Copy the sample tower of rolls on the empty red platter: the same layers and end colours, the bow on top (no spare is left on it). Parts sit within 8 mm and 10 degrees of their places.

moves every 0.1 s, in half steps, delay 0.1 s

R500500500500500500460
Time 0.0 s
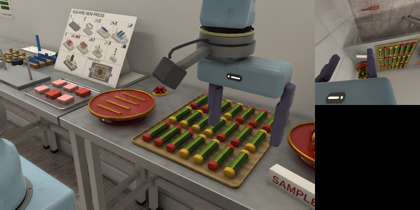C526 R524552338500600501420499560072e453461344

R498502509500500500460
R493506525500500500460
R486516553
R479530581
R473542601
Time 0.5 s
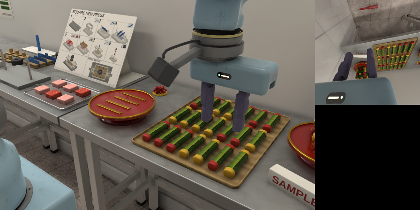C526 R521556349499600501420499560032e452460347

R472548613
R469552619
R469554619
R468556620
R471554617501500498500
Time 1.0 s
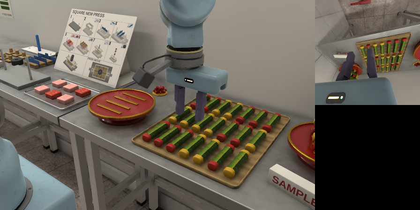C526 R512570381499600500420499560032e458463358

R469556616
R469558619
R471556617
R469558616
R470560612
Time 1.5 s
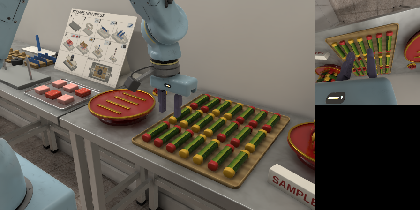C526 R503586414500600500420500560032e468471378

R472562613
R474560600
R479554578
R488542547
R495532519
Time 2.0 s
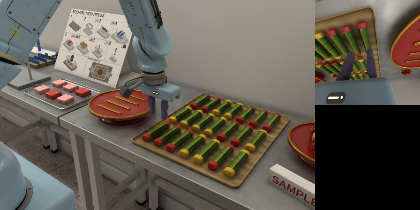C526 R497602437500600500420500560032e472483398

R499520502
hold
hold
hold
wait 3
R498508499
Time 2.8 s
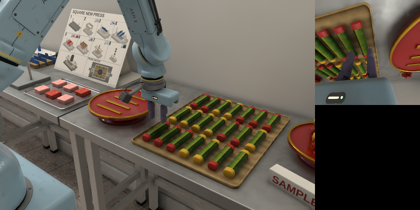C526 R497604437500600500420500560032e473484400

R496518499
R496532499
R497542500
R500540500
R503528500500500500495
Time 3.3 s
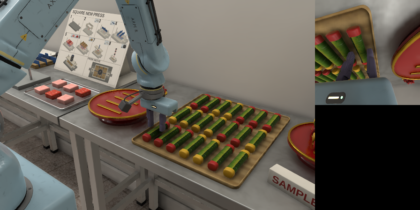C526 R496613437500600500420500560032e476490404

R502514497
R501506498
hold
R502502501
hold
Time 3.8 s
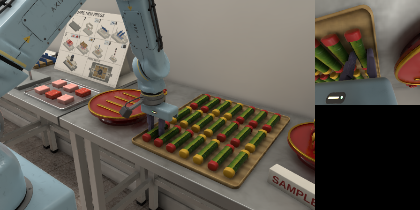C526 R496615437500600500420499560027e477491405

R500500500
hold
hold
R500500500500500500497
hold
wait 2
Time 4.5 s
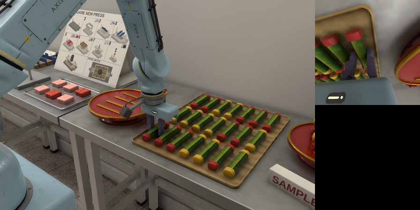C526 R496615437500600500420500560024e477491405

hold
hold
R500484500
R497466500500498500500
R491444505498484499500
R483434512498468499500
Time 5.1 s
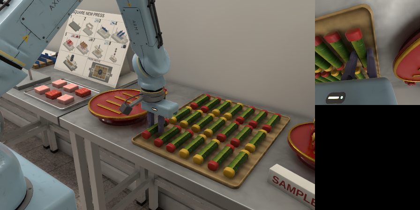C526 R496610437500600500419500558024e474486402

R471442520500452500500
R463462524500440500500
R456474529500432500500
R451480533500430500500
R453486534499432502500e498498499
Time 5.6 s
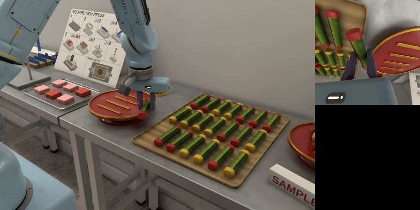C526 R486598443500600500400500509024e469480398

R450488534499430502500e500502503
R451492533500432500500e497502508
R448494533500432500500
R450498534500432500500
R451500533500434500500
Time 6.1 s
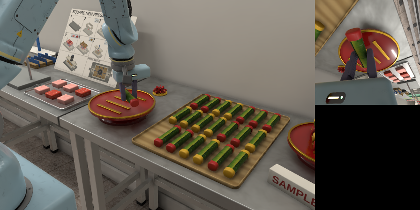C526 R472595453500600500416500445024e468482401

R448506533500448500500
R452512531500466500500
R471518520500484500500
R492522507500496500500
R500514500
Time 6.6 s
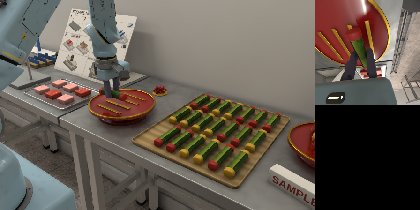C526 R462598460500600500441500420024e466485407

hold
hold
hold
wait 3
R500514497500502500500
R497528495
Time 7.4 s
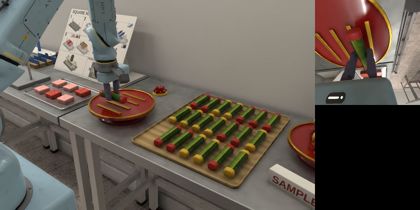C526 R462600460500600500440500420024e466486408

R498530496500502500500
R500522500
R500514500
R500508500500500500507
hold
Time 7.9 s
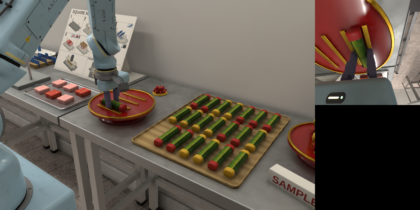C526 R461606459500600500439500421024e467489411

hold
hold
hold
hold
R498484499
R500464497500502500500
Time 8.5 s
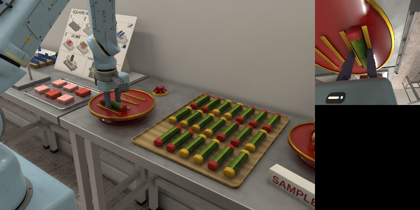C526 R461605459500600500439500421031e467488410

R508440499500516500500
R523422503500532500500
R546432503500548500500
R567454505500562500500
R582480506500568500500
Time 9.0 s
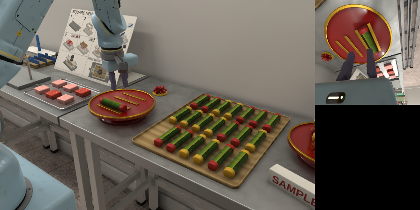C526 R471588459500600500415500447031e465480401

R585498506500568500500
R586512504500566500500
R586522504500568500500
R580526505501568498500
R580532505501568498500
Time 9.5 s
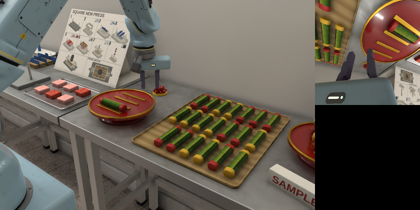C526 R494592461500600500401500511031e472486404

R579536504500568500500
R577542505500564500500
R567548505501548498500
R556552504501532498500e537548514
R533542501500516500500e527536508
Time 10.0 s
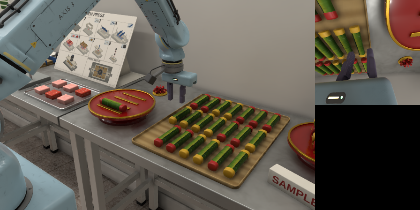C526 R513604463500600500419500558031e481499410

R511530499
hold
R500504500
hold
R499500502
hold
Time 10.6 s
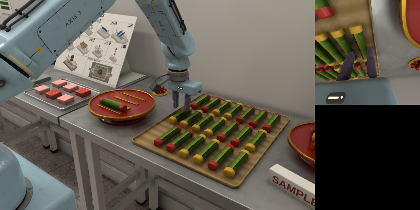C526 R515608462500600500420500560031e482502411

hold
R499514502
R499528502
R499532502
R500526500500500500495
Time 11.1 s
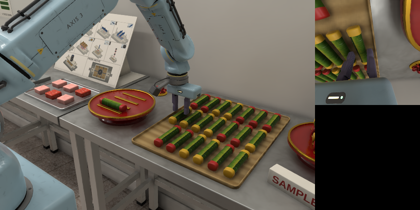C526 R515612463500600500420500560031e483505412

R501518498
R501508498
hold
hold
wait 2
R500500500501500498497
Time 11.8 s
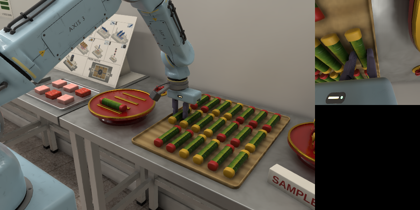C526 R515615463500600500420500560026e484506413

hold
hold
hold
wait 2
R500484500
R498464499499498502500
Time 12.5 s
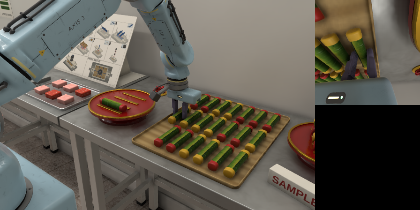C526 R515615463500600500420500560024e484505413

R492438501500486500500
R480424502500472500500
R463428504500454500500
R449446506499438502500
R438460507497430500500
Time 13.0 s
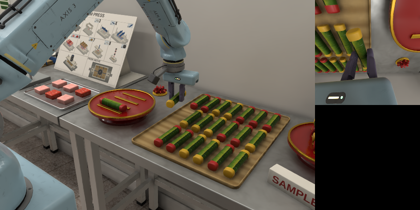C526 R509597463500600500406500535023e478494406

R432470505500432500500
R425478507500432500500
R425486507500432500500
R424492509499432502500
R425498507499432502500
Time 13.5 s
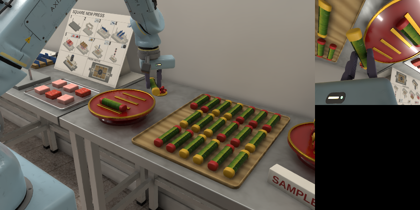C526 R489591465500600500405500470023e472487404

R424506509500432500500
R427512508500436500500
R435526507500450500500
R447538506500468500500
R468538502500484500500e504520521
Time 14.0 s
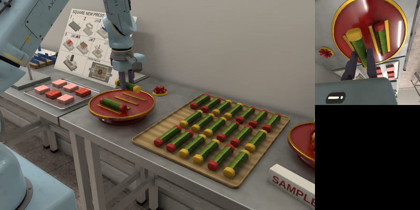C526 R470595467500600500436500423023e469488408

R490528500e508516512
R500514500
R500504500500500500500
R500500500
hold
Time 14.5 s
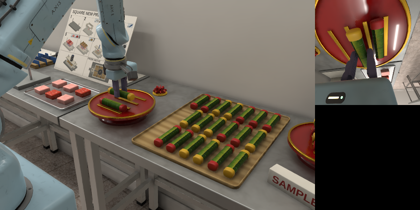C526 R467600467500600500440500420023e470490410

R500502500
R500512500
R500522500
R500524500
R500520500
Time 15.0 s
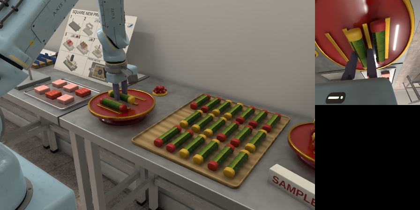C526 R467604467500600500439500420023e470492412

R500514500
R500508500500500500508
hold
hold
hold
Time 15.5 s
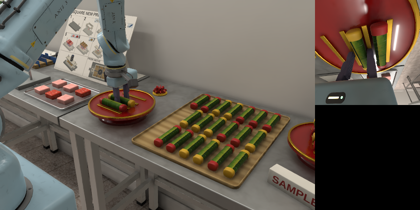C526 R467606467500600500439500420031e471493413

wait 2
R500484500
R500464497500502500500
R506438492500516500500
R515422484500532500500
R531432471500550500500
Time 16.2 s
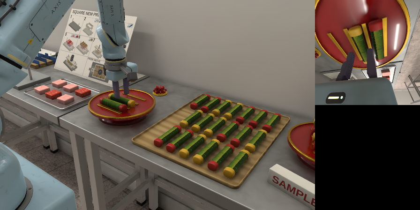C526 R468596466500600500433500426031e468486406

R546454458500562500500
R554480448502566501500
R558498444502568501500
R559512442500568500500
R559522442499568502500
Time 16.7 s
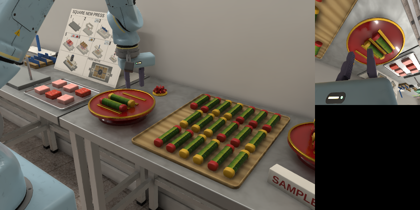C526 R482588453500600501403500477031e468479396

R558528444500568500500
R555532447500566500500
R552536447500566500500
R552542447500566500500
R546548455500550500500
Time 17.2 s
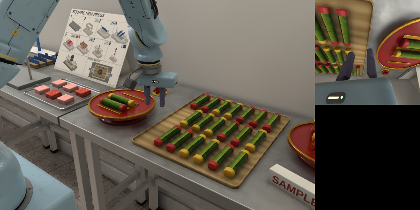C526 R497597438500600500409500542031e473481394

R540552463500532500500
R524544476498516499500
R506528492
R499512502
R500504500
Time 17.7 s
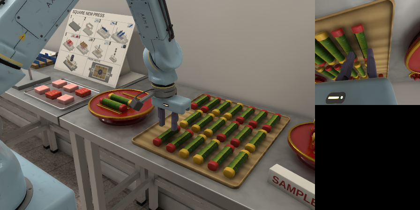C526 R504607431500600500420500560031e479487397

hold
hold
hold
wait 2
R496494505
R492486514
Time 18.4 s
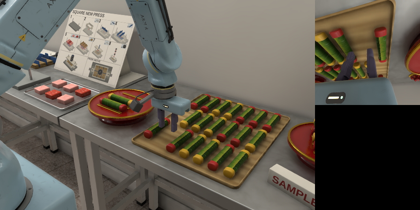C526 R504607431500600500420500560031e478486397

R479482532
R471484546500498500500
R470494548500496500500
R476506537
R487516520
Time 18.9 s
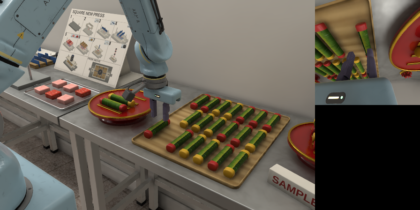C526 R497605442500600500419500558031e473486402

R495520506
R500514500
hold
hold
R500500500
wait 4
R500516497
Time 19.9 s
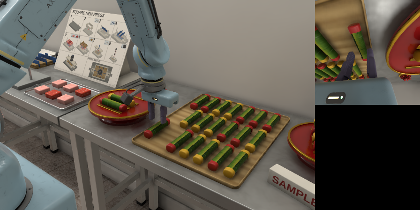C526 R496608442500600500419500558031e474488404

R500530497500498500500
R500534497
R501526498500500500495
R501516498
R501508498
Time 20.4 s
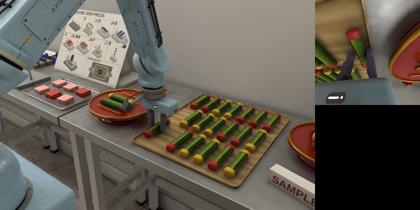C526 R496614442500600500418500558029e476492407

hold
R501508498500500500500
hold
hold
hold
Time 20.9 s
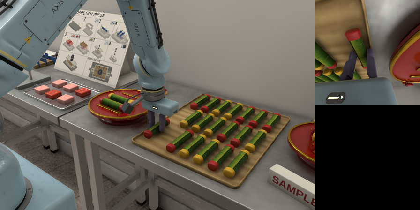C526 R496614442500600500418500558026e476492406

hold
R501508498500500500497
hold
hold
hold
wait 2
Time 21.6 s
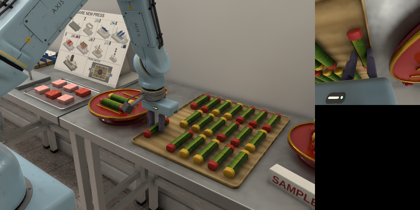C526 R496614442499600501418499558024e477492406

R501492498
R500474500498498499500
R494448508498486499500
R489434517500472500500
R483442528500454500500
R474460538500438500500
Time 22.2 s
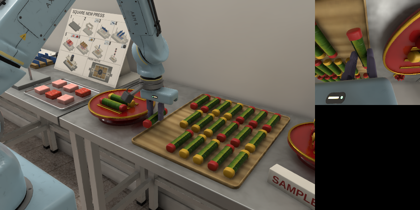C526 R495603444500600500410500544024e472485401

R470474545500432500500
R468480546500432500500
R467488548500434500500e504508508
R467490548500434500500e506512512
R467492548500434500500e505514517
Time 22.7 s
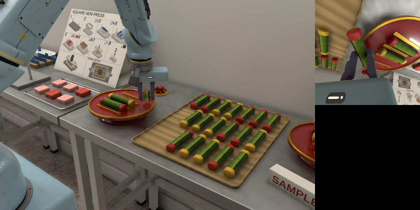C526 R486596457500600500402500481024e472486403

R464496548500434500500e503518518
R466500549500434500500e504520521
R466500549500436500500e503522525
R466506549500450500500e499524530
R468514543500466500500e495526532
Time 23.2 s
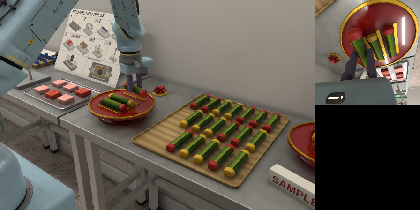C526 R477596470500600500431500427024e473492409

R480520528500484500500e498522524
R493520509
R500512500
R501506498
hold
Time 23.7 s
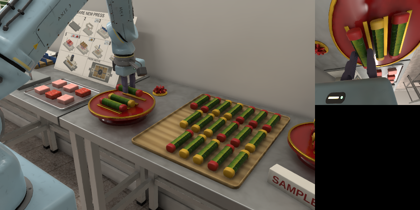C526 R473600475500600500440500420024e473495413

R500500500
hold
R500502500
R500512500
R500522500
R500524500
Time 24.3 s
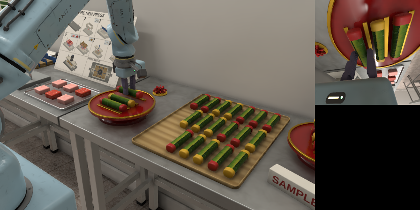C526 R473603475500600500439500421024e473497414

R500520500
R500514500
R500506500500500500507
hold
hold
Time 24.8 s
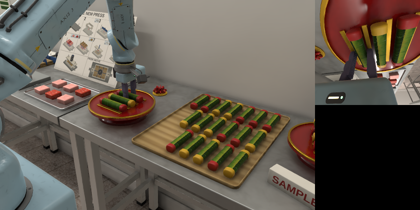C526 R473606475500600500439500420031e474498415

hold
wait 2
R500484497
R500464497500502500500
R508438496500516500500
R521424493500532500500
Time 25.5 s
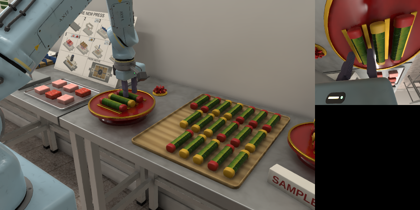C526 R473600475500600500438500422031e472494412

R544432484500548500500
R564454477500562500500
R575480473500568500500
R578498470500568500500
R579514468500568500500
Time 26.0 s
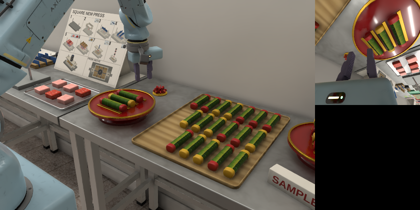C526 R489587469500600500406500465031e473488405

R581522470500568500500
R576528471500568500500
R575532470501568498500
R571536472501566498500
R570542474500566500500
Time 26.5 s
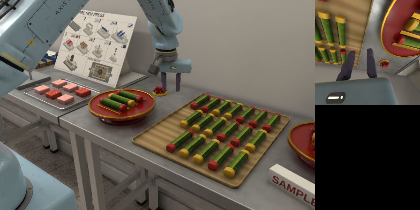C526 R510594461500600500404500530031e480493405

R564550477500550500500
R553552478500532500500
R530542488500514500500
R510528497
R500514500
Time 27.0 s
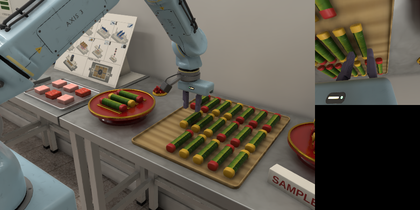C526 R523607456499600500420500560031e487502407

hold
hold
hold
R499514502
R499528502
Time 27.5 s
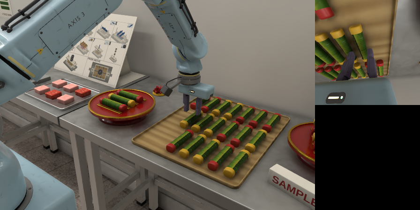C526 R523609456500600500420500560031e487503407

R500532500
R501526498500500500496
R501516498
R500508500
hold
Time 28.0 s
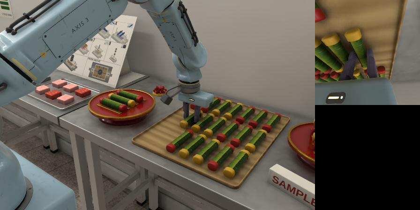C526 R523615456500600500420500560027e488507409

hold
hold
R500500500500500500497
hold
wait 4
R500484500e500490490
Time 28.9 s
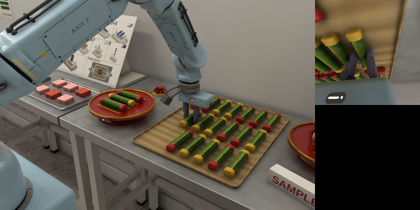C526 R523615456500600500420500560024e488507409

R497464500
R486444504
R468432511
R433434523
R399444534
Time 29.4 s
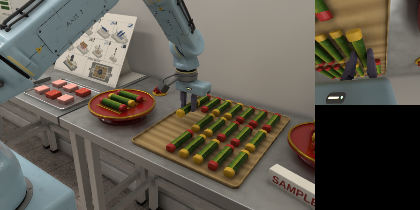C526 R518602458500600500420500560024e481496406

R381458541500500500500
R378468541500502500500
R375474544
R375480544
R378486541
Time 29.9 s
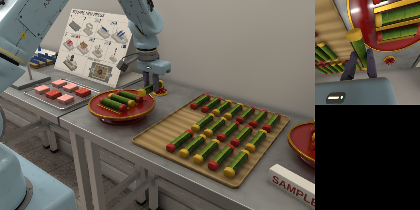C526 R485592469500600500420500560024e461486412

R385490539
R404498534
R430506524
R464514513
R486520504
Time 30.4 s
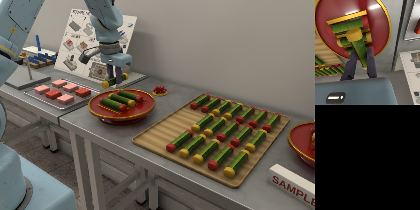C526 R459591477500600500420500560024e449486418

hold
R500504500
hold
hold
R500516500
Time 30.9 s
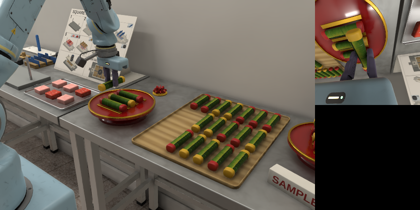C526 R458594478500600500420500560025e449487418

R500528500
R502530501
R500524500
R500516500
R500506500500500500506
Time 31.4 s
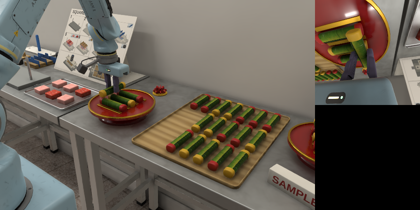C526 R458600478500600499420500560025e450490422

hold
hold
hold
hold
hold
R499484502
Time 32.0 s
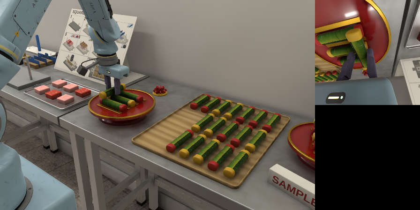C526 R458600478500600499420500560031e450490422

R500464500e502480481
R505434494e501464463
R519412482
R541418458
R565442434500500500500
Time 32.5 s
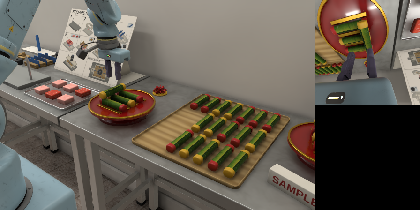C526 R463582473500600500420500560031e450480410

R582478420
R589506410
R592528410
R592542410
R588552412
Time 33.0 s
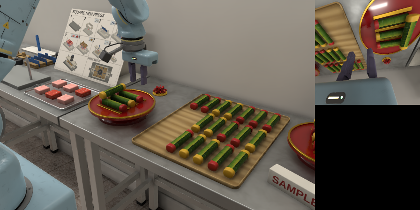C526 R488585449500600500420500560031e462476397

R583556415
R583560418
R581566421
R564560436
R546550452
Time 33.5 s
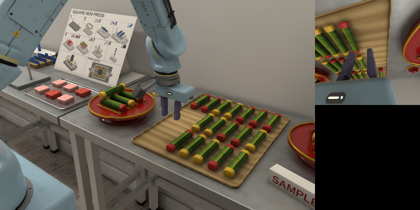C526 R509602428500600500420500560031e479484391

R526538474
R510528490
R500514500
hold
hold
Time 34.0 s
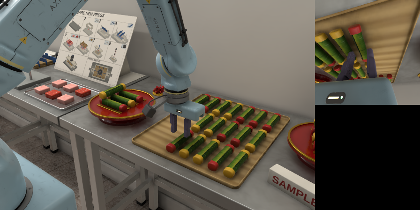C526 R512608425500600500420500560031e484488392

hold
R502514501
R502528501
R500532500
R500526500500498500496
R501516498
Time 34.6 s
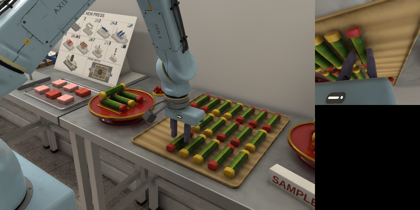C526 R513613425500600500420500560031e486492394

R501508498
hold
hold
hold
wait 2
R500500500500500500497
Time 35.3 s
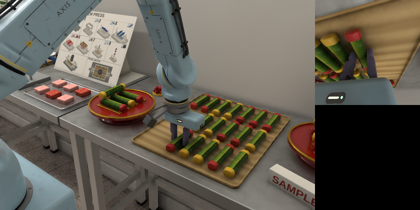C526 R513615425500600500420500560027e487492395

hold
hold
hold
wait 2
R500484500
R499466502
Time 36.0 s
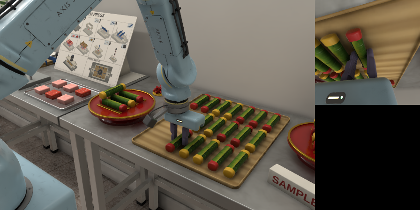C526 R513615425500600500420500560024e486491394

R490446510
R479434524
R453434549
R430446572500502500500
R416460586e443480534
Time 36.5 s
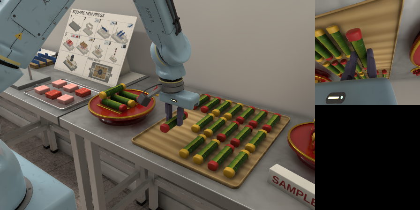C526 R505599432500600500420500560024e474481394

R412468591
R411476593
R408482593
R412488591
R417492585
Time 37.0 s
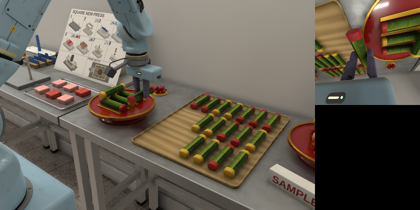C526 R480592457500600500420500560024e459481407

R430498572
R452506551
R476516527
R491520508
R500514500
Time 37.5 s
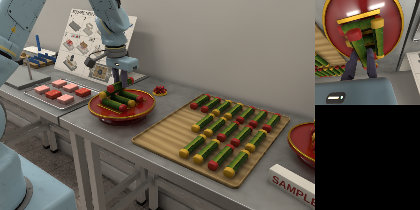C526 R466593472500600500420500560024e453485415

hold
hold
hold
R500512500
R500524500
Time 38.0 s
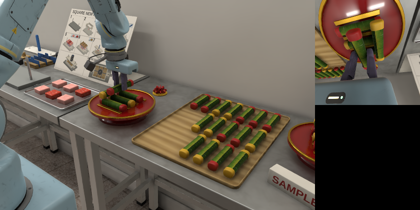C526 R466595472500600500420500560024e453486416

R500526500
R501520498
R500512500
R500506500500500500507
hold
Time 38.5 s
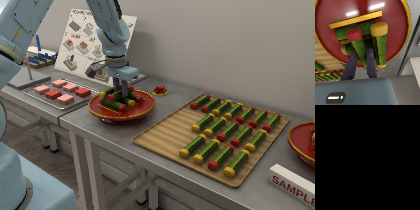C526 R466600472500600500420500560027e454488418

hold
hold
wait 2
R499486502
R499470502
R507446498
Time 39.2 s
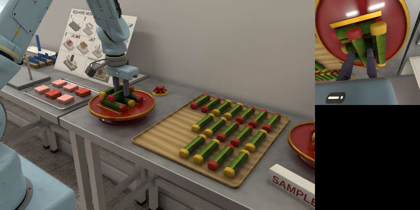C526 R466597472500600500420500560031e453487417

R519430492
R549436483
R577458474
R599486466
R611506463
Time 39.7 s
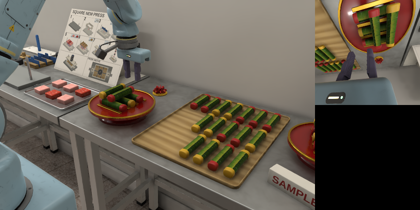C526 R482584466500600500420500560031e459481407

R614524463
R608536463
R607542462
R608548463
R603550467e571550488
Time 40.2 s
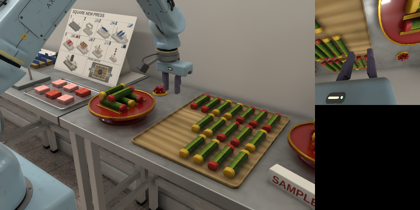C526 R513594456500600500420500560031e477491404

R595552468
R578548473
R556542481
R530534491
R508524499
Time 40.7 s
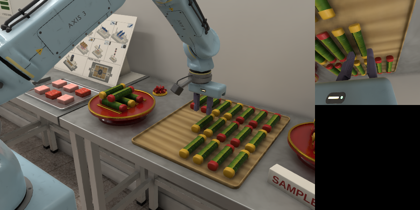C526 R532606450499600500420499560031e490503402

R500512500
hold
hold
hold
R500516500
R498530499500498500500
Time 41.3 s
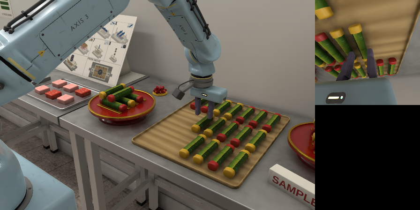C526 R532608450500600501420500560031e491504403

R500532500
R500524500500500500496
R501516498
R501510498
hold
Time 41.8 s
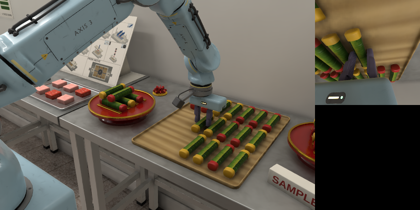C526 R532615450500600500420500560027e493508404

hold
hold
hold
R500500500500500500497
hold
hold
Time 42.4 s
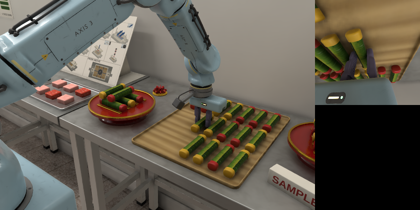C526 R532615450500600500420500560024e493508404

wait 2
R500486500
R500468500
R492448501
R478436505
R446436516
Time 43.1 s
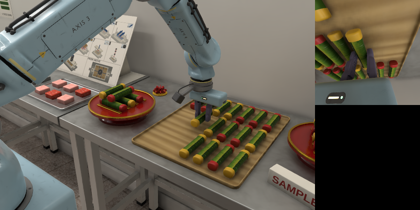C526 R530607450500600500420500560024e489501402

R415442527
R395454532
R388466531
R385474532
R384480533
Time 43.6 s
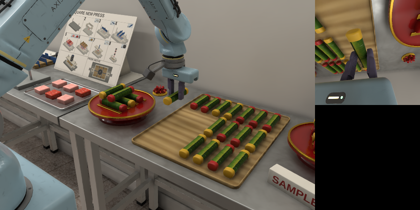C526 R505594457500600500420500560024e471487405

R387486533500502500500
R397492530
R413498526
R437506519
R467514509
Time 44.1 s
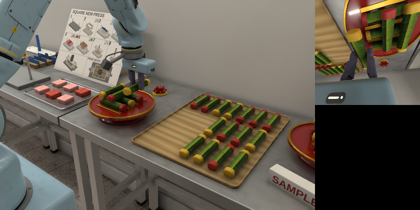C526 R477591465500600500420500561024e457483410

R488520503
R500514500
hold
hold
hold
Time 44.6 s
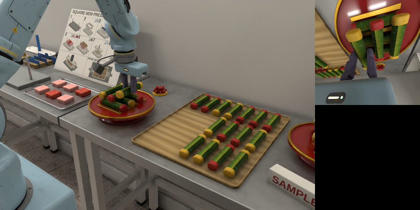C526 R474594466500600500420500561024e457484412

R501512498
R500524497
R500528500
R500520500
R500512500
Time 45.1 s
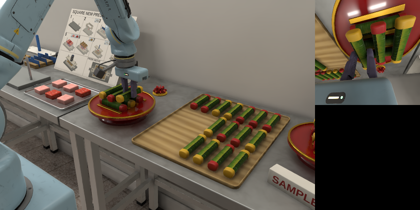C526 R474599465500600500420500561024e458487414

R500506500500500500507
hold
hold
hold
hold
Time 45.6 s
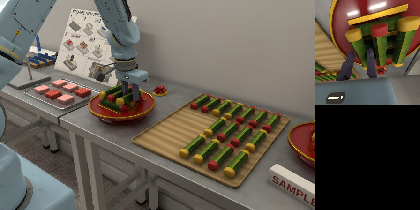C526 R475600465500600500420500561031e458487415

hold
R499486502
R499470502
R504444495
R514428486
R536430462
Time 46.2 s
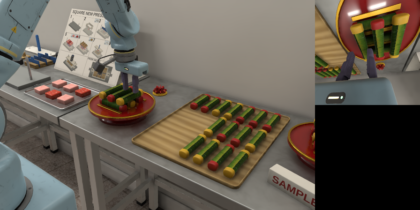C526 R476589464500600500421500561031e456481408

R559446439
R575472425e533478439
R580496418
R583514415
R583526412
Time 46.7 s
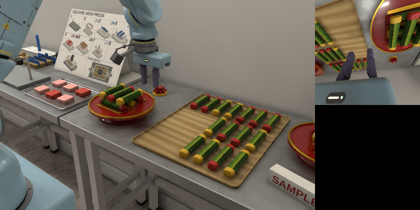C526 R496583444500600500420500561031e464475393

R580538418
R580548418
R573554425500498500500
R565562431
R550566450
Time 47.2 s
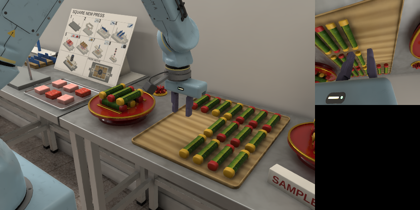C526 R517597423500600501420499560031e480482386

R532562469
R514548486498500499500
R504530495
R500514500
hold
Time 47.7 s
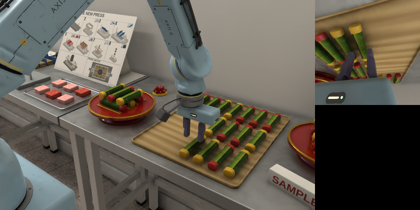C526 R521608418500600500420500560031e487489387

hold
hold
R499514502
R499528502
R502532501
R503526500500500500495
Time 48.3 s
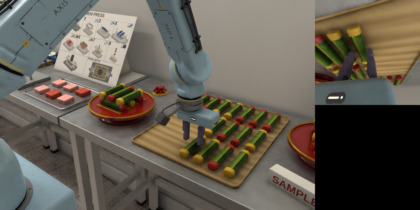C526 R521612419500600500420500560031e489492389

R501516498
R501506498
R501502498
hold
hold
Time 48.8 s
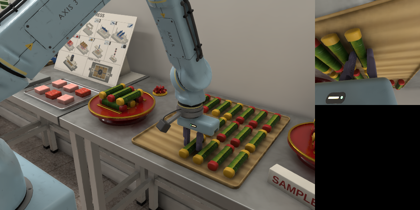C526 R521615418500600500420500560026e491493390

hold
R500500500500500500497
hold
hold
hold
hold
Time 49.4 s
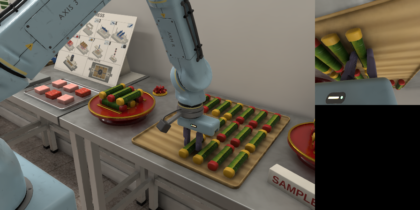C526 R521615418500600500420500560024e491493390

hold
R500486500
R499468502
R491442505500494500500
R480424512500486500500
R460422527500466500500
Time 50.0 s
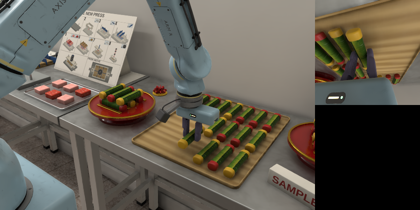C526 R519603420500600500417500556024e484486386

R442434541500446500500
R430446549499438502500
R425456553499436502500
R421464555500436500500
R420468556500436500500
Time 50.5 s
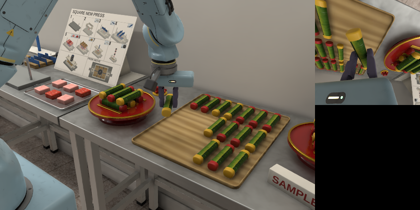C526 R500589433500600500400500502024e472476386

R418474558500436500500
R418480558500436500500
R415482558499436502500
R415486558499438502500
R415494558500438500500e490508528
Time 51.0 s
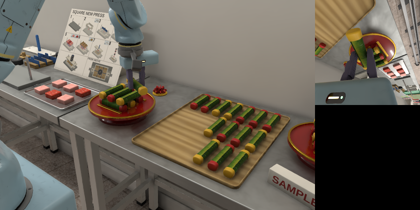C526 R477583449500600499418500443024e465475391

R421502555500444500500
R434514547502462501500
R449526536502480501500
R473528517
R492524507
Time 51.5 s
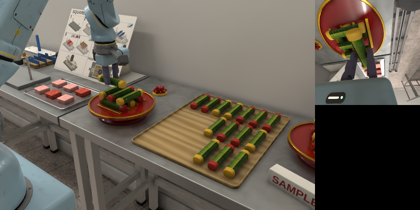C526 R461587459500600500440500420024e464479400

R500514500500500500500
hold
hold
hold
R501512498
R502522497
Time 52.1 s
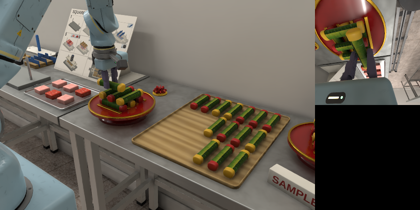C526 R461589459500600500440500420024e464480402

R501524498
R498520499
R498512499
R500506500500500500507
hold
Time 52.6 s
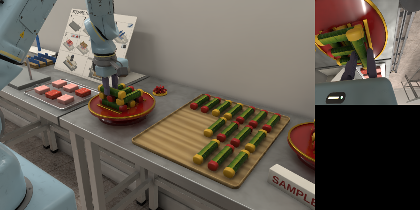C526 R461594459500600500440500420024e465482404

R502500501
hold
hold
hold
R498486499
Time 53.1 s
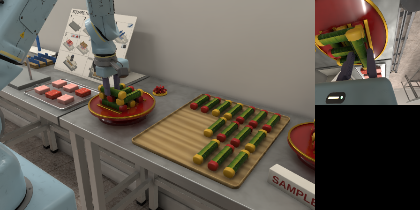C526 R461595459500600500440500420031e465483404

R500468497500502500500
R509444502500506500500
R523430510500514500500
R552440521500532500500
R582458532500550500500
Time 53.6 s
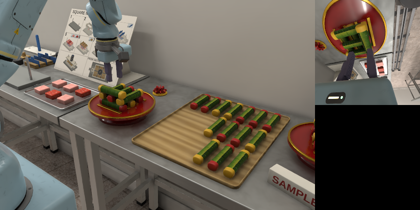C526 R467580461500600500430500429031e463477398

R598484540500562500500
R604502542500564500500
R603520541500564500500
R604528539500564500500
R603534541501564498500
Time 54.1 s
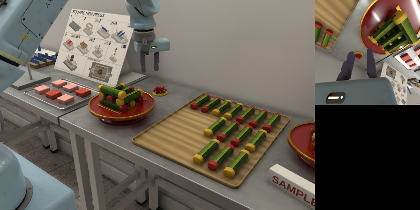C526 R495581473499600500402499482031e472489406

R598540540501564498500
R598546540501564498500
R595548538501562498500
R589552535501560498500
R583554533500556500500
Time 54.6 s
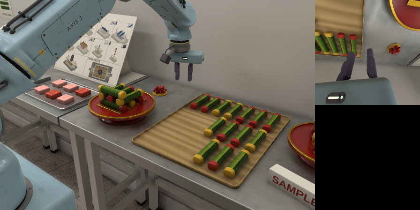C526 R522594483500600500409500541031e482512419

R572558529500542500500
R554558522501524498500
R530548514
R512534504
R502514501
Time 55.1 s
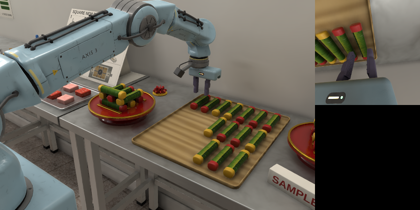C526 R534607488500600500420500560031e487534425

R500506500
hold
hold
R500514500500502500500
R499528502
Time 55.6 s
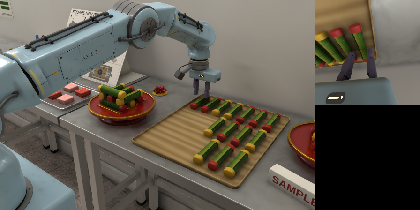C526 R534609488500600500420500560031e487535425

R500532500
R501526498500500500496
R501516498
R501508498
hold
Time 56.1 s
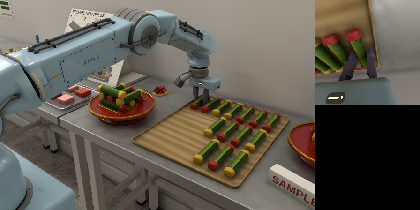C526 R534615488500600500420500560027e488538426

hold
hold
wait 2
R500500500500500500497
hold
hold
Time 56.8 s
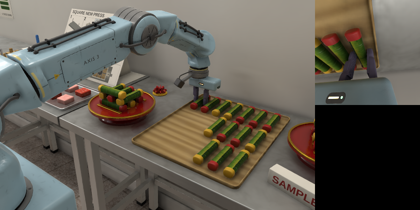C526 R534615488500600500420500560025e488538426

hold
hold
hold
R499486502
R499468502500498500500
R491440498500494500500
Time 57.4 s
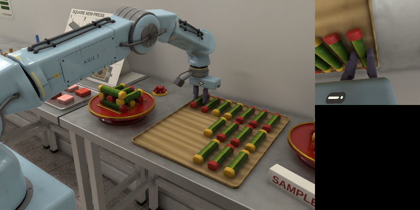C526 R534612488500600500420500560024e487536425

R481424492500486500500
R457418486500466500500
R435430479500446500500e480394464
R422438476500438500500e477396459
R414446473499436502500
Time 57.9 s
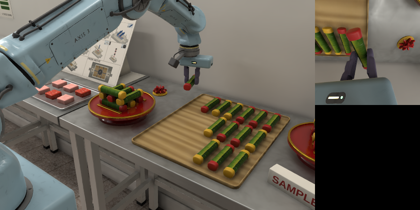C526 R520592484500600501404500526024e482510418

R413460474497436500500
R410466472498436499500
R407468472500436500500
R407474472499436502500
R404480472499436502500
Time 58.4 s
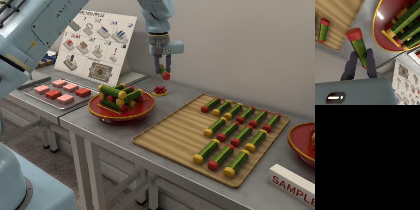C526 R495582476500600500406500465024e473491408

R404486472499438502500
R406494471499440502500
R407506472500442500500
R428522478500460500500
R450536486499480502500
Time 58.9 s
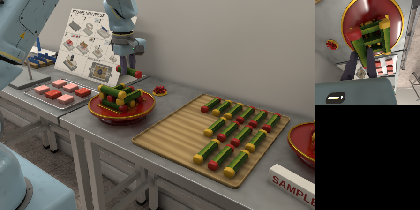C526 R470583468500600500437500422024e466482403

R475536493
R491528498500500500500
R500514500
hold
hold
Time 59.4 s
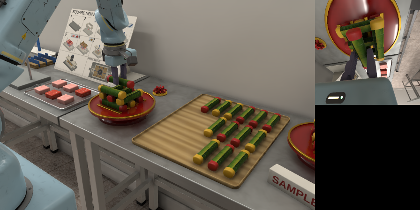C526 R467589467500600500439500420024e466484405

R500500500
R500502500
R500512500
R501522498
R500526500
R498520499
R498512499
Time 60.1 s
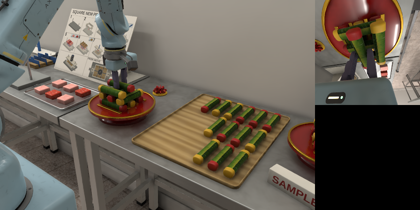C526 R467593467500600500439500421024e467486408

R500506500500500500507
hold
hold
hold
hold
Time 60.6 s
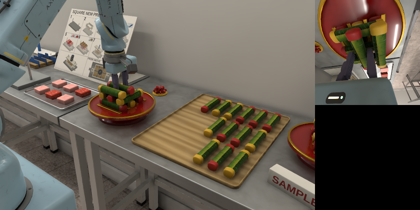C526 R467595467500600500439500421031e467487408

hold
R500486497
R501468496
R508444496500506500500
R522430495500516500500
R552438486500532500500e505476458
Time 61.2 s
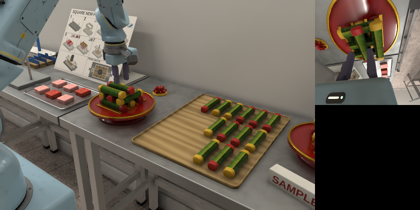C526 R469583466500600500435500424031e465481402

R581458475500550500500e517486462
R599484469500560500500
R604502465500564500500
R605518468500564500500
R602528469500562500500
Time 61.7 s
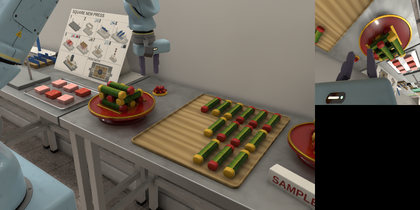C526 R495580458500600500404500470031e472481396

R600534467500562500500
R599538466500564500500
R599544466501564498500
R595546471501562498500
R592552471500562500500
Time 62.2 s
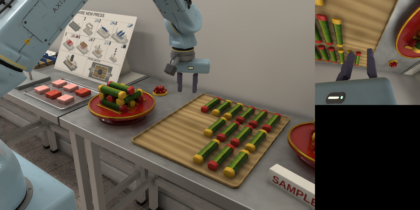C526 R523591449500600500405500531031e484491397

R588558473500558500500
R573560476501542498500
R553558481501522498500
R527542491
R507530498498502499500
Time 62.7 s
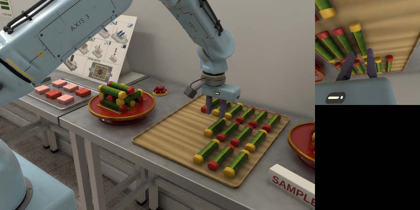C526 R540606444499600500420499560031e494504399

R500514500
hold
hold
hold
R499514502
R499528502
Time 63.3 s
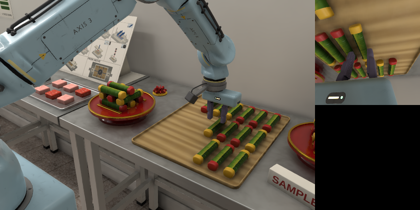C526 R540608444500600500420500560031e495506400

R500532500
R500526500500498500495
R501516498
R501508498
hold
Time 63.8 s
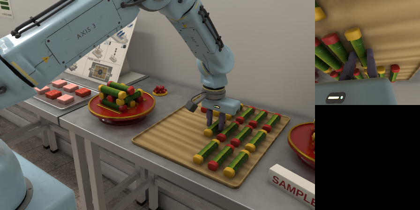C526 R540615444500600500420500559026e496510401

hold
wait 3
R502500501500500500497
hold
R500500500
hold
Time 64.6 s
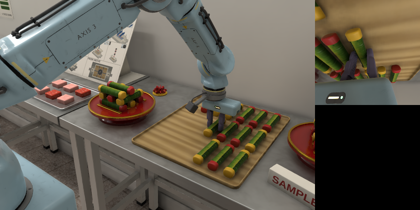C526 R540615444500600500420500560024e496510401

hold
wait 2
R500486500
R497468500
R491442505500496500500
R480424509500486500500
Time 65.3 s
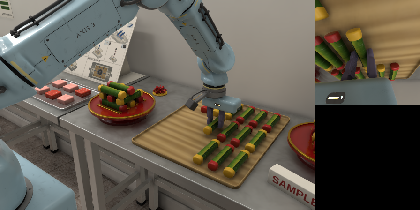C526 R540610444500600500419500559024e494505400

R455420521500466500500
R434430532500446500500
R420444539500436500500
R415454540499436502500
R414464541499436502500e470470499
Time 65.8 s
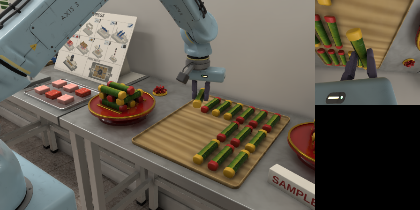C526 R524591451500600500402500520024e483492398

R408470545500434500500e470474502
R411474541500438500500
R407478546499436502500
R408484545499436502500
R408488545500438500500
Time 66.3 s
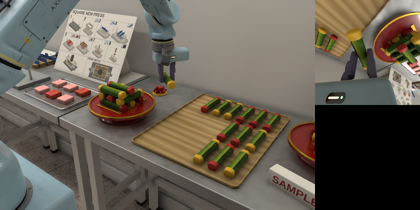C526 R499584463500600500409500459024e475486400

R407492543500440500500
R410500543500444500500
R426514535500462500500
R445526528500480500500
R473530514
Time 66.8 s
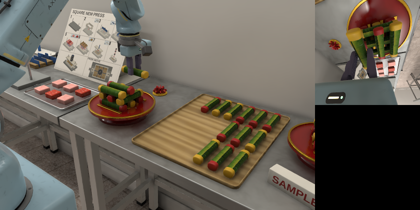C526 R475584474500600500438500421024e469487408

R492524504
R498514499
R500504500
hold
hold
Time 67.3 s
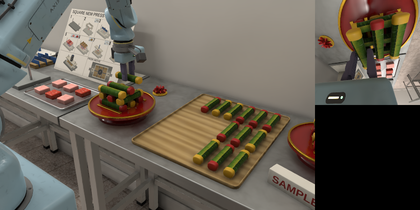C526 R473589475500600500439500420024e469489409

R500512500
R498524499
R498526499
R501518498
R501512498
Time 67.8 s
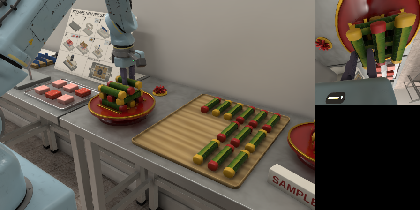C526 R473594475500600500439500421024e470491411

R500506500500500500507
R500502500
hold
hold
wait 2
R498486499
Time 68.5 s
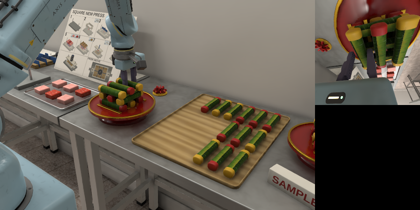C526 R473594475500600500439500421031e470492412

R500468497
R508446499500506500500
R522432502500516500500
R548438507500534500500
R575462509500550500500
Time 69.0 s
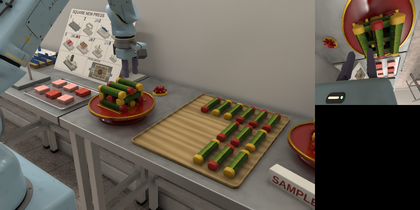C526 R477582475500600500432500426031e468486407

R594490511500558500500
R599506510502564501500
R597520510502564501500
R598530509500562500500e539550518
R595536509500562500500e539558521
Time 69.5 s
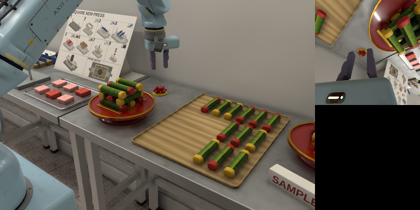C526 R502581478499600500403500476031e477496410

R595540509501564498500e537562524
R589542510501562498500
R588546509500562500500
R589552507500562500500
R585554509501560498500
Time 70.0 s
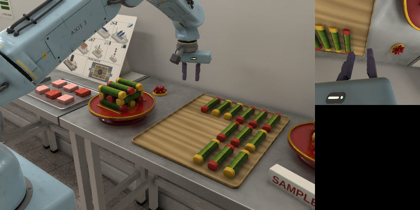C526 R528593481499600500407499536031e487516418

R573556507501542498500
R553554507500522500500
R530542504
R510528500
R501512498500500497500
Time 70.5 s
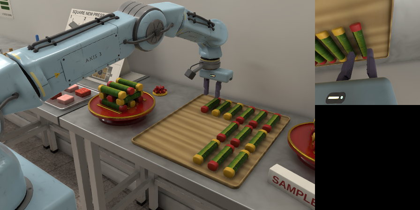C526 R542607482499600500420499560031e492536421

hold
R499500502500500500500
hold
hold
R500514500
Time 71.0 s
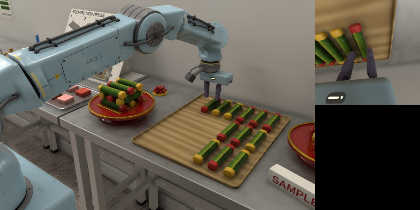C526 R542608482500600500420500560031e492536422

R498530499
R498534499
R500524500500500500496
R503514500
R501508498
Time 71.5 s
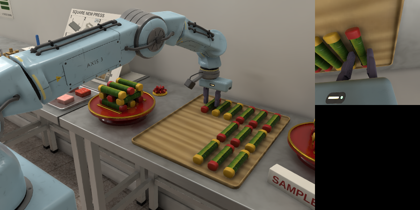C526 R542614482500600500420500560031e492540422

R501504498
hold
hold
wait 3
R500500500500500500497
hold
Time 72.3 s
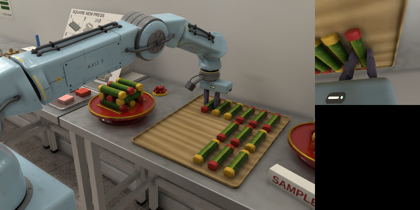C526 R543615482500600500420500560027e492540422

hold
hold
hold
hold
R499486502
R497470500
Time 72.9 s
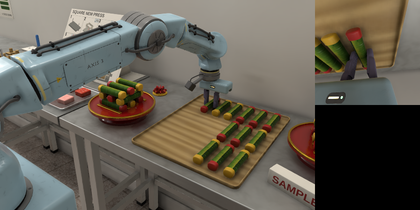C526 R543614482500600500420500560024e492540422

R491444498
R481428498
R453426498
R427436498500502500500
R408442496
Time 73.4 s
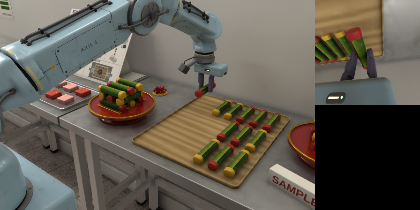C526 R533597481500600500420500560024e486519419

R394450495
R384456495
R383464496
R383470496
R381474495e444442484
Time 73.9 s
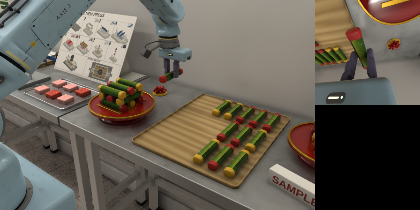C526 R501586480500600500420500561024e469495416

R381476495502500501500
R381480495
R383482496
R387486497
R407494498
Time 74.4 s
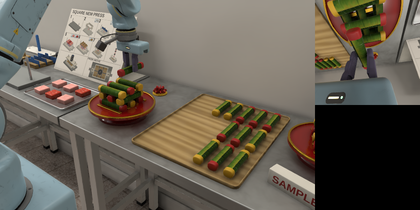C526 R469580478500600500421500561024e453483412

R428502497
R457510499
R483518499
R498516499
R500506500
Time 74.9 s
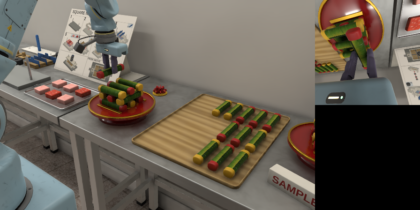C526 R459583478500600500421500561024e448482413

hold
hold
R500512500
R500524500
R502526501
R500520500
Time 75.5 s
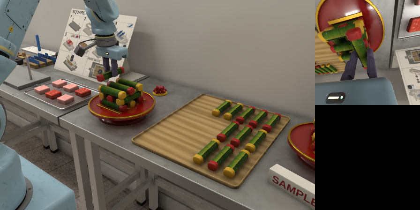C526 R459587478500600500421500561024e449484415

R500512500
R500506500500500500507
R500502500
hold
hold
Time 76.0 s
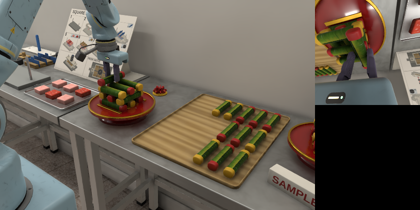C526 R459589478500600500421500561031e449485416

hold
hold
R499486502
R500468500
R506448492
R519434482
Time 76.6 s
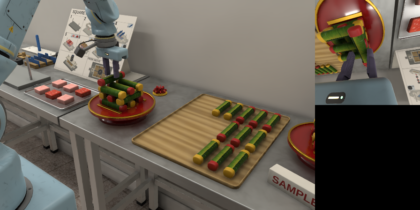C526 R459583477500600500420500561031e448482413

R542440460
R568462437
R584486424
R588504419
R587518416
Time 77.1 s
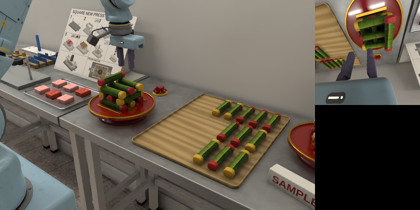C526 R477574461500600501420500561031e454474399

R588526415
R588532419
R585534422
R585540419
R584544421498498499500
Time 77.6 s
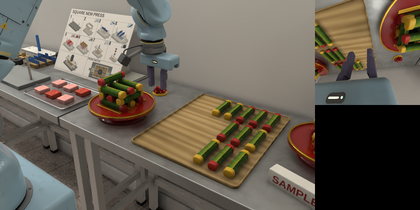C526 R501583438500600501420499561031e467475390

R584548421
R582552422
R580556425
R572558432
R558558444
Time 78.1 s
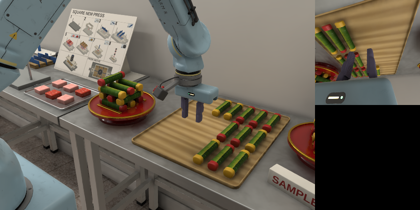C526 R523598418500600500420500560031e484484383

R541552461500500500500
R523542480e533530493
R508528493e518518499
R500514500e508508503
Re500502503
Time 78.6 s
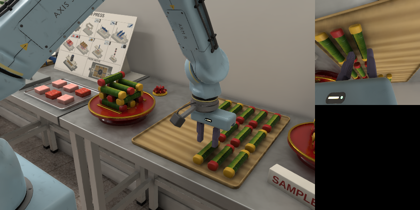C526 R529608412500600500420500560031e492490382

hold
hold
R500514500
R500528500
R502530501
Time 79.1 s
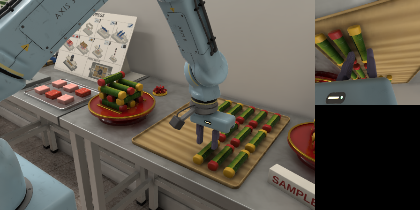C526 R529611412500600500420500560031e493492383

R503524500500500500496
R501516498
R501508498
hold
hold
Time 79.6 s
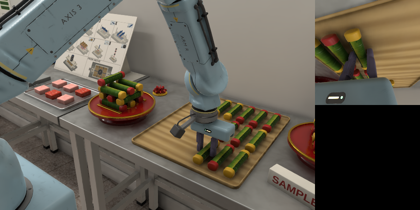C526 R530615412500600500420500560027e495495384

hold
hold
R500500500500500500497
hold
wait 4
R500486500
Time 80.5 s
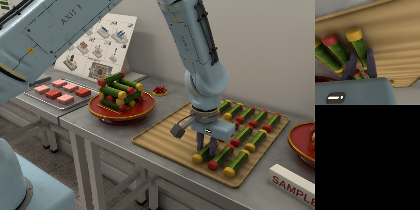C526 R530615412500600500420500560024e495495384

R499470502
R492450507
R481438518
R458434540
R435440563
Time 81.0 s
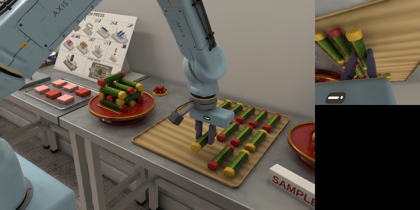C526 R527603415500600500420500560024e486486383

R422448576
R419456579
R415462581
R414466582500502500500
R413468584
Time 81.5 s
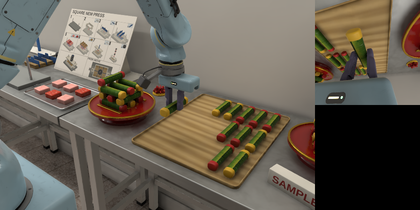C526 R504590436500600500420500560024e469478393

R412470585
R413474584
R413476584
R414478582
R422482576e468508533
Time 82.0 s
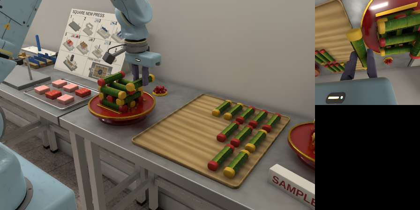C526 R480582459500600500420500561024e455477403

R436490561
R454500545
R474512526
R493518509
R500514500
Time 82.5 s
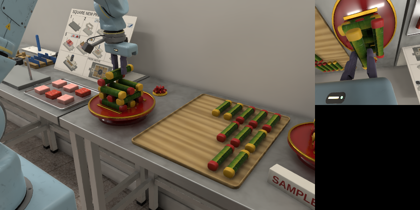C526 R466582472500600499420500561024e451480410

hold
hold
hold
R500512500
R500524500
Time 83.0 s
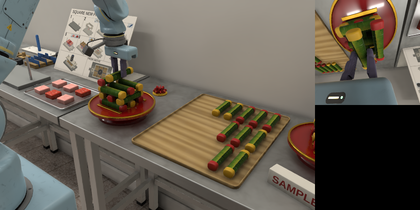C526 R466584472500600500420500561024e452481411

R500526500
R501520498
R501514498
R500506500500502500507
hold
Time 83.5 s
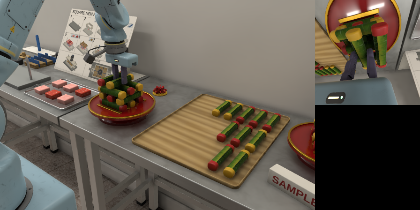C526 R467589471500600500421500561024e452483413

hold
hold
hold
hold
R499486502
R499468502
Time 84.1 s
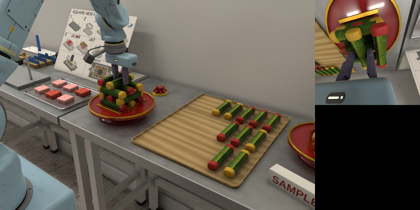C526 R466588472500600500421500561031e452482412

R504440498
R517420491
R546418481
R573432469
R596458459
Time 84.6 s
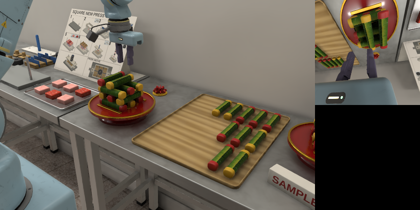C526 R476569468500600500421500561031e452475402

R610482452500498500500
R613508454
R611522453
R609532454
R607540455
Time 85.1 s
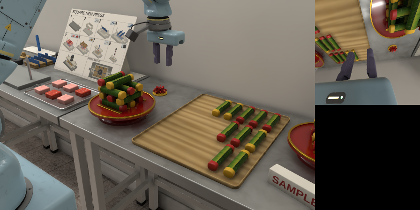C526 R507571455500600500420500560031e467479397

R603548457
R603554457
R600562457
R596568459
R590576464
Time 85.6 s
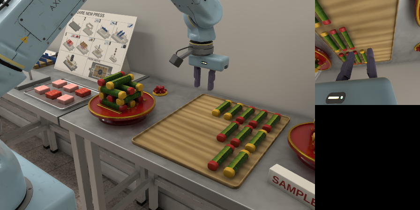C526 R535587443499600500420500560031e485492395

R579580468
R556578478
R534570486
R515552494
R505532497
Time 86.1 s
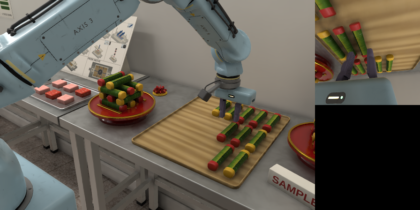C526 R549606438500600500420499560031e497507396

R500514500498498499500
hold
R499498502500500500500
R500498500
R500502500
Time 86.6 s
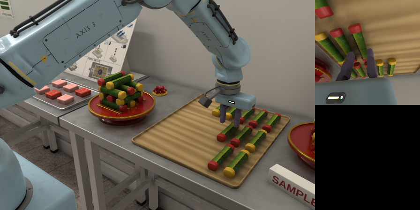C526 R549608438500600500420500560031e498508397

R500516500
R497526500e511514499
R498530499
R501526498500498500495
R502518501
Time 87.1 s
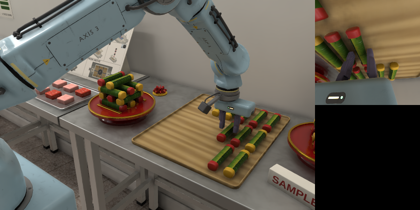C526 R548614438500600500420500559030e500511397

R502506501
hold
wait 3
R500500500500500500497
hold
hold
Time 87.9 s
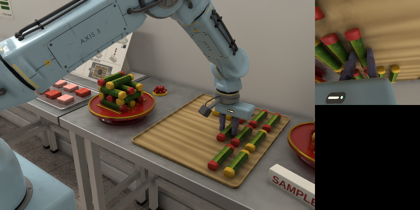C526 R549615438500600500419500559025e500512397

hold
hold
hold
R500484500
R497466500
R486444504
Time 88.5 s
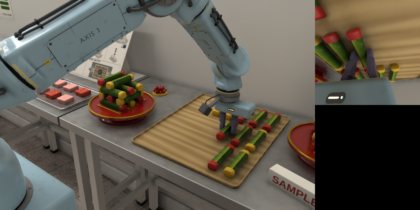C526 R548611438500600500420500559024e499509396

R470432512
R437428524500502500500
R407436536
R390444542
R387454543
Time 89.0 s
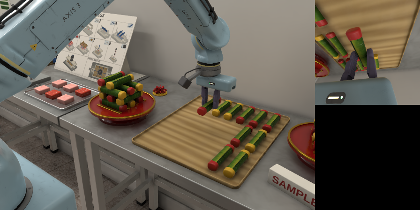C526 R529593445500600500420500560024e485492398

R383460545
R380462548502500501500
R379466547
R381470546500502500500
R384474546
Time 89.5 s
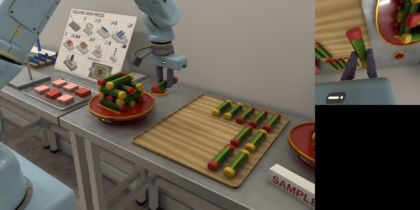C526 R496584457500600500420500561024e465481402

R390478542
R409488535
R436498526
R466510514
R489518504
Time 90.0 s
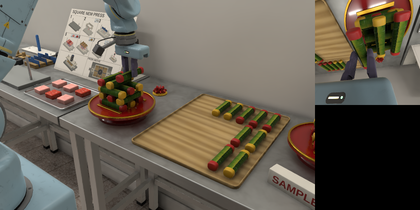C526 R474581466500600500421500561024e453478406

R500514500
hold
hold
hold
R500512500
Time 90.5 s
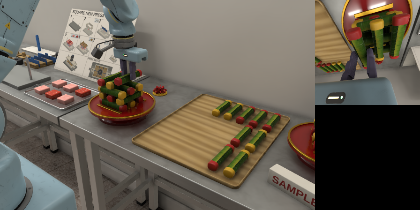C526 R474583466500600500421500561024e454479407

R500524500
R502526501
R500520500
R500512500
R500506500500500500507
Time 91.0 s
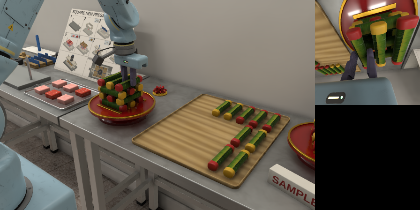C526 R475589466500600500421500561024e455481409

hold
hold
hold
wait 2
R499484502
R499464502
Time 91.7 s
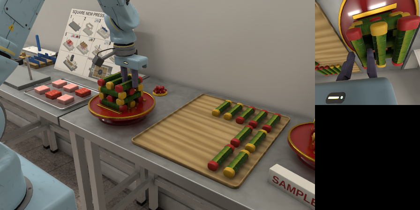C526 R475589466500600500421500561031e455481409

R505434494
R518416481
R544424458
R568450437
R584484421
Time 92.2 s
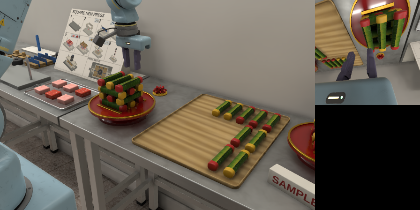C526 R481571459500600500420500561031e454472397

R593510413
R594532411
R588542415e556514468
R587552416
R588556419
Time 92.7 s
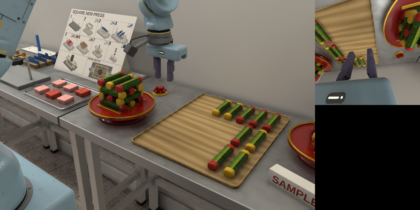C526 R506577436500600500420500560031e468474387

R585562419
R582564422
R582570422500498500500
R576572427
R561568439498500499500
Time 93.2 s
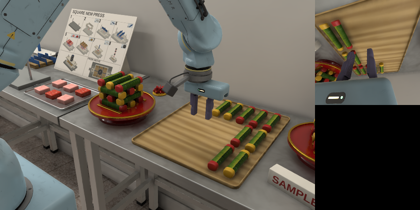C526 R529595414499600501420499560031e487485380

R546560458
R526544477
R507530491
R500514500
hold
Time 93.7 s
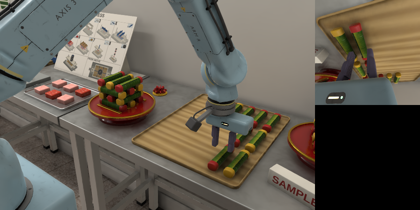C526 R538608406500600500420500560031e495493379

hold
hold
R500514500
R500528500
R501530498
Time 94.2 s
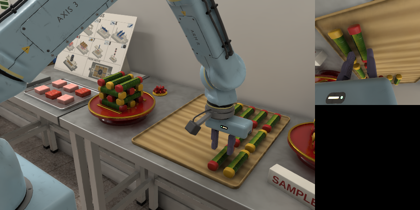C526 R538611406500600500420500560031e496494380

R501524498500500500496
R501516498
R503510500
hold
hold
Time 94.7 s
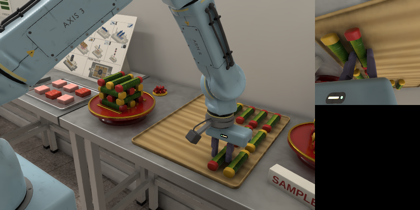C526 R539615406500600500420500560027e498497381

hold
hold
hold
R500500500500500500497
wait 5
R498484499
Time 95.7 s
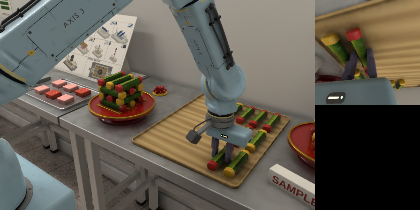C526 R539615406500600500420500560024e498497381

R496464502
R487444510500496500500
R473434522500488500500
R444432538500470500500
R418436555499450502500
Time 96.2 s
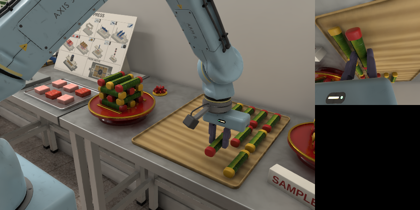C526 R534602409500600500416500554024e489486380

R404442569499436502500
R400452571500434500500
R396456573500432500500
R393458573499432502500
R397462571499434502500
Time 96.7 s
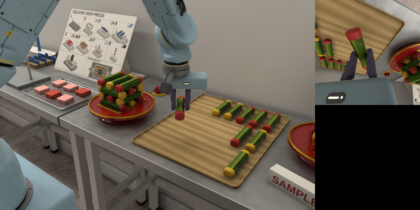C526 R506587428501600500400501496024e472475383

R395464575500432500500
R395466575500432500500
R396470573499432502500
R399472573500438503500
R402476568502446501500
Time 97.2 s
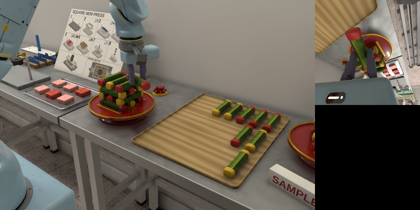C526 R477578448500600499423500436024e462472389

R417486556500464500500
R441496542500484500500
R471508520
R491516508
R499514502
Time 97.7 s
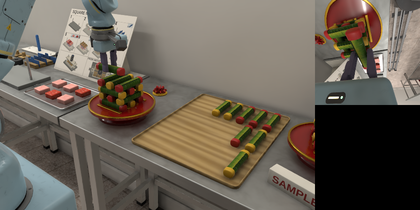C526 R461576459500600500440500420024e458474396

hold
hold
hold
R500512500
R500524500
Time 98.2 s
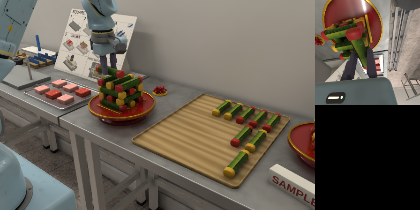C526 R461578459500600500439500421024e459475397

R500526500
R501520498
R500512500
R500506500500500500507
hold
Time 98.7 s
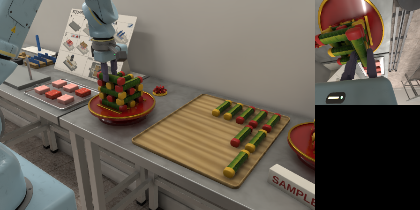C526 R461583459500600500439500421024e460477399

hold
hold
hold
hold
R498486499
R500468497
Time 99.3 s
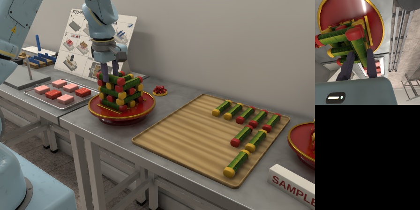C526 R461582459500600500439500421031e460476398

R510446500500504500500
R526432506500510500500e498482468
R557440512502526501500e511492476
R592458517502542501500
R612482520502550501500
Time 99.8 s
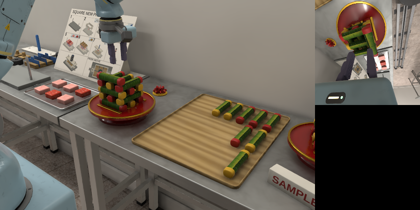C526 R473567461500600501425500434031e461473392

R618502522503554500500
R618518522501556498500
R619528521501558498500
R618536522503558500500
R615540520503558500500
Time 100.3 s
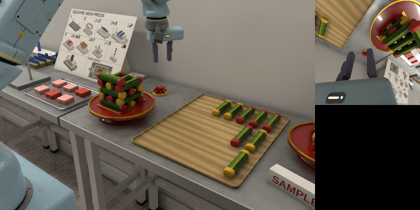C526 R506572468500600502402501482031e474485400

R612546520503558500500
R609552520503556500500
R607558519503558500500
R605564519504558498500
R599572520504554498500
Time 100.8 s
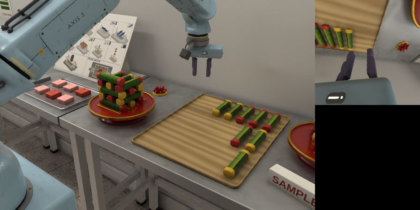C526 R536587473502600504407500537031e488508411

R586578517503548500500
R564578513501534498500
R538570507501516498500
R516552505
R506534502
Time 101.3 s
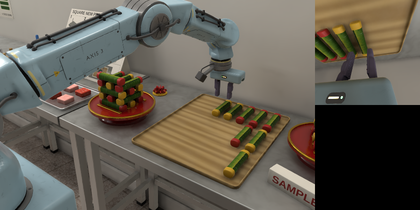C526 R551606476503600504420500560031e495533417

hold
R500504500
hold
hold
R496504499
R494510498
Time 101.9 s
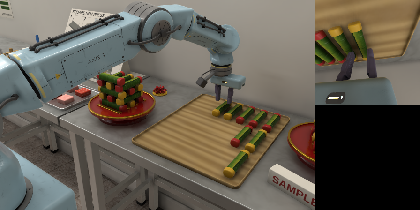C526 R551608476503600504420500560031e495534417

R497518498
R500526500
R500528500
R500522500500500500495
R501512498
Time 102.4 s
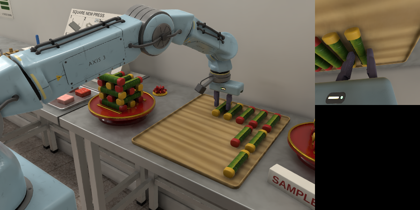C526 R551614476503600504420500560030e496537417

R503506500
hold
R501502498
hold
hold
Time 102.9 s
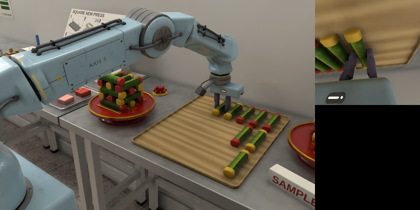C526 R551615475503600504420500560026e496537417

hold
hold
R500500500500500500497
hold
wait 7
R499484502
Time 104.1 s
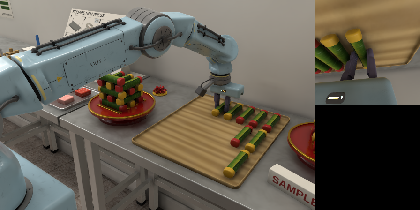C526 R551615475503600504420500560024e496537417

R497464500
R491436498500494500500
R480414497500486500500
R451406497500466500500
R423412495499446502500
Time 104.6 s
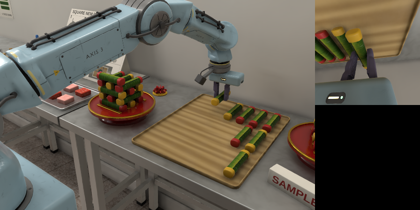C526 R547600475503600505415500553024e492521414

R403428490497436500500e466392463
R395442488498434499500
R388452490500434500500
R382460491499434502500
R383468489499434502500
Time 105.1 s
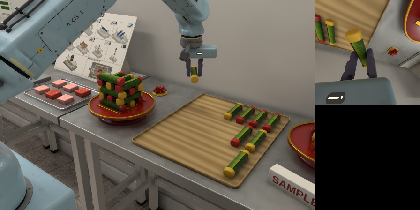C526 R519582472500600505400501494024e481494404

R383474489499436502500
R379478491499434502500
R378480490499434502500
R381484489500440500500
R385490490500446500500
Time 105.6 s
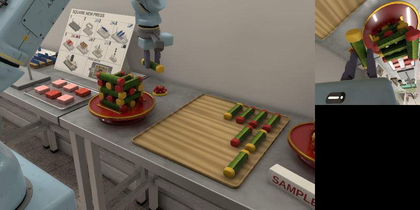C526 R486575469497600504423500436024e470481398

R407498492499466502500
R433504495499484502500
R464514497
R488520498
R500514500
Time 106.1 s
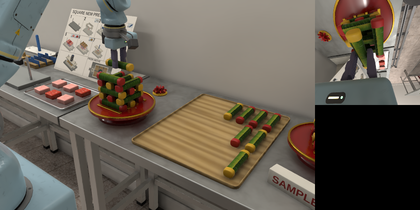C526 R467577467496600503439500420024e465479399

hold
R500500500
hold
R500502500
R500512500
R501522498
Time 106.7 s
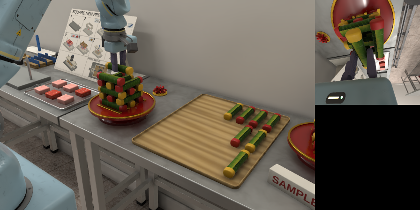C526 R467579467496600503439500421024e465479400

R500524497
R498520499
R500514500
R502506501500500500507
hold
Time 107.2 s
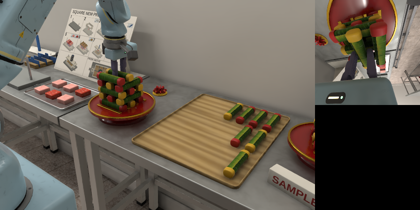C526 R467583467496600503439500421024e466481402

R500500500
hold
hold
hold
hold
hold
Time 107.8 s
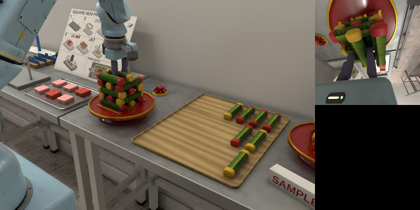C526 R467583467496600503439500421031e466481402

R500486497
R500468497
R509448495500502500500
R525436492500508500500
R556448478500524500500
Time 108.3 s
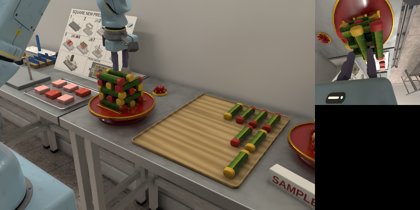C526 R469573466496600503437500422031e464477396

R585470468498540499500
R606496459497550500500
R612514456497556500500
R614530453497560500500
R610534455498558499500
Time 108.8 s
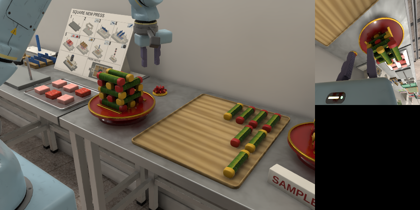C526 R497573455497600503408499460031e471478390

R609540456498558499500
R609546456498558499500
R606550457498558499500e554542500
R605550458498558499500
R605554458498558499500
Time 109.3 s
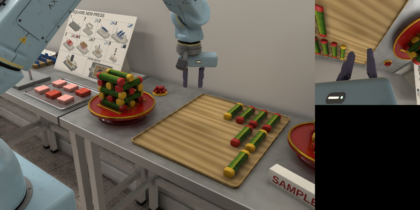C526 R527585443499600502401499515031e485488390

R602556459498558499500
R598558460498554499500
R594560462498548499500
R576558469498532499500
R555550480498514499500
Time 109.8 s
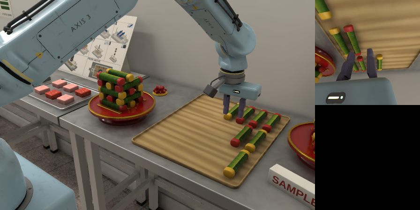C526 R553601433499600500419500558031e499505392

R530538488
R508526496501502498500
R500512500
hold
hold
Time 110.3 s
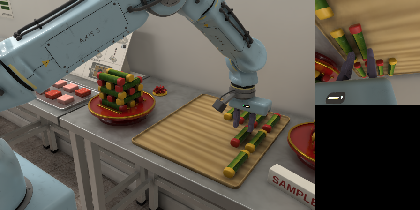C526 R557608431500600500420500560031e502510392

hold
R499516502
R499530502
R500532500
R501524498500500500496
R501516498
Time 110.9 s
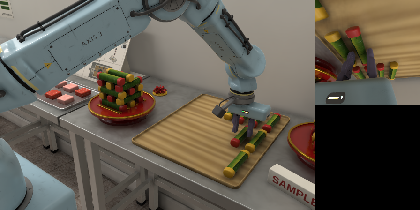C526 R557613431500600500420500560031e504514393

R503508500
hold
hold
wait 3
R500500500500500500497
hold
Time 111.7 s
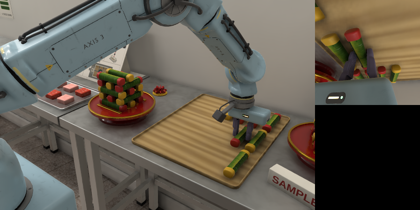C526 R557615431500600500420500560027e504515393

hold
hold
hold
hold
R500484500
R497464500
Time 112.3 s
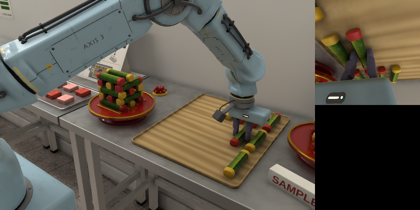C526 R557615431500600500420500560024e504514393

R485444506500498500500
R468432518500490500500
R439428535500468500500
R411436547499448502500
R394444556499436502500
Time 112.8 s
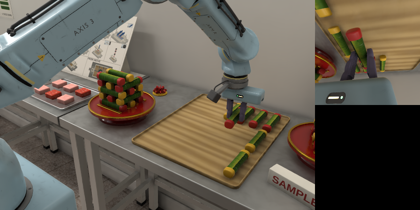C526 R547598437500600500411500546024e494499393

R390450558500432500500
R389456560500432500500
R389460560499434502500
R389462560499434502500
R387464558500432500500
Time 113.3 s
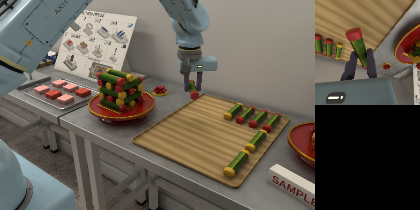C526 R516585453500600500401500483024e480487396

R386466560500432500500
R385468562500434500500e465486518
R389472560500438500500
R394476556499444502500
R414486547499466502500
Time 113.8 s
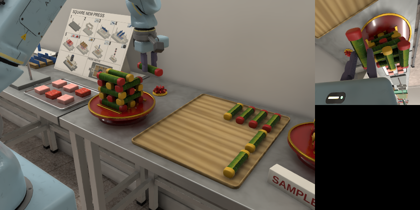C526 R485576469500600500431500428024e469483401

R437496534500486500500
R466508517500496500500
R488516506
R502514501
hold
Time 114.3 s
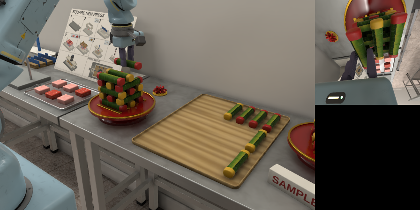C526 R473577475500600499439500420024e466484406

hold
hold
R498510499
R498522499
R498526499
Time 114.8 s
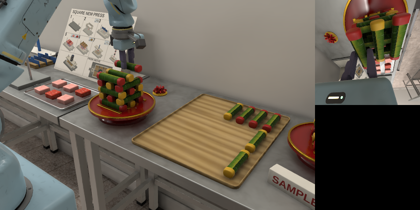C526 R473580475500600500439500421024e466485406

R500520500
R500512500
R500506500500500500507
hold
hold
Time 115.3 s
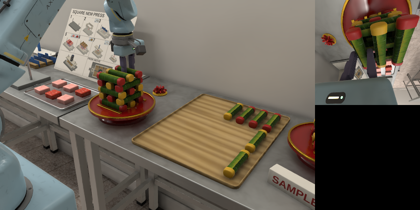C526 R473583475500600500439500421031e467486408

hold
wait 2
R498486499
R500468497
R505442497500504500500
R517424498500512500500
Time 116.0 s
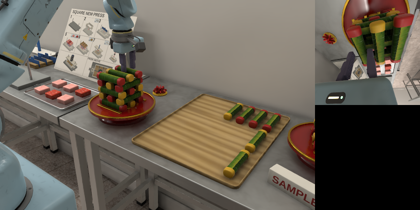C526 R473578475500600500439500421031e465483405

R545424498503526500500
R577438497503540500500
R602470494502550501500
R615498494502556501500
R621520492502558501500
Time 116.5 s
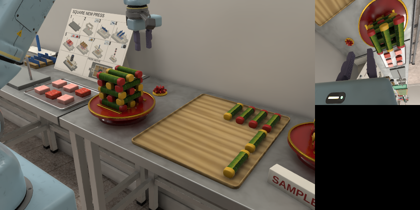C526 R491563474500600501416501446031e469483401

R619534492503558500500
R616544493503558500500
R610550493503556500500
R607556493503556500500
R606562492503558500500
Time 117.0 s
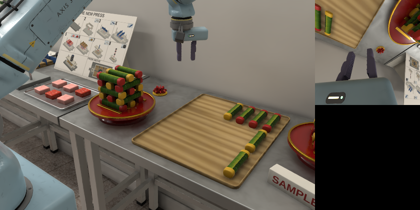C526 R524574472501600503400501499031e483498406

R603568493503558500500
R599570494501556498500
R596576495501554498500
R585578496503548500500
R565576495503532500500
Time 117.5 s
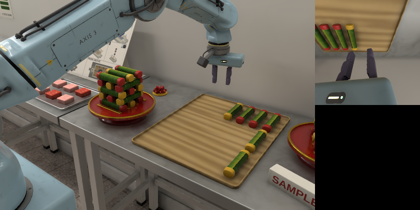C526 R551594470502600503414500550031e496525412

R542568498501516498500
R520548501
R507532501
R500514500
hold
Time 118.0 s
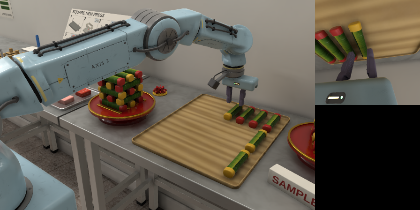C526 R559608470503600504420500560031e499538414

hold
hold
R500516500
R498530499500502500500
R498532499
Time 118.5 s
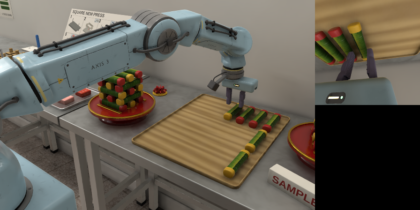C526 R559610470503600504420500560031e499539414

R500526500500500500495
R501516498
R501508498
hold
hold
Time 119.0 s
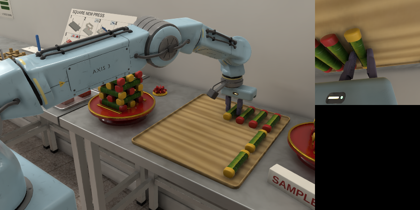C526 R559615469503600504420500560026e500542414

hold
R500500500
hold
hold
R500500500500500500497
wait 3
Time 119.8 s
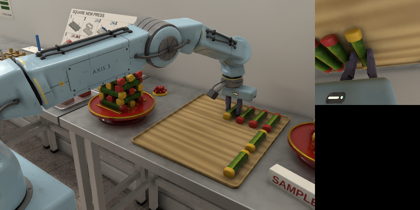C526 R559615469503600504420500560024e500542414

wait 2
R500486500
R499468502
R490442500
R477426500
R452424503e478404485
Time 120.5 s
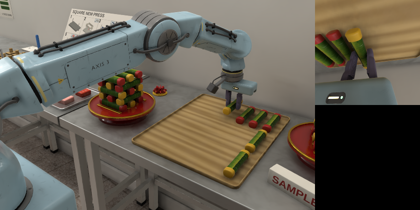C526 R558606469503600504420500560024e498532413

R429432505e467394484
R414438506
R398440506
R390444507
R387450507
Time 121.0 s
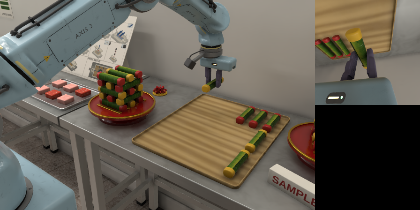C526 R535588471503600504420500560024e485503409

R384456507
R383456506
R384460507
R383464509502502501500
R379468508
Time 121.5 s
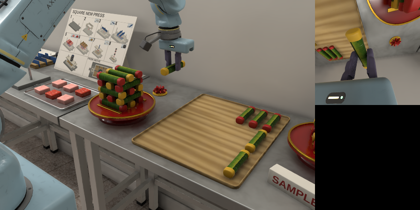C526 R503576473503600504420500561024e465484406

R379470508
R384474507
R389478508
R403488507
R425500504
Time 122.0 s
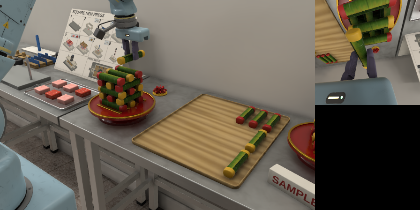C526 R471569474503600504421500561024e449475404

R458512502
R483518502
R497516500
R500508500
hold
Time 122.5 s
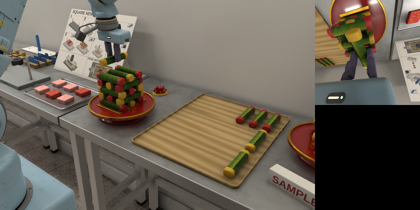C526 R462572475503600504421500561024e446476406

R502500501
hold
hold
R500512500
R500524500
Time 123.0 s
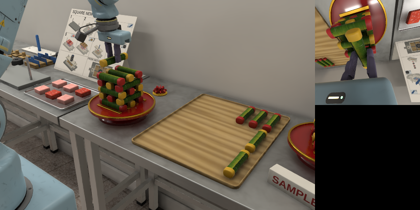C526 R463572475503600504421500561024e447476406

R500526500
R500520500
R500512500
R500506500500500500507
hold
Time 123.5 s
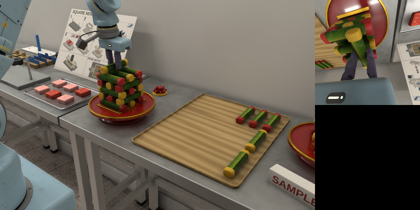C526 R463578475503600504421500561024e447478408

hold
hold
hold
hold
R500484500
R500466500
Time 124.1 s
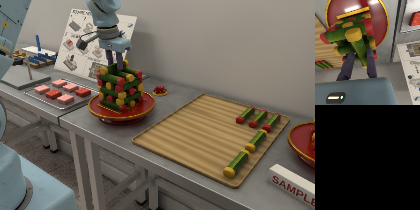C526 R463577475503600504421500561031e447477408

R505440494
R518422484
R544432458
R571454436499500502500
R587484423
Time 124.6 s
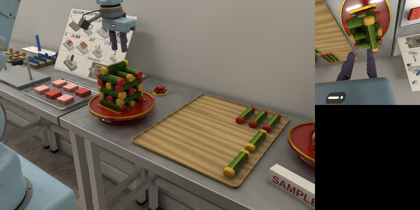C526 R472560466503600504421500561031e448470396

R593508415497500500500
R591526414497500500500
R592536417
R592542417499498502500e552510473
R590548419
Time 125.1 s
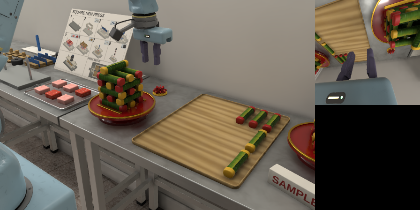C526 R498567443502600503420500560031e459470386

R586552420497500500500
R585554422497500500500
R585556422
R584558424499500502500
R584562424
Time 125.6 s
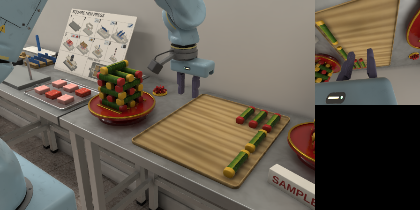C526 R522583422500600501420500560031e476477381

R583564425497500500500
R581568424
R578568431
R565564441
R548556456
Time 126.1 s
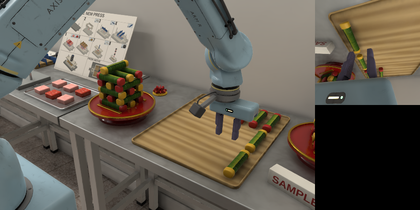C526 R543601403500600500420500560031e494490375

R526542477
R508528493
R500514500
R499504502
hold
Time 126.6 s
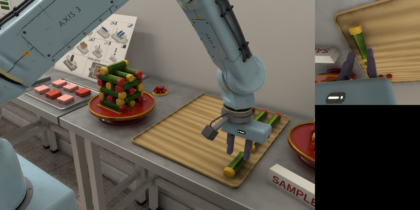C526 R546608400500600500420500560031e499495374

R500500500499500502500
R500500500
hold
R500502500
R500514500
R500526500500498500500
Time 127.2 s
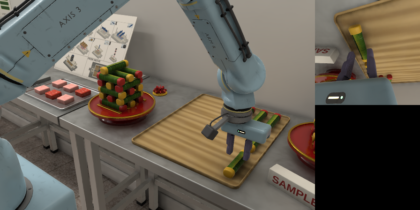C526 R546608400500600500420500560031e499496375

R500530500
R500526500500500500496
R500516500
R501508498
hold
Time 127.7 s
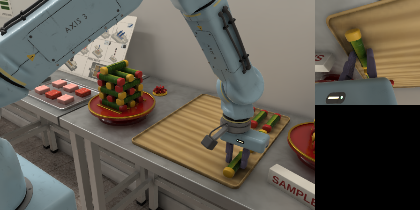C526 R546615400500600500420500560027e502499376

hold
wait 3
R500500500500500500497
hold
hold
hold
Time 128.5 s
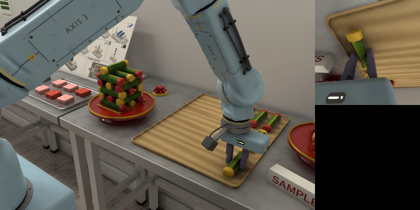C526 R546615399500600500420500559024e502500376

hold
hold
R500486500
R499468502
R490446510
R478434521
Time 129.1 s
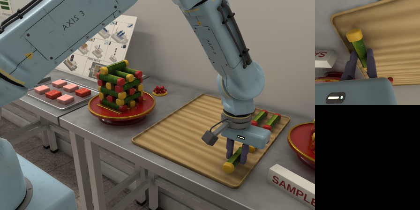C526 R546608400500600500420500559024e498495375

R454432542
R432434563
R419442576
R414446580500500500500
R412452581
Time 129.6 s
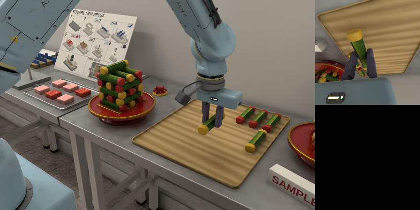C526 R527591417500600500420500559024e481481382

R412456581500502500500
R411458583
R410460584e447478524
R411462583
R411464583
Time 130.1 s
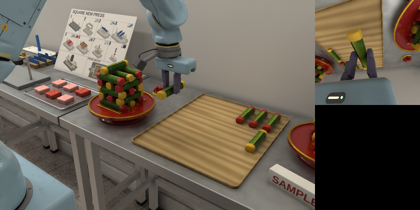C526 R502579440500600499420500560024e465474391

R410464584
R410466584
R412472581502502501500
R415474578
R432482563
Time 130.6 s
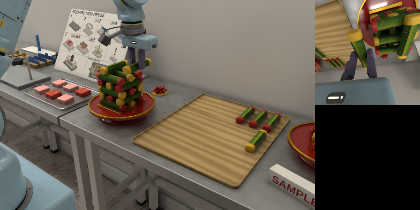C526 R478571462500600500421500561024e453473399

R450492547
R473508524
R491518508
R500514500
hold
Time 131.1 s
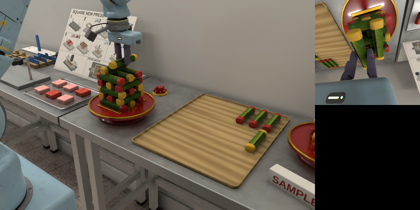C526 R471572469500600500421500561024e450475404

hold
hold
R500512500
R498524499
R498526499
R500520500
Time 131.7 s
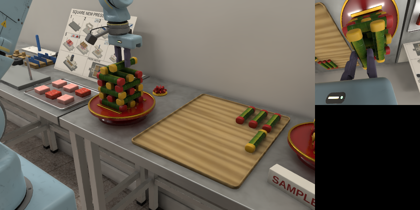C526 R470575468500600500421500561024e451477405

R500512500
R500506500500500500507
hold
hold
hold
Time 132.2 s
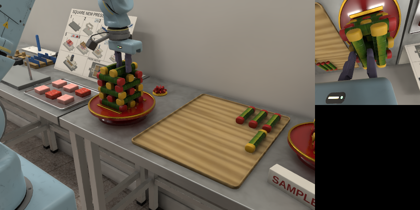C526 R470578468500600500421500561031e451477406

hold
hold
R499484502
R499466502
R508438499501500498500
R527422498
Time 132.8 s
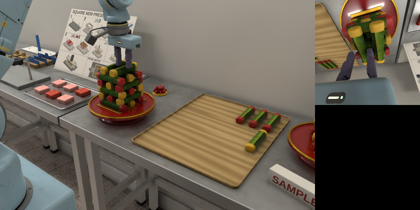C526 R471570469500600500421500561031e450475403

R558434495501500498500
R592460494
R616494493501500498500
R623522493502500497500
R626540493502498497500
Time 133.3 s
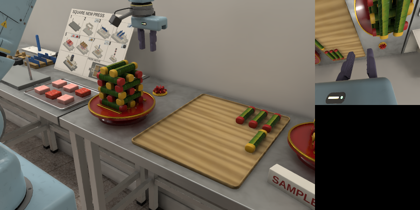C526 R496563467502600502421500561031e460477401

R623548490504498498500
R619554492504500498500
R615560494502500497500
R615566494504500495500
R612566494
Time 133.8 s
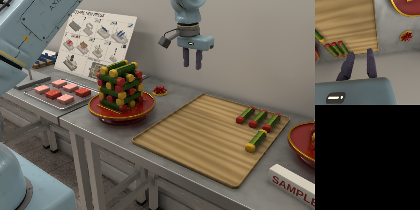C526 R529578465504600505420500560031e480494405

R610568493502500497500
R609574495504500495500
R606574495505500497500
R602574494
R585570496
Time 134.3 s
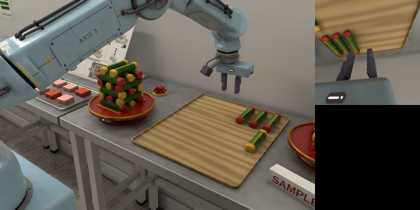C526 R559597463505600508420500560031e498521408

R562558499501500498500
R536542500
R512530502501500498500
R500514503
hold
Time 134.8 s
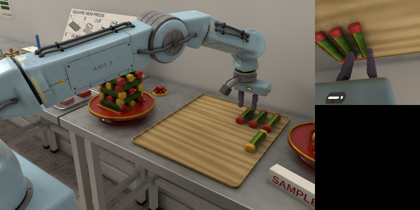C526 R568608463506599508420500560031e503538409

hold
hold
R499514502
R499528502
R500532500
R501526498500500500495
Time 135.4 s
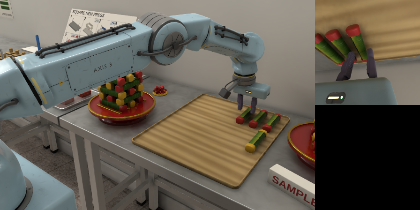C526 R568612463506599508420500560031e503540409

R501516498
R501508498
hold
hold
hold
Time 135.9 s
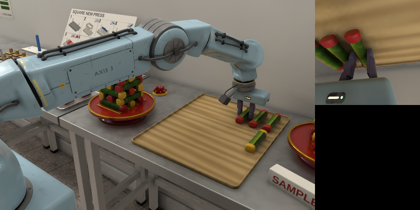C526 R568615463506599508420500560026e504542409

hold
hold
R502500501500500500497
hold
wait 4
R498484499
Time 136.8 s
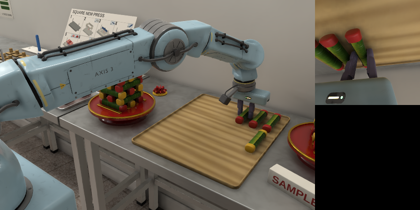C526 R568615463506599508420500560024e504542409

R496464499
R487438500500496500500
R472422500500490500500
R446422500500478500500
R426430500500464500500
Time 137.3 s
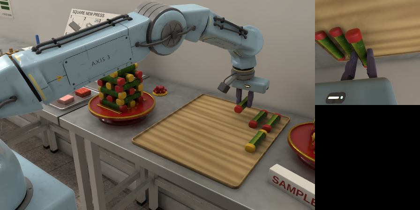C526 R563601463506599509417500555024e499524407

R413438500500456500500e465394470
R399440501500448500500e461400466
R385440500499442502500e454404468
R379444501499442502500e450414470
R378448502500442500500e450422470
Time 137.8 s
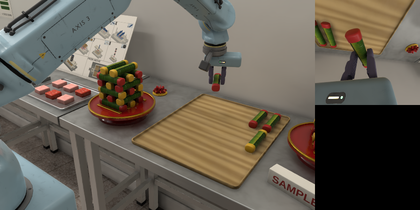C526 R535584463501599511401500510024e487496399

R379454501499442502500
R375456500499440502500
R375458500500442500500
R372458503499442502500
R375464503499442502500
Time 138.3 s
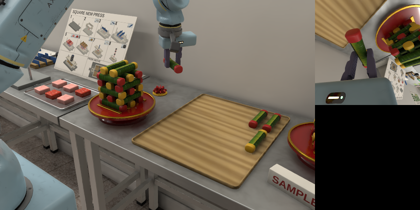C526 R501571463496599510410501456024e473480392

R375468503499444502500
R375470500499450502500
R393480502500464500500
R418494501500480500500
R446506500499492502500
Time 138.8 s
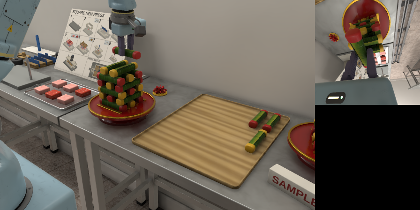C526 R469563463493599507438501421024e461472389

R476516501
R496518502
R502510501
hold
hold
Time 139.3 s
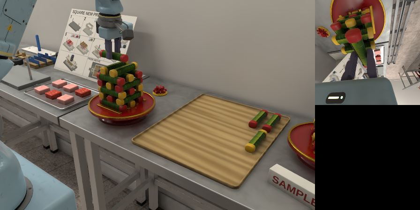C526 R464567463492599506440500420024e461472391

R500500500
R500506500
R500516500
R500524500
R498524499
R498518499
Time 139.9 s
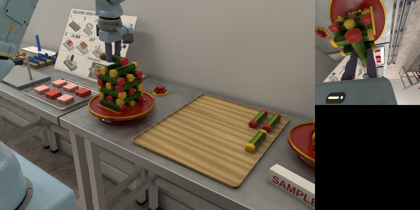C526 R464570463492599506439500420024e462474393

R500510500
R502504501500500500507
hold
hold
hold
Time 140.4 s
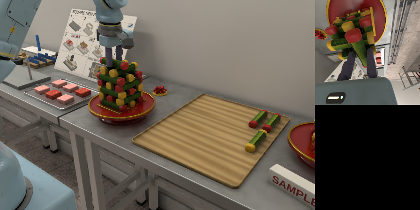C526 R464572463492599506440500420031e463474393

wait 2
R498486499
R500468497
R507440498500504500500
R521422499500508500500
R552426498503518500500
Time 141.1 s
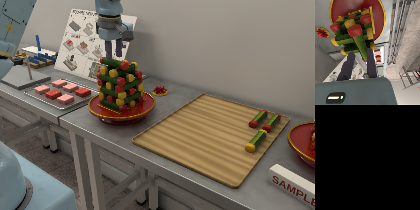C526 R465563463492599506438500422031e460471388

R585440496503530500500
R607466493502540501500
R619490495503544502500
R626508493504546501500
R626520493503546500500
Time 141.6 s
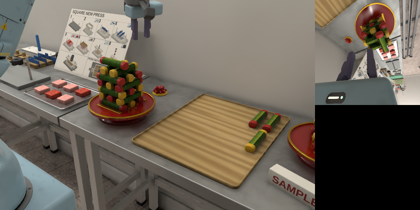C526 R492552462494599512415501447031e467473385

R620530493503546500500
R620538493504546498500
R619542492504546498500e557546512
R616546493504546501500
R613554493504544501500
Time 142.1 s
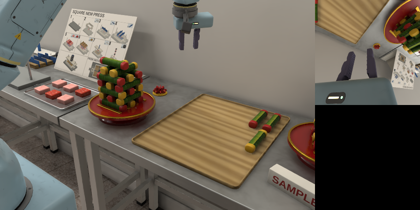C526 R525561460500599516401502488031e482485389

R612558494504546498500
R608562496504546498500
R606566495504546498500
R602572494503544500500
R595578496504544501500
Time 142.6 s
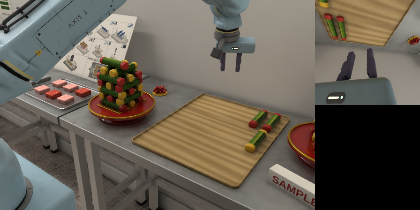C526 R555578458507598517405501532031e497506396

R589588497504542498500
R577590497504536498500
R552588498503524500500
R531578499501510498500
R513556503
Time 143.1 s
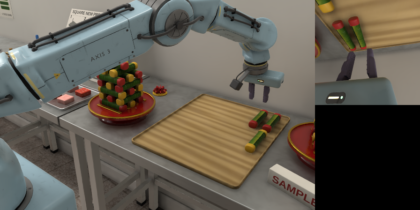C526 R575602457512598516420500559031e506532402

R503534502
R500514500500502500500
R500504500
hold
hold
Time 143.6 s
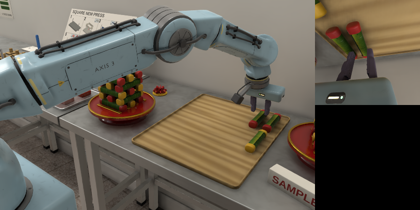C526 R576608457512598516420500560031e507535402

R499514502
R499528502
R500532500
R501526498500500500496
R501516498
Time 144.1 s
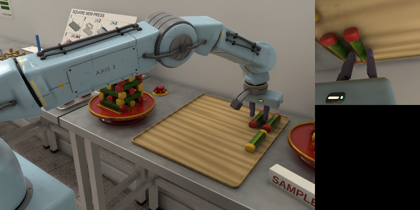C526 R576614457512598516420500560030e507539403

R503506500
R501502498
hold
hold
hold
hold
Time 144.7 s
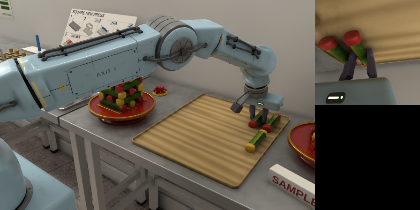C526 R577615457513598516420500560027e508539402

hold
R500500500500500500497
hold
hold
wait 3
R500484500
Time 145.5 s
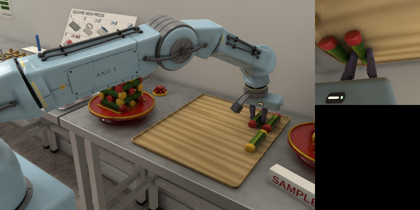C526 R577615457513598516420500560024e508539402

R497464500
R485436503500496500500
R468422505500490500500
R438418510500474500500
R413426513500458500500
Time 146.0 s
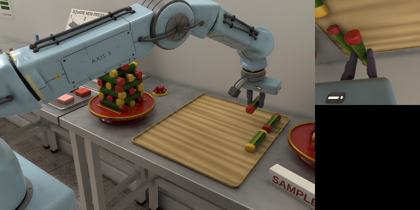C526 R569598458511598518414500552024e503522400

R396434515500450500500
R382438516499444502500
R377446517499442502500
R375450518499440502500e460430473
R373454519499440502500e463440476
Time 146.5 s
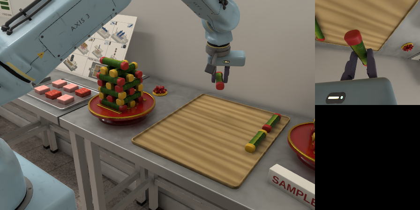C526 R537582463501598521400500502024e491497393

R373456519499442502500
R373458519500440500500
R373460519500440500500
R373464519499442502500
R368466518499442502500
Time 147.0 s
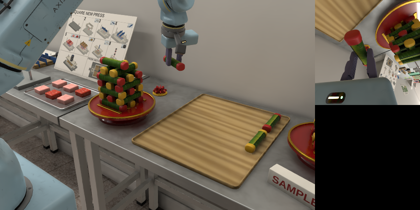C526 R502571467490598518415501448024e480484390

R371468517499444502500
R378472518499450502500
R398480516499468502500
R422490512502486501500
R457504506502496501500
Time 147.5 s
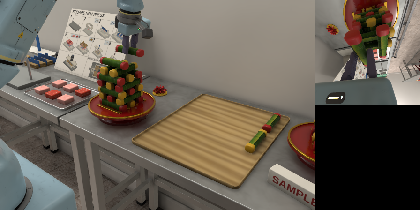C526 R472564471484598513439500421024e470478392

R485516503
R499514502
R501506498
hold
hold
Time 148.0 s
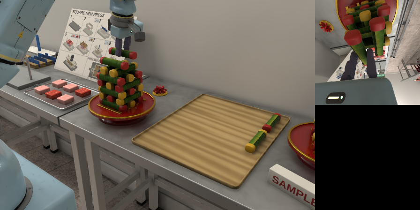C526 R470567471484598513439500420024e470478393

R500512500
R500524500
R502526501
R502520501
R500512500
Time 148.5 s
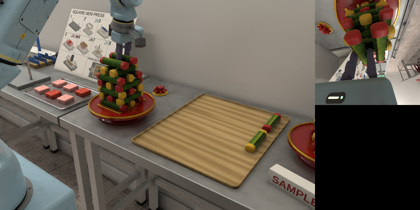C526 R470572471483598513439500420024e472480395

R500506500500500500507
hold
hold
hold
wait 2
R498484499
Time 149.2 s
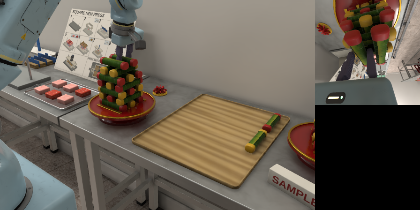C526 R470572471483598513439500420031e472480395

R498464499
R503444505498500499500
R513438516497500498532
R527468537497500495500
R542510556497500495500
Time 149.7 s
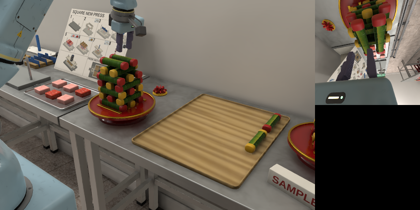C526 R472560474485598512439500420039e469479395

R552554570493500492500
R555582572492500491500
R554598574493498489500
R554606571492498488500
R549606567492500488500
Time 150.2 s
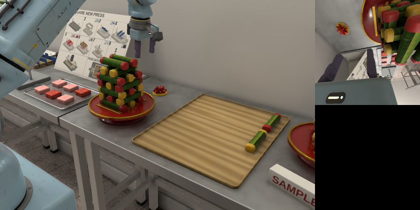C526 R486579493493600505440500420063e475502418

R545608562493500489500
R539598551496500492500
R529580538498498493500
R515556522
R505534507501500498500
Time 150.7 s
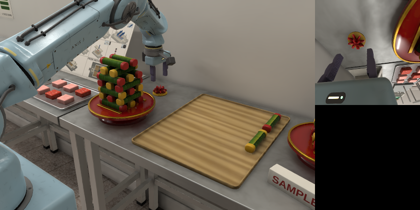C526 R496604506500600499440499420063e474528433

R500516500
R500504500
hold
hold
R497504498
R494512495
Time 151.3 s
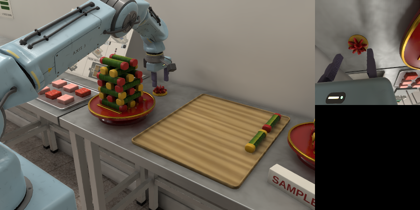C526 R496607507500600500440500420063e475528433

R497520495
R500528500
R502530501
R500526500
R500514500
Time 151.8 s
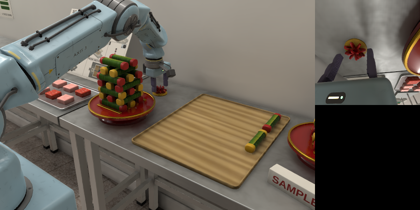C526 R496614506500600500440500420063e475532433

R500508500
hold
hold
R500500500500500500485
hold
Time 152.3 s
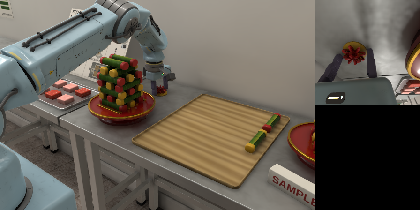C526 R496616506500600500440500420063e475532433

hold
hold
hold
hold
R500486500500500500497
R500468500e505486494
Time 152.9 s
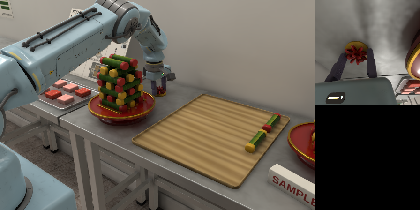C526 R496615506500600500440500420050e475532433

R498440499
R497416495
R490396484
R481388472
R471390459499498502500
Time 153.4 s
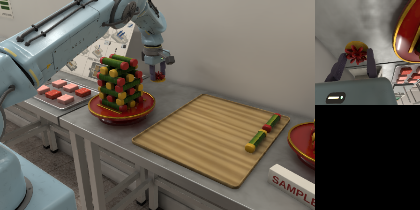C526 R494594504500600500440501420050e474515427

R461396449
R453408437500498500500
R446418429
R441426423
R440438419499498502500
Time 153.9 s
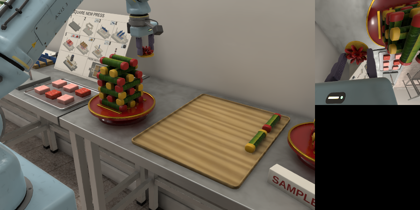C526 R482568487501600501442501419050e467487409

R438448415
R438460417
R450478435
R463492453
R480508474
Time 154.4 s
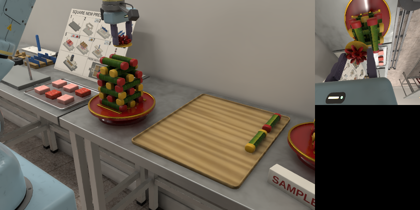C526 R467557467500600500442501418050e457471392

R493518492e508502499
R500514500
hold
hold
hold
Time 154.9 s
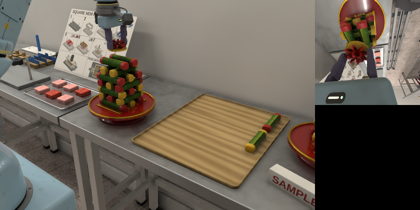C526 R465559464500600500442500418050e458471392

R502516501
R502528501
R500530500
R498522499
R500516500
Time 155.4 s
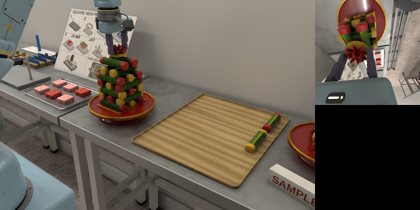C526 R465565464500600500442500418050e459473394

hold
R500502500
hold
hold
hold
R500500500500498500513
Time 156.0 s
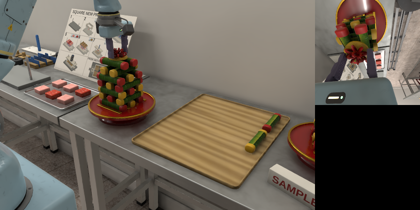C526 R465566464500600500442500418050e460473394

hold
hold
hold
hold
hold
R498494499
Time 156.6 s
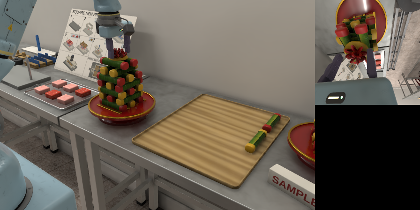C526 R465566464500600500443500418063e460473394

R498484496
R497468495
R497450495
R492434484
R488426467
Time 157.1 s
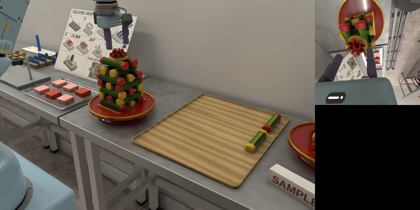C526 R464555462500600500443500418063e456469389

R482430452
R476444440
R479462443
R484476456
R490490477
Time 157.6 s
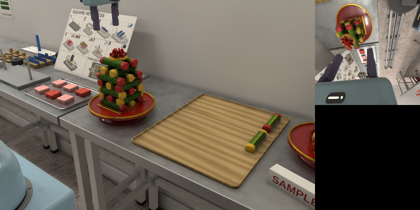C526 R459542448500600500443500418063e444461374

hold
R500500497
hold
hold
hold
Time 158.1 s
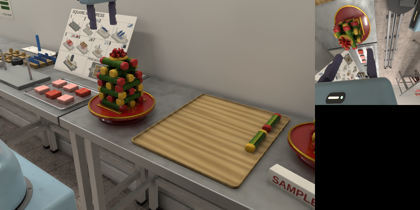C526 R458541447500600500443500418063e442460373

hold
hold
hold
hold
hold
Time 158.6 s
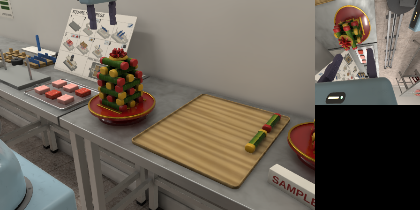C526 R458541447500600500443500418063e443460373

done
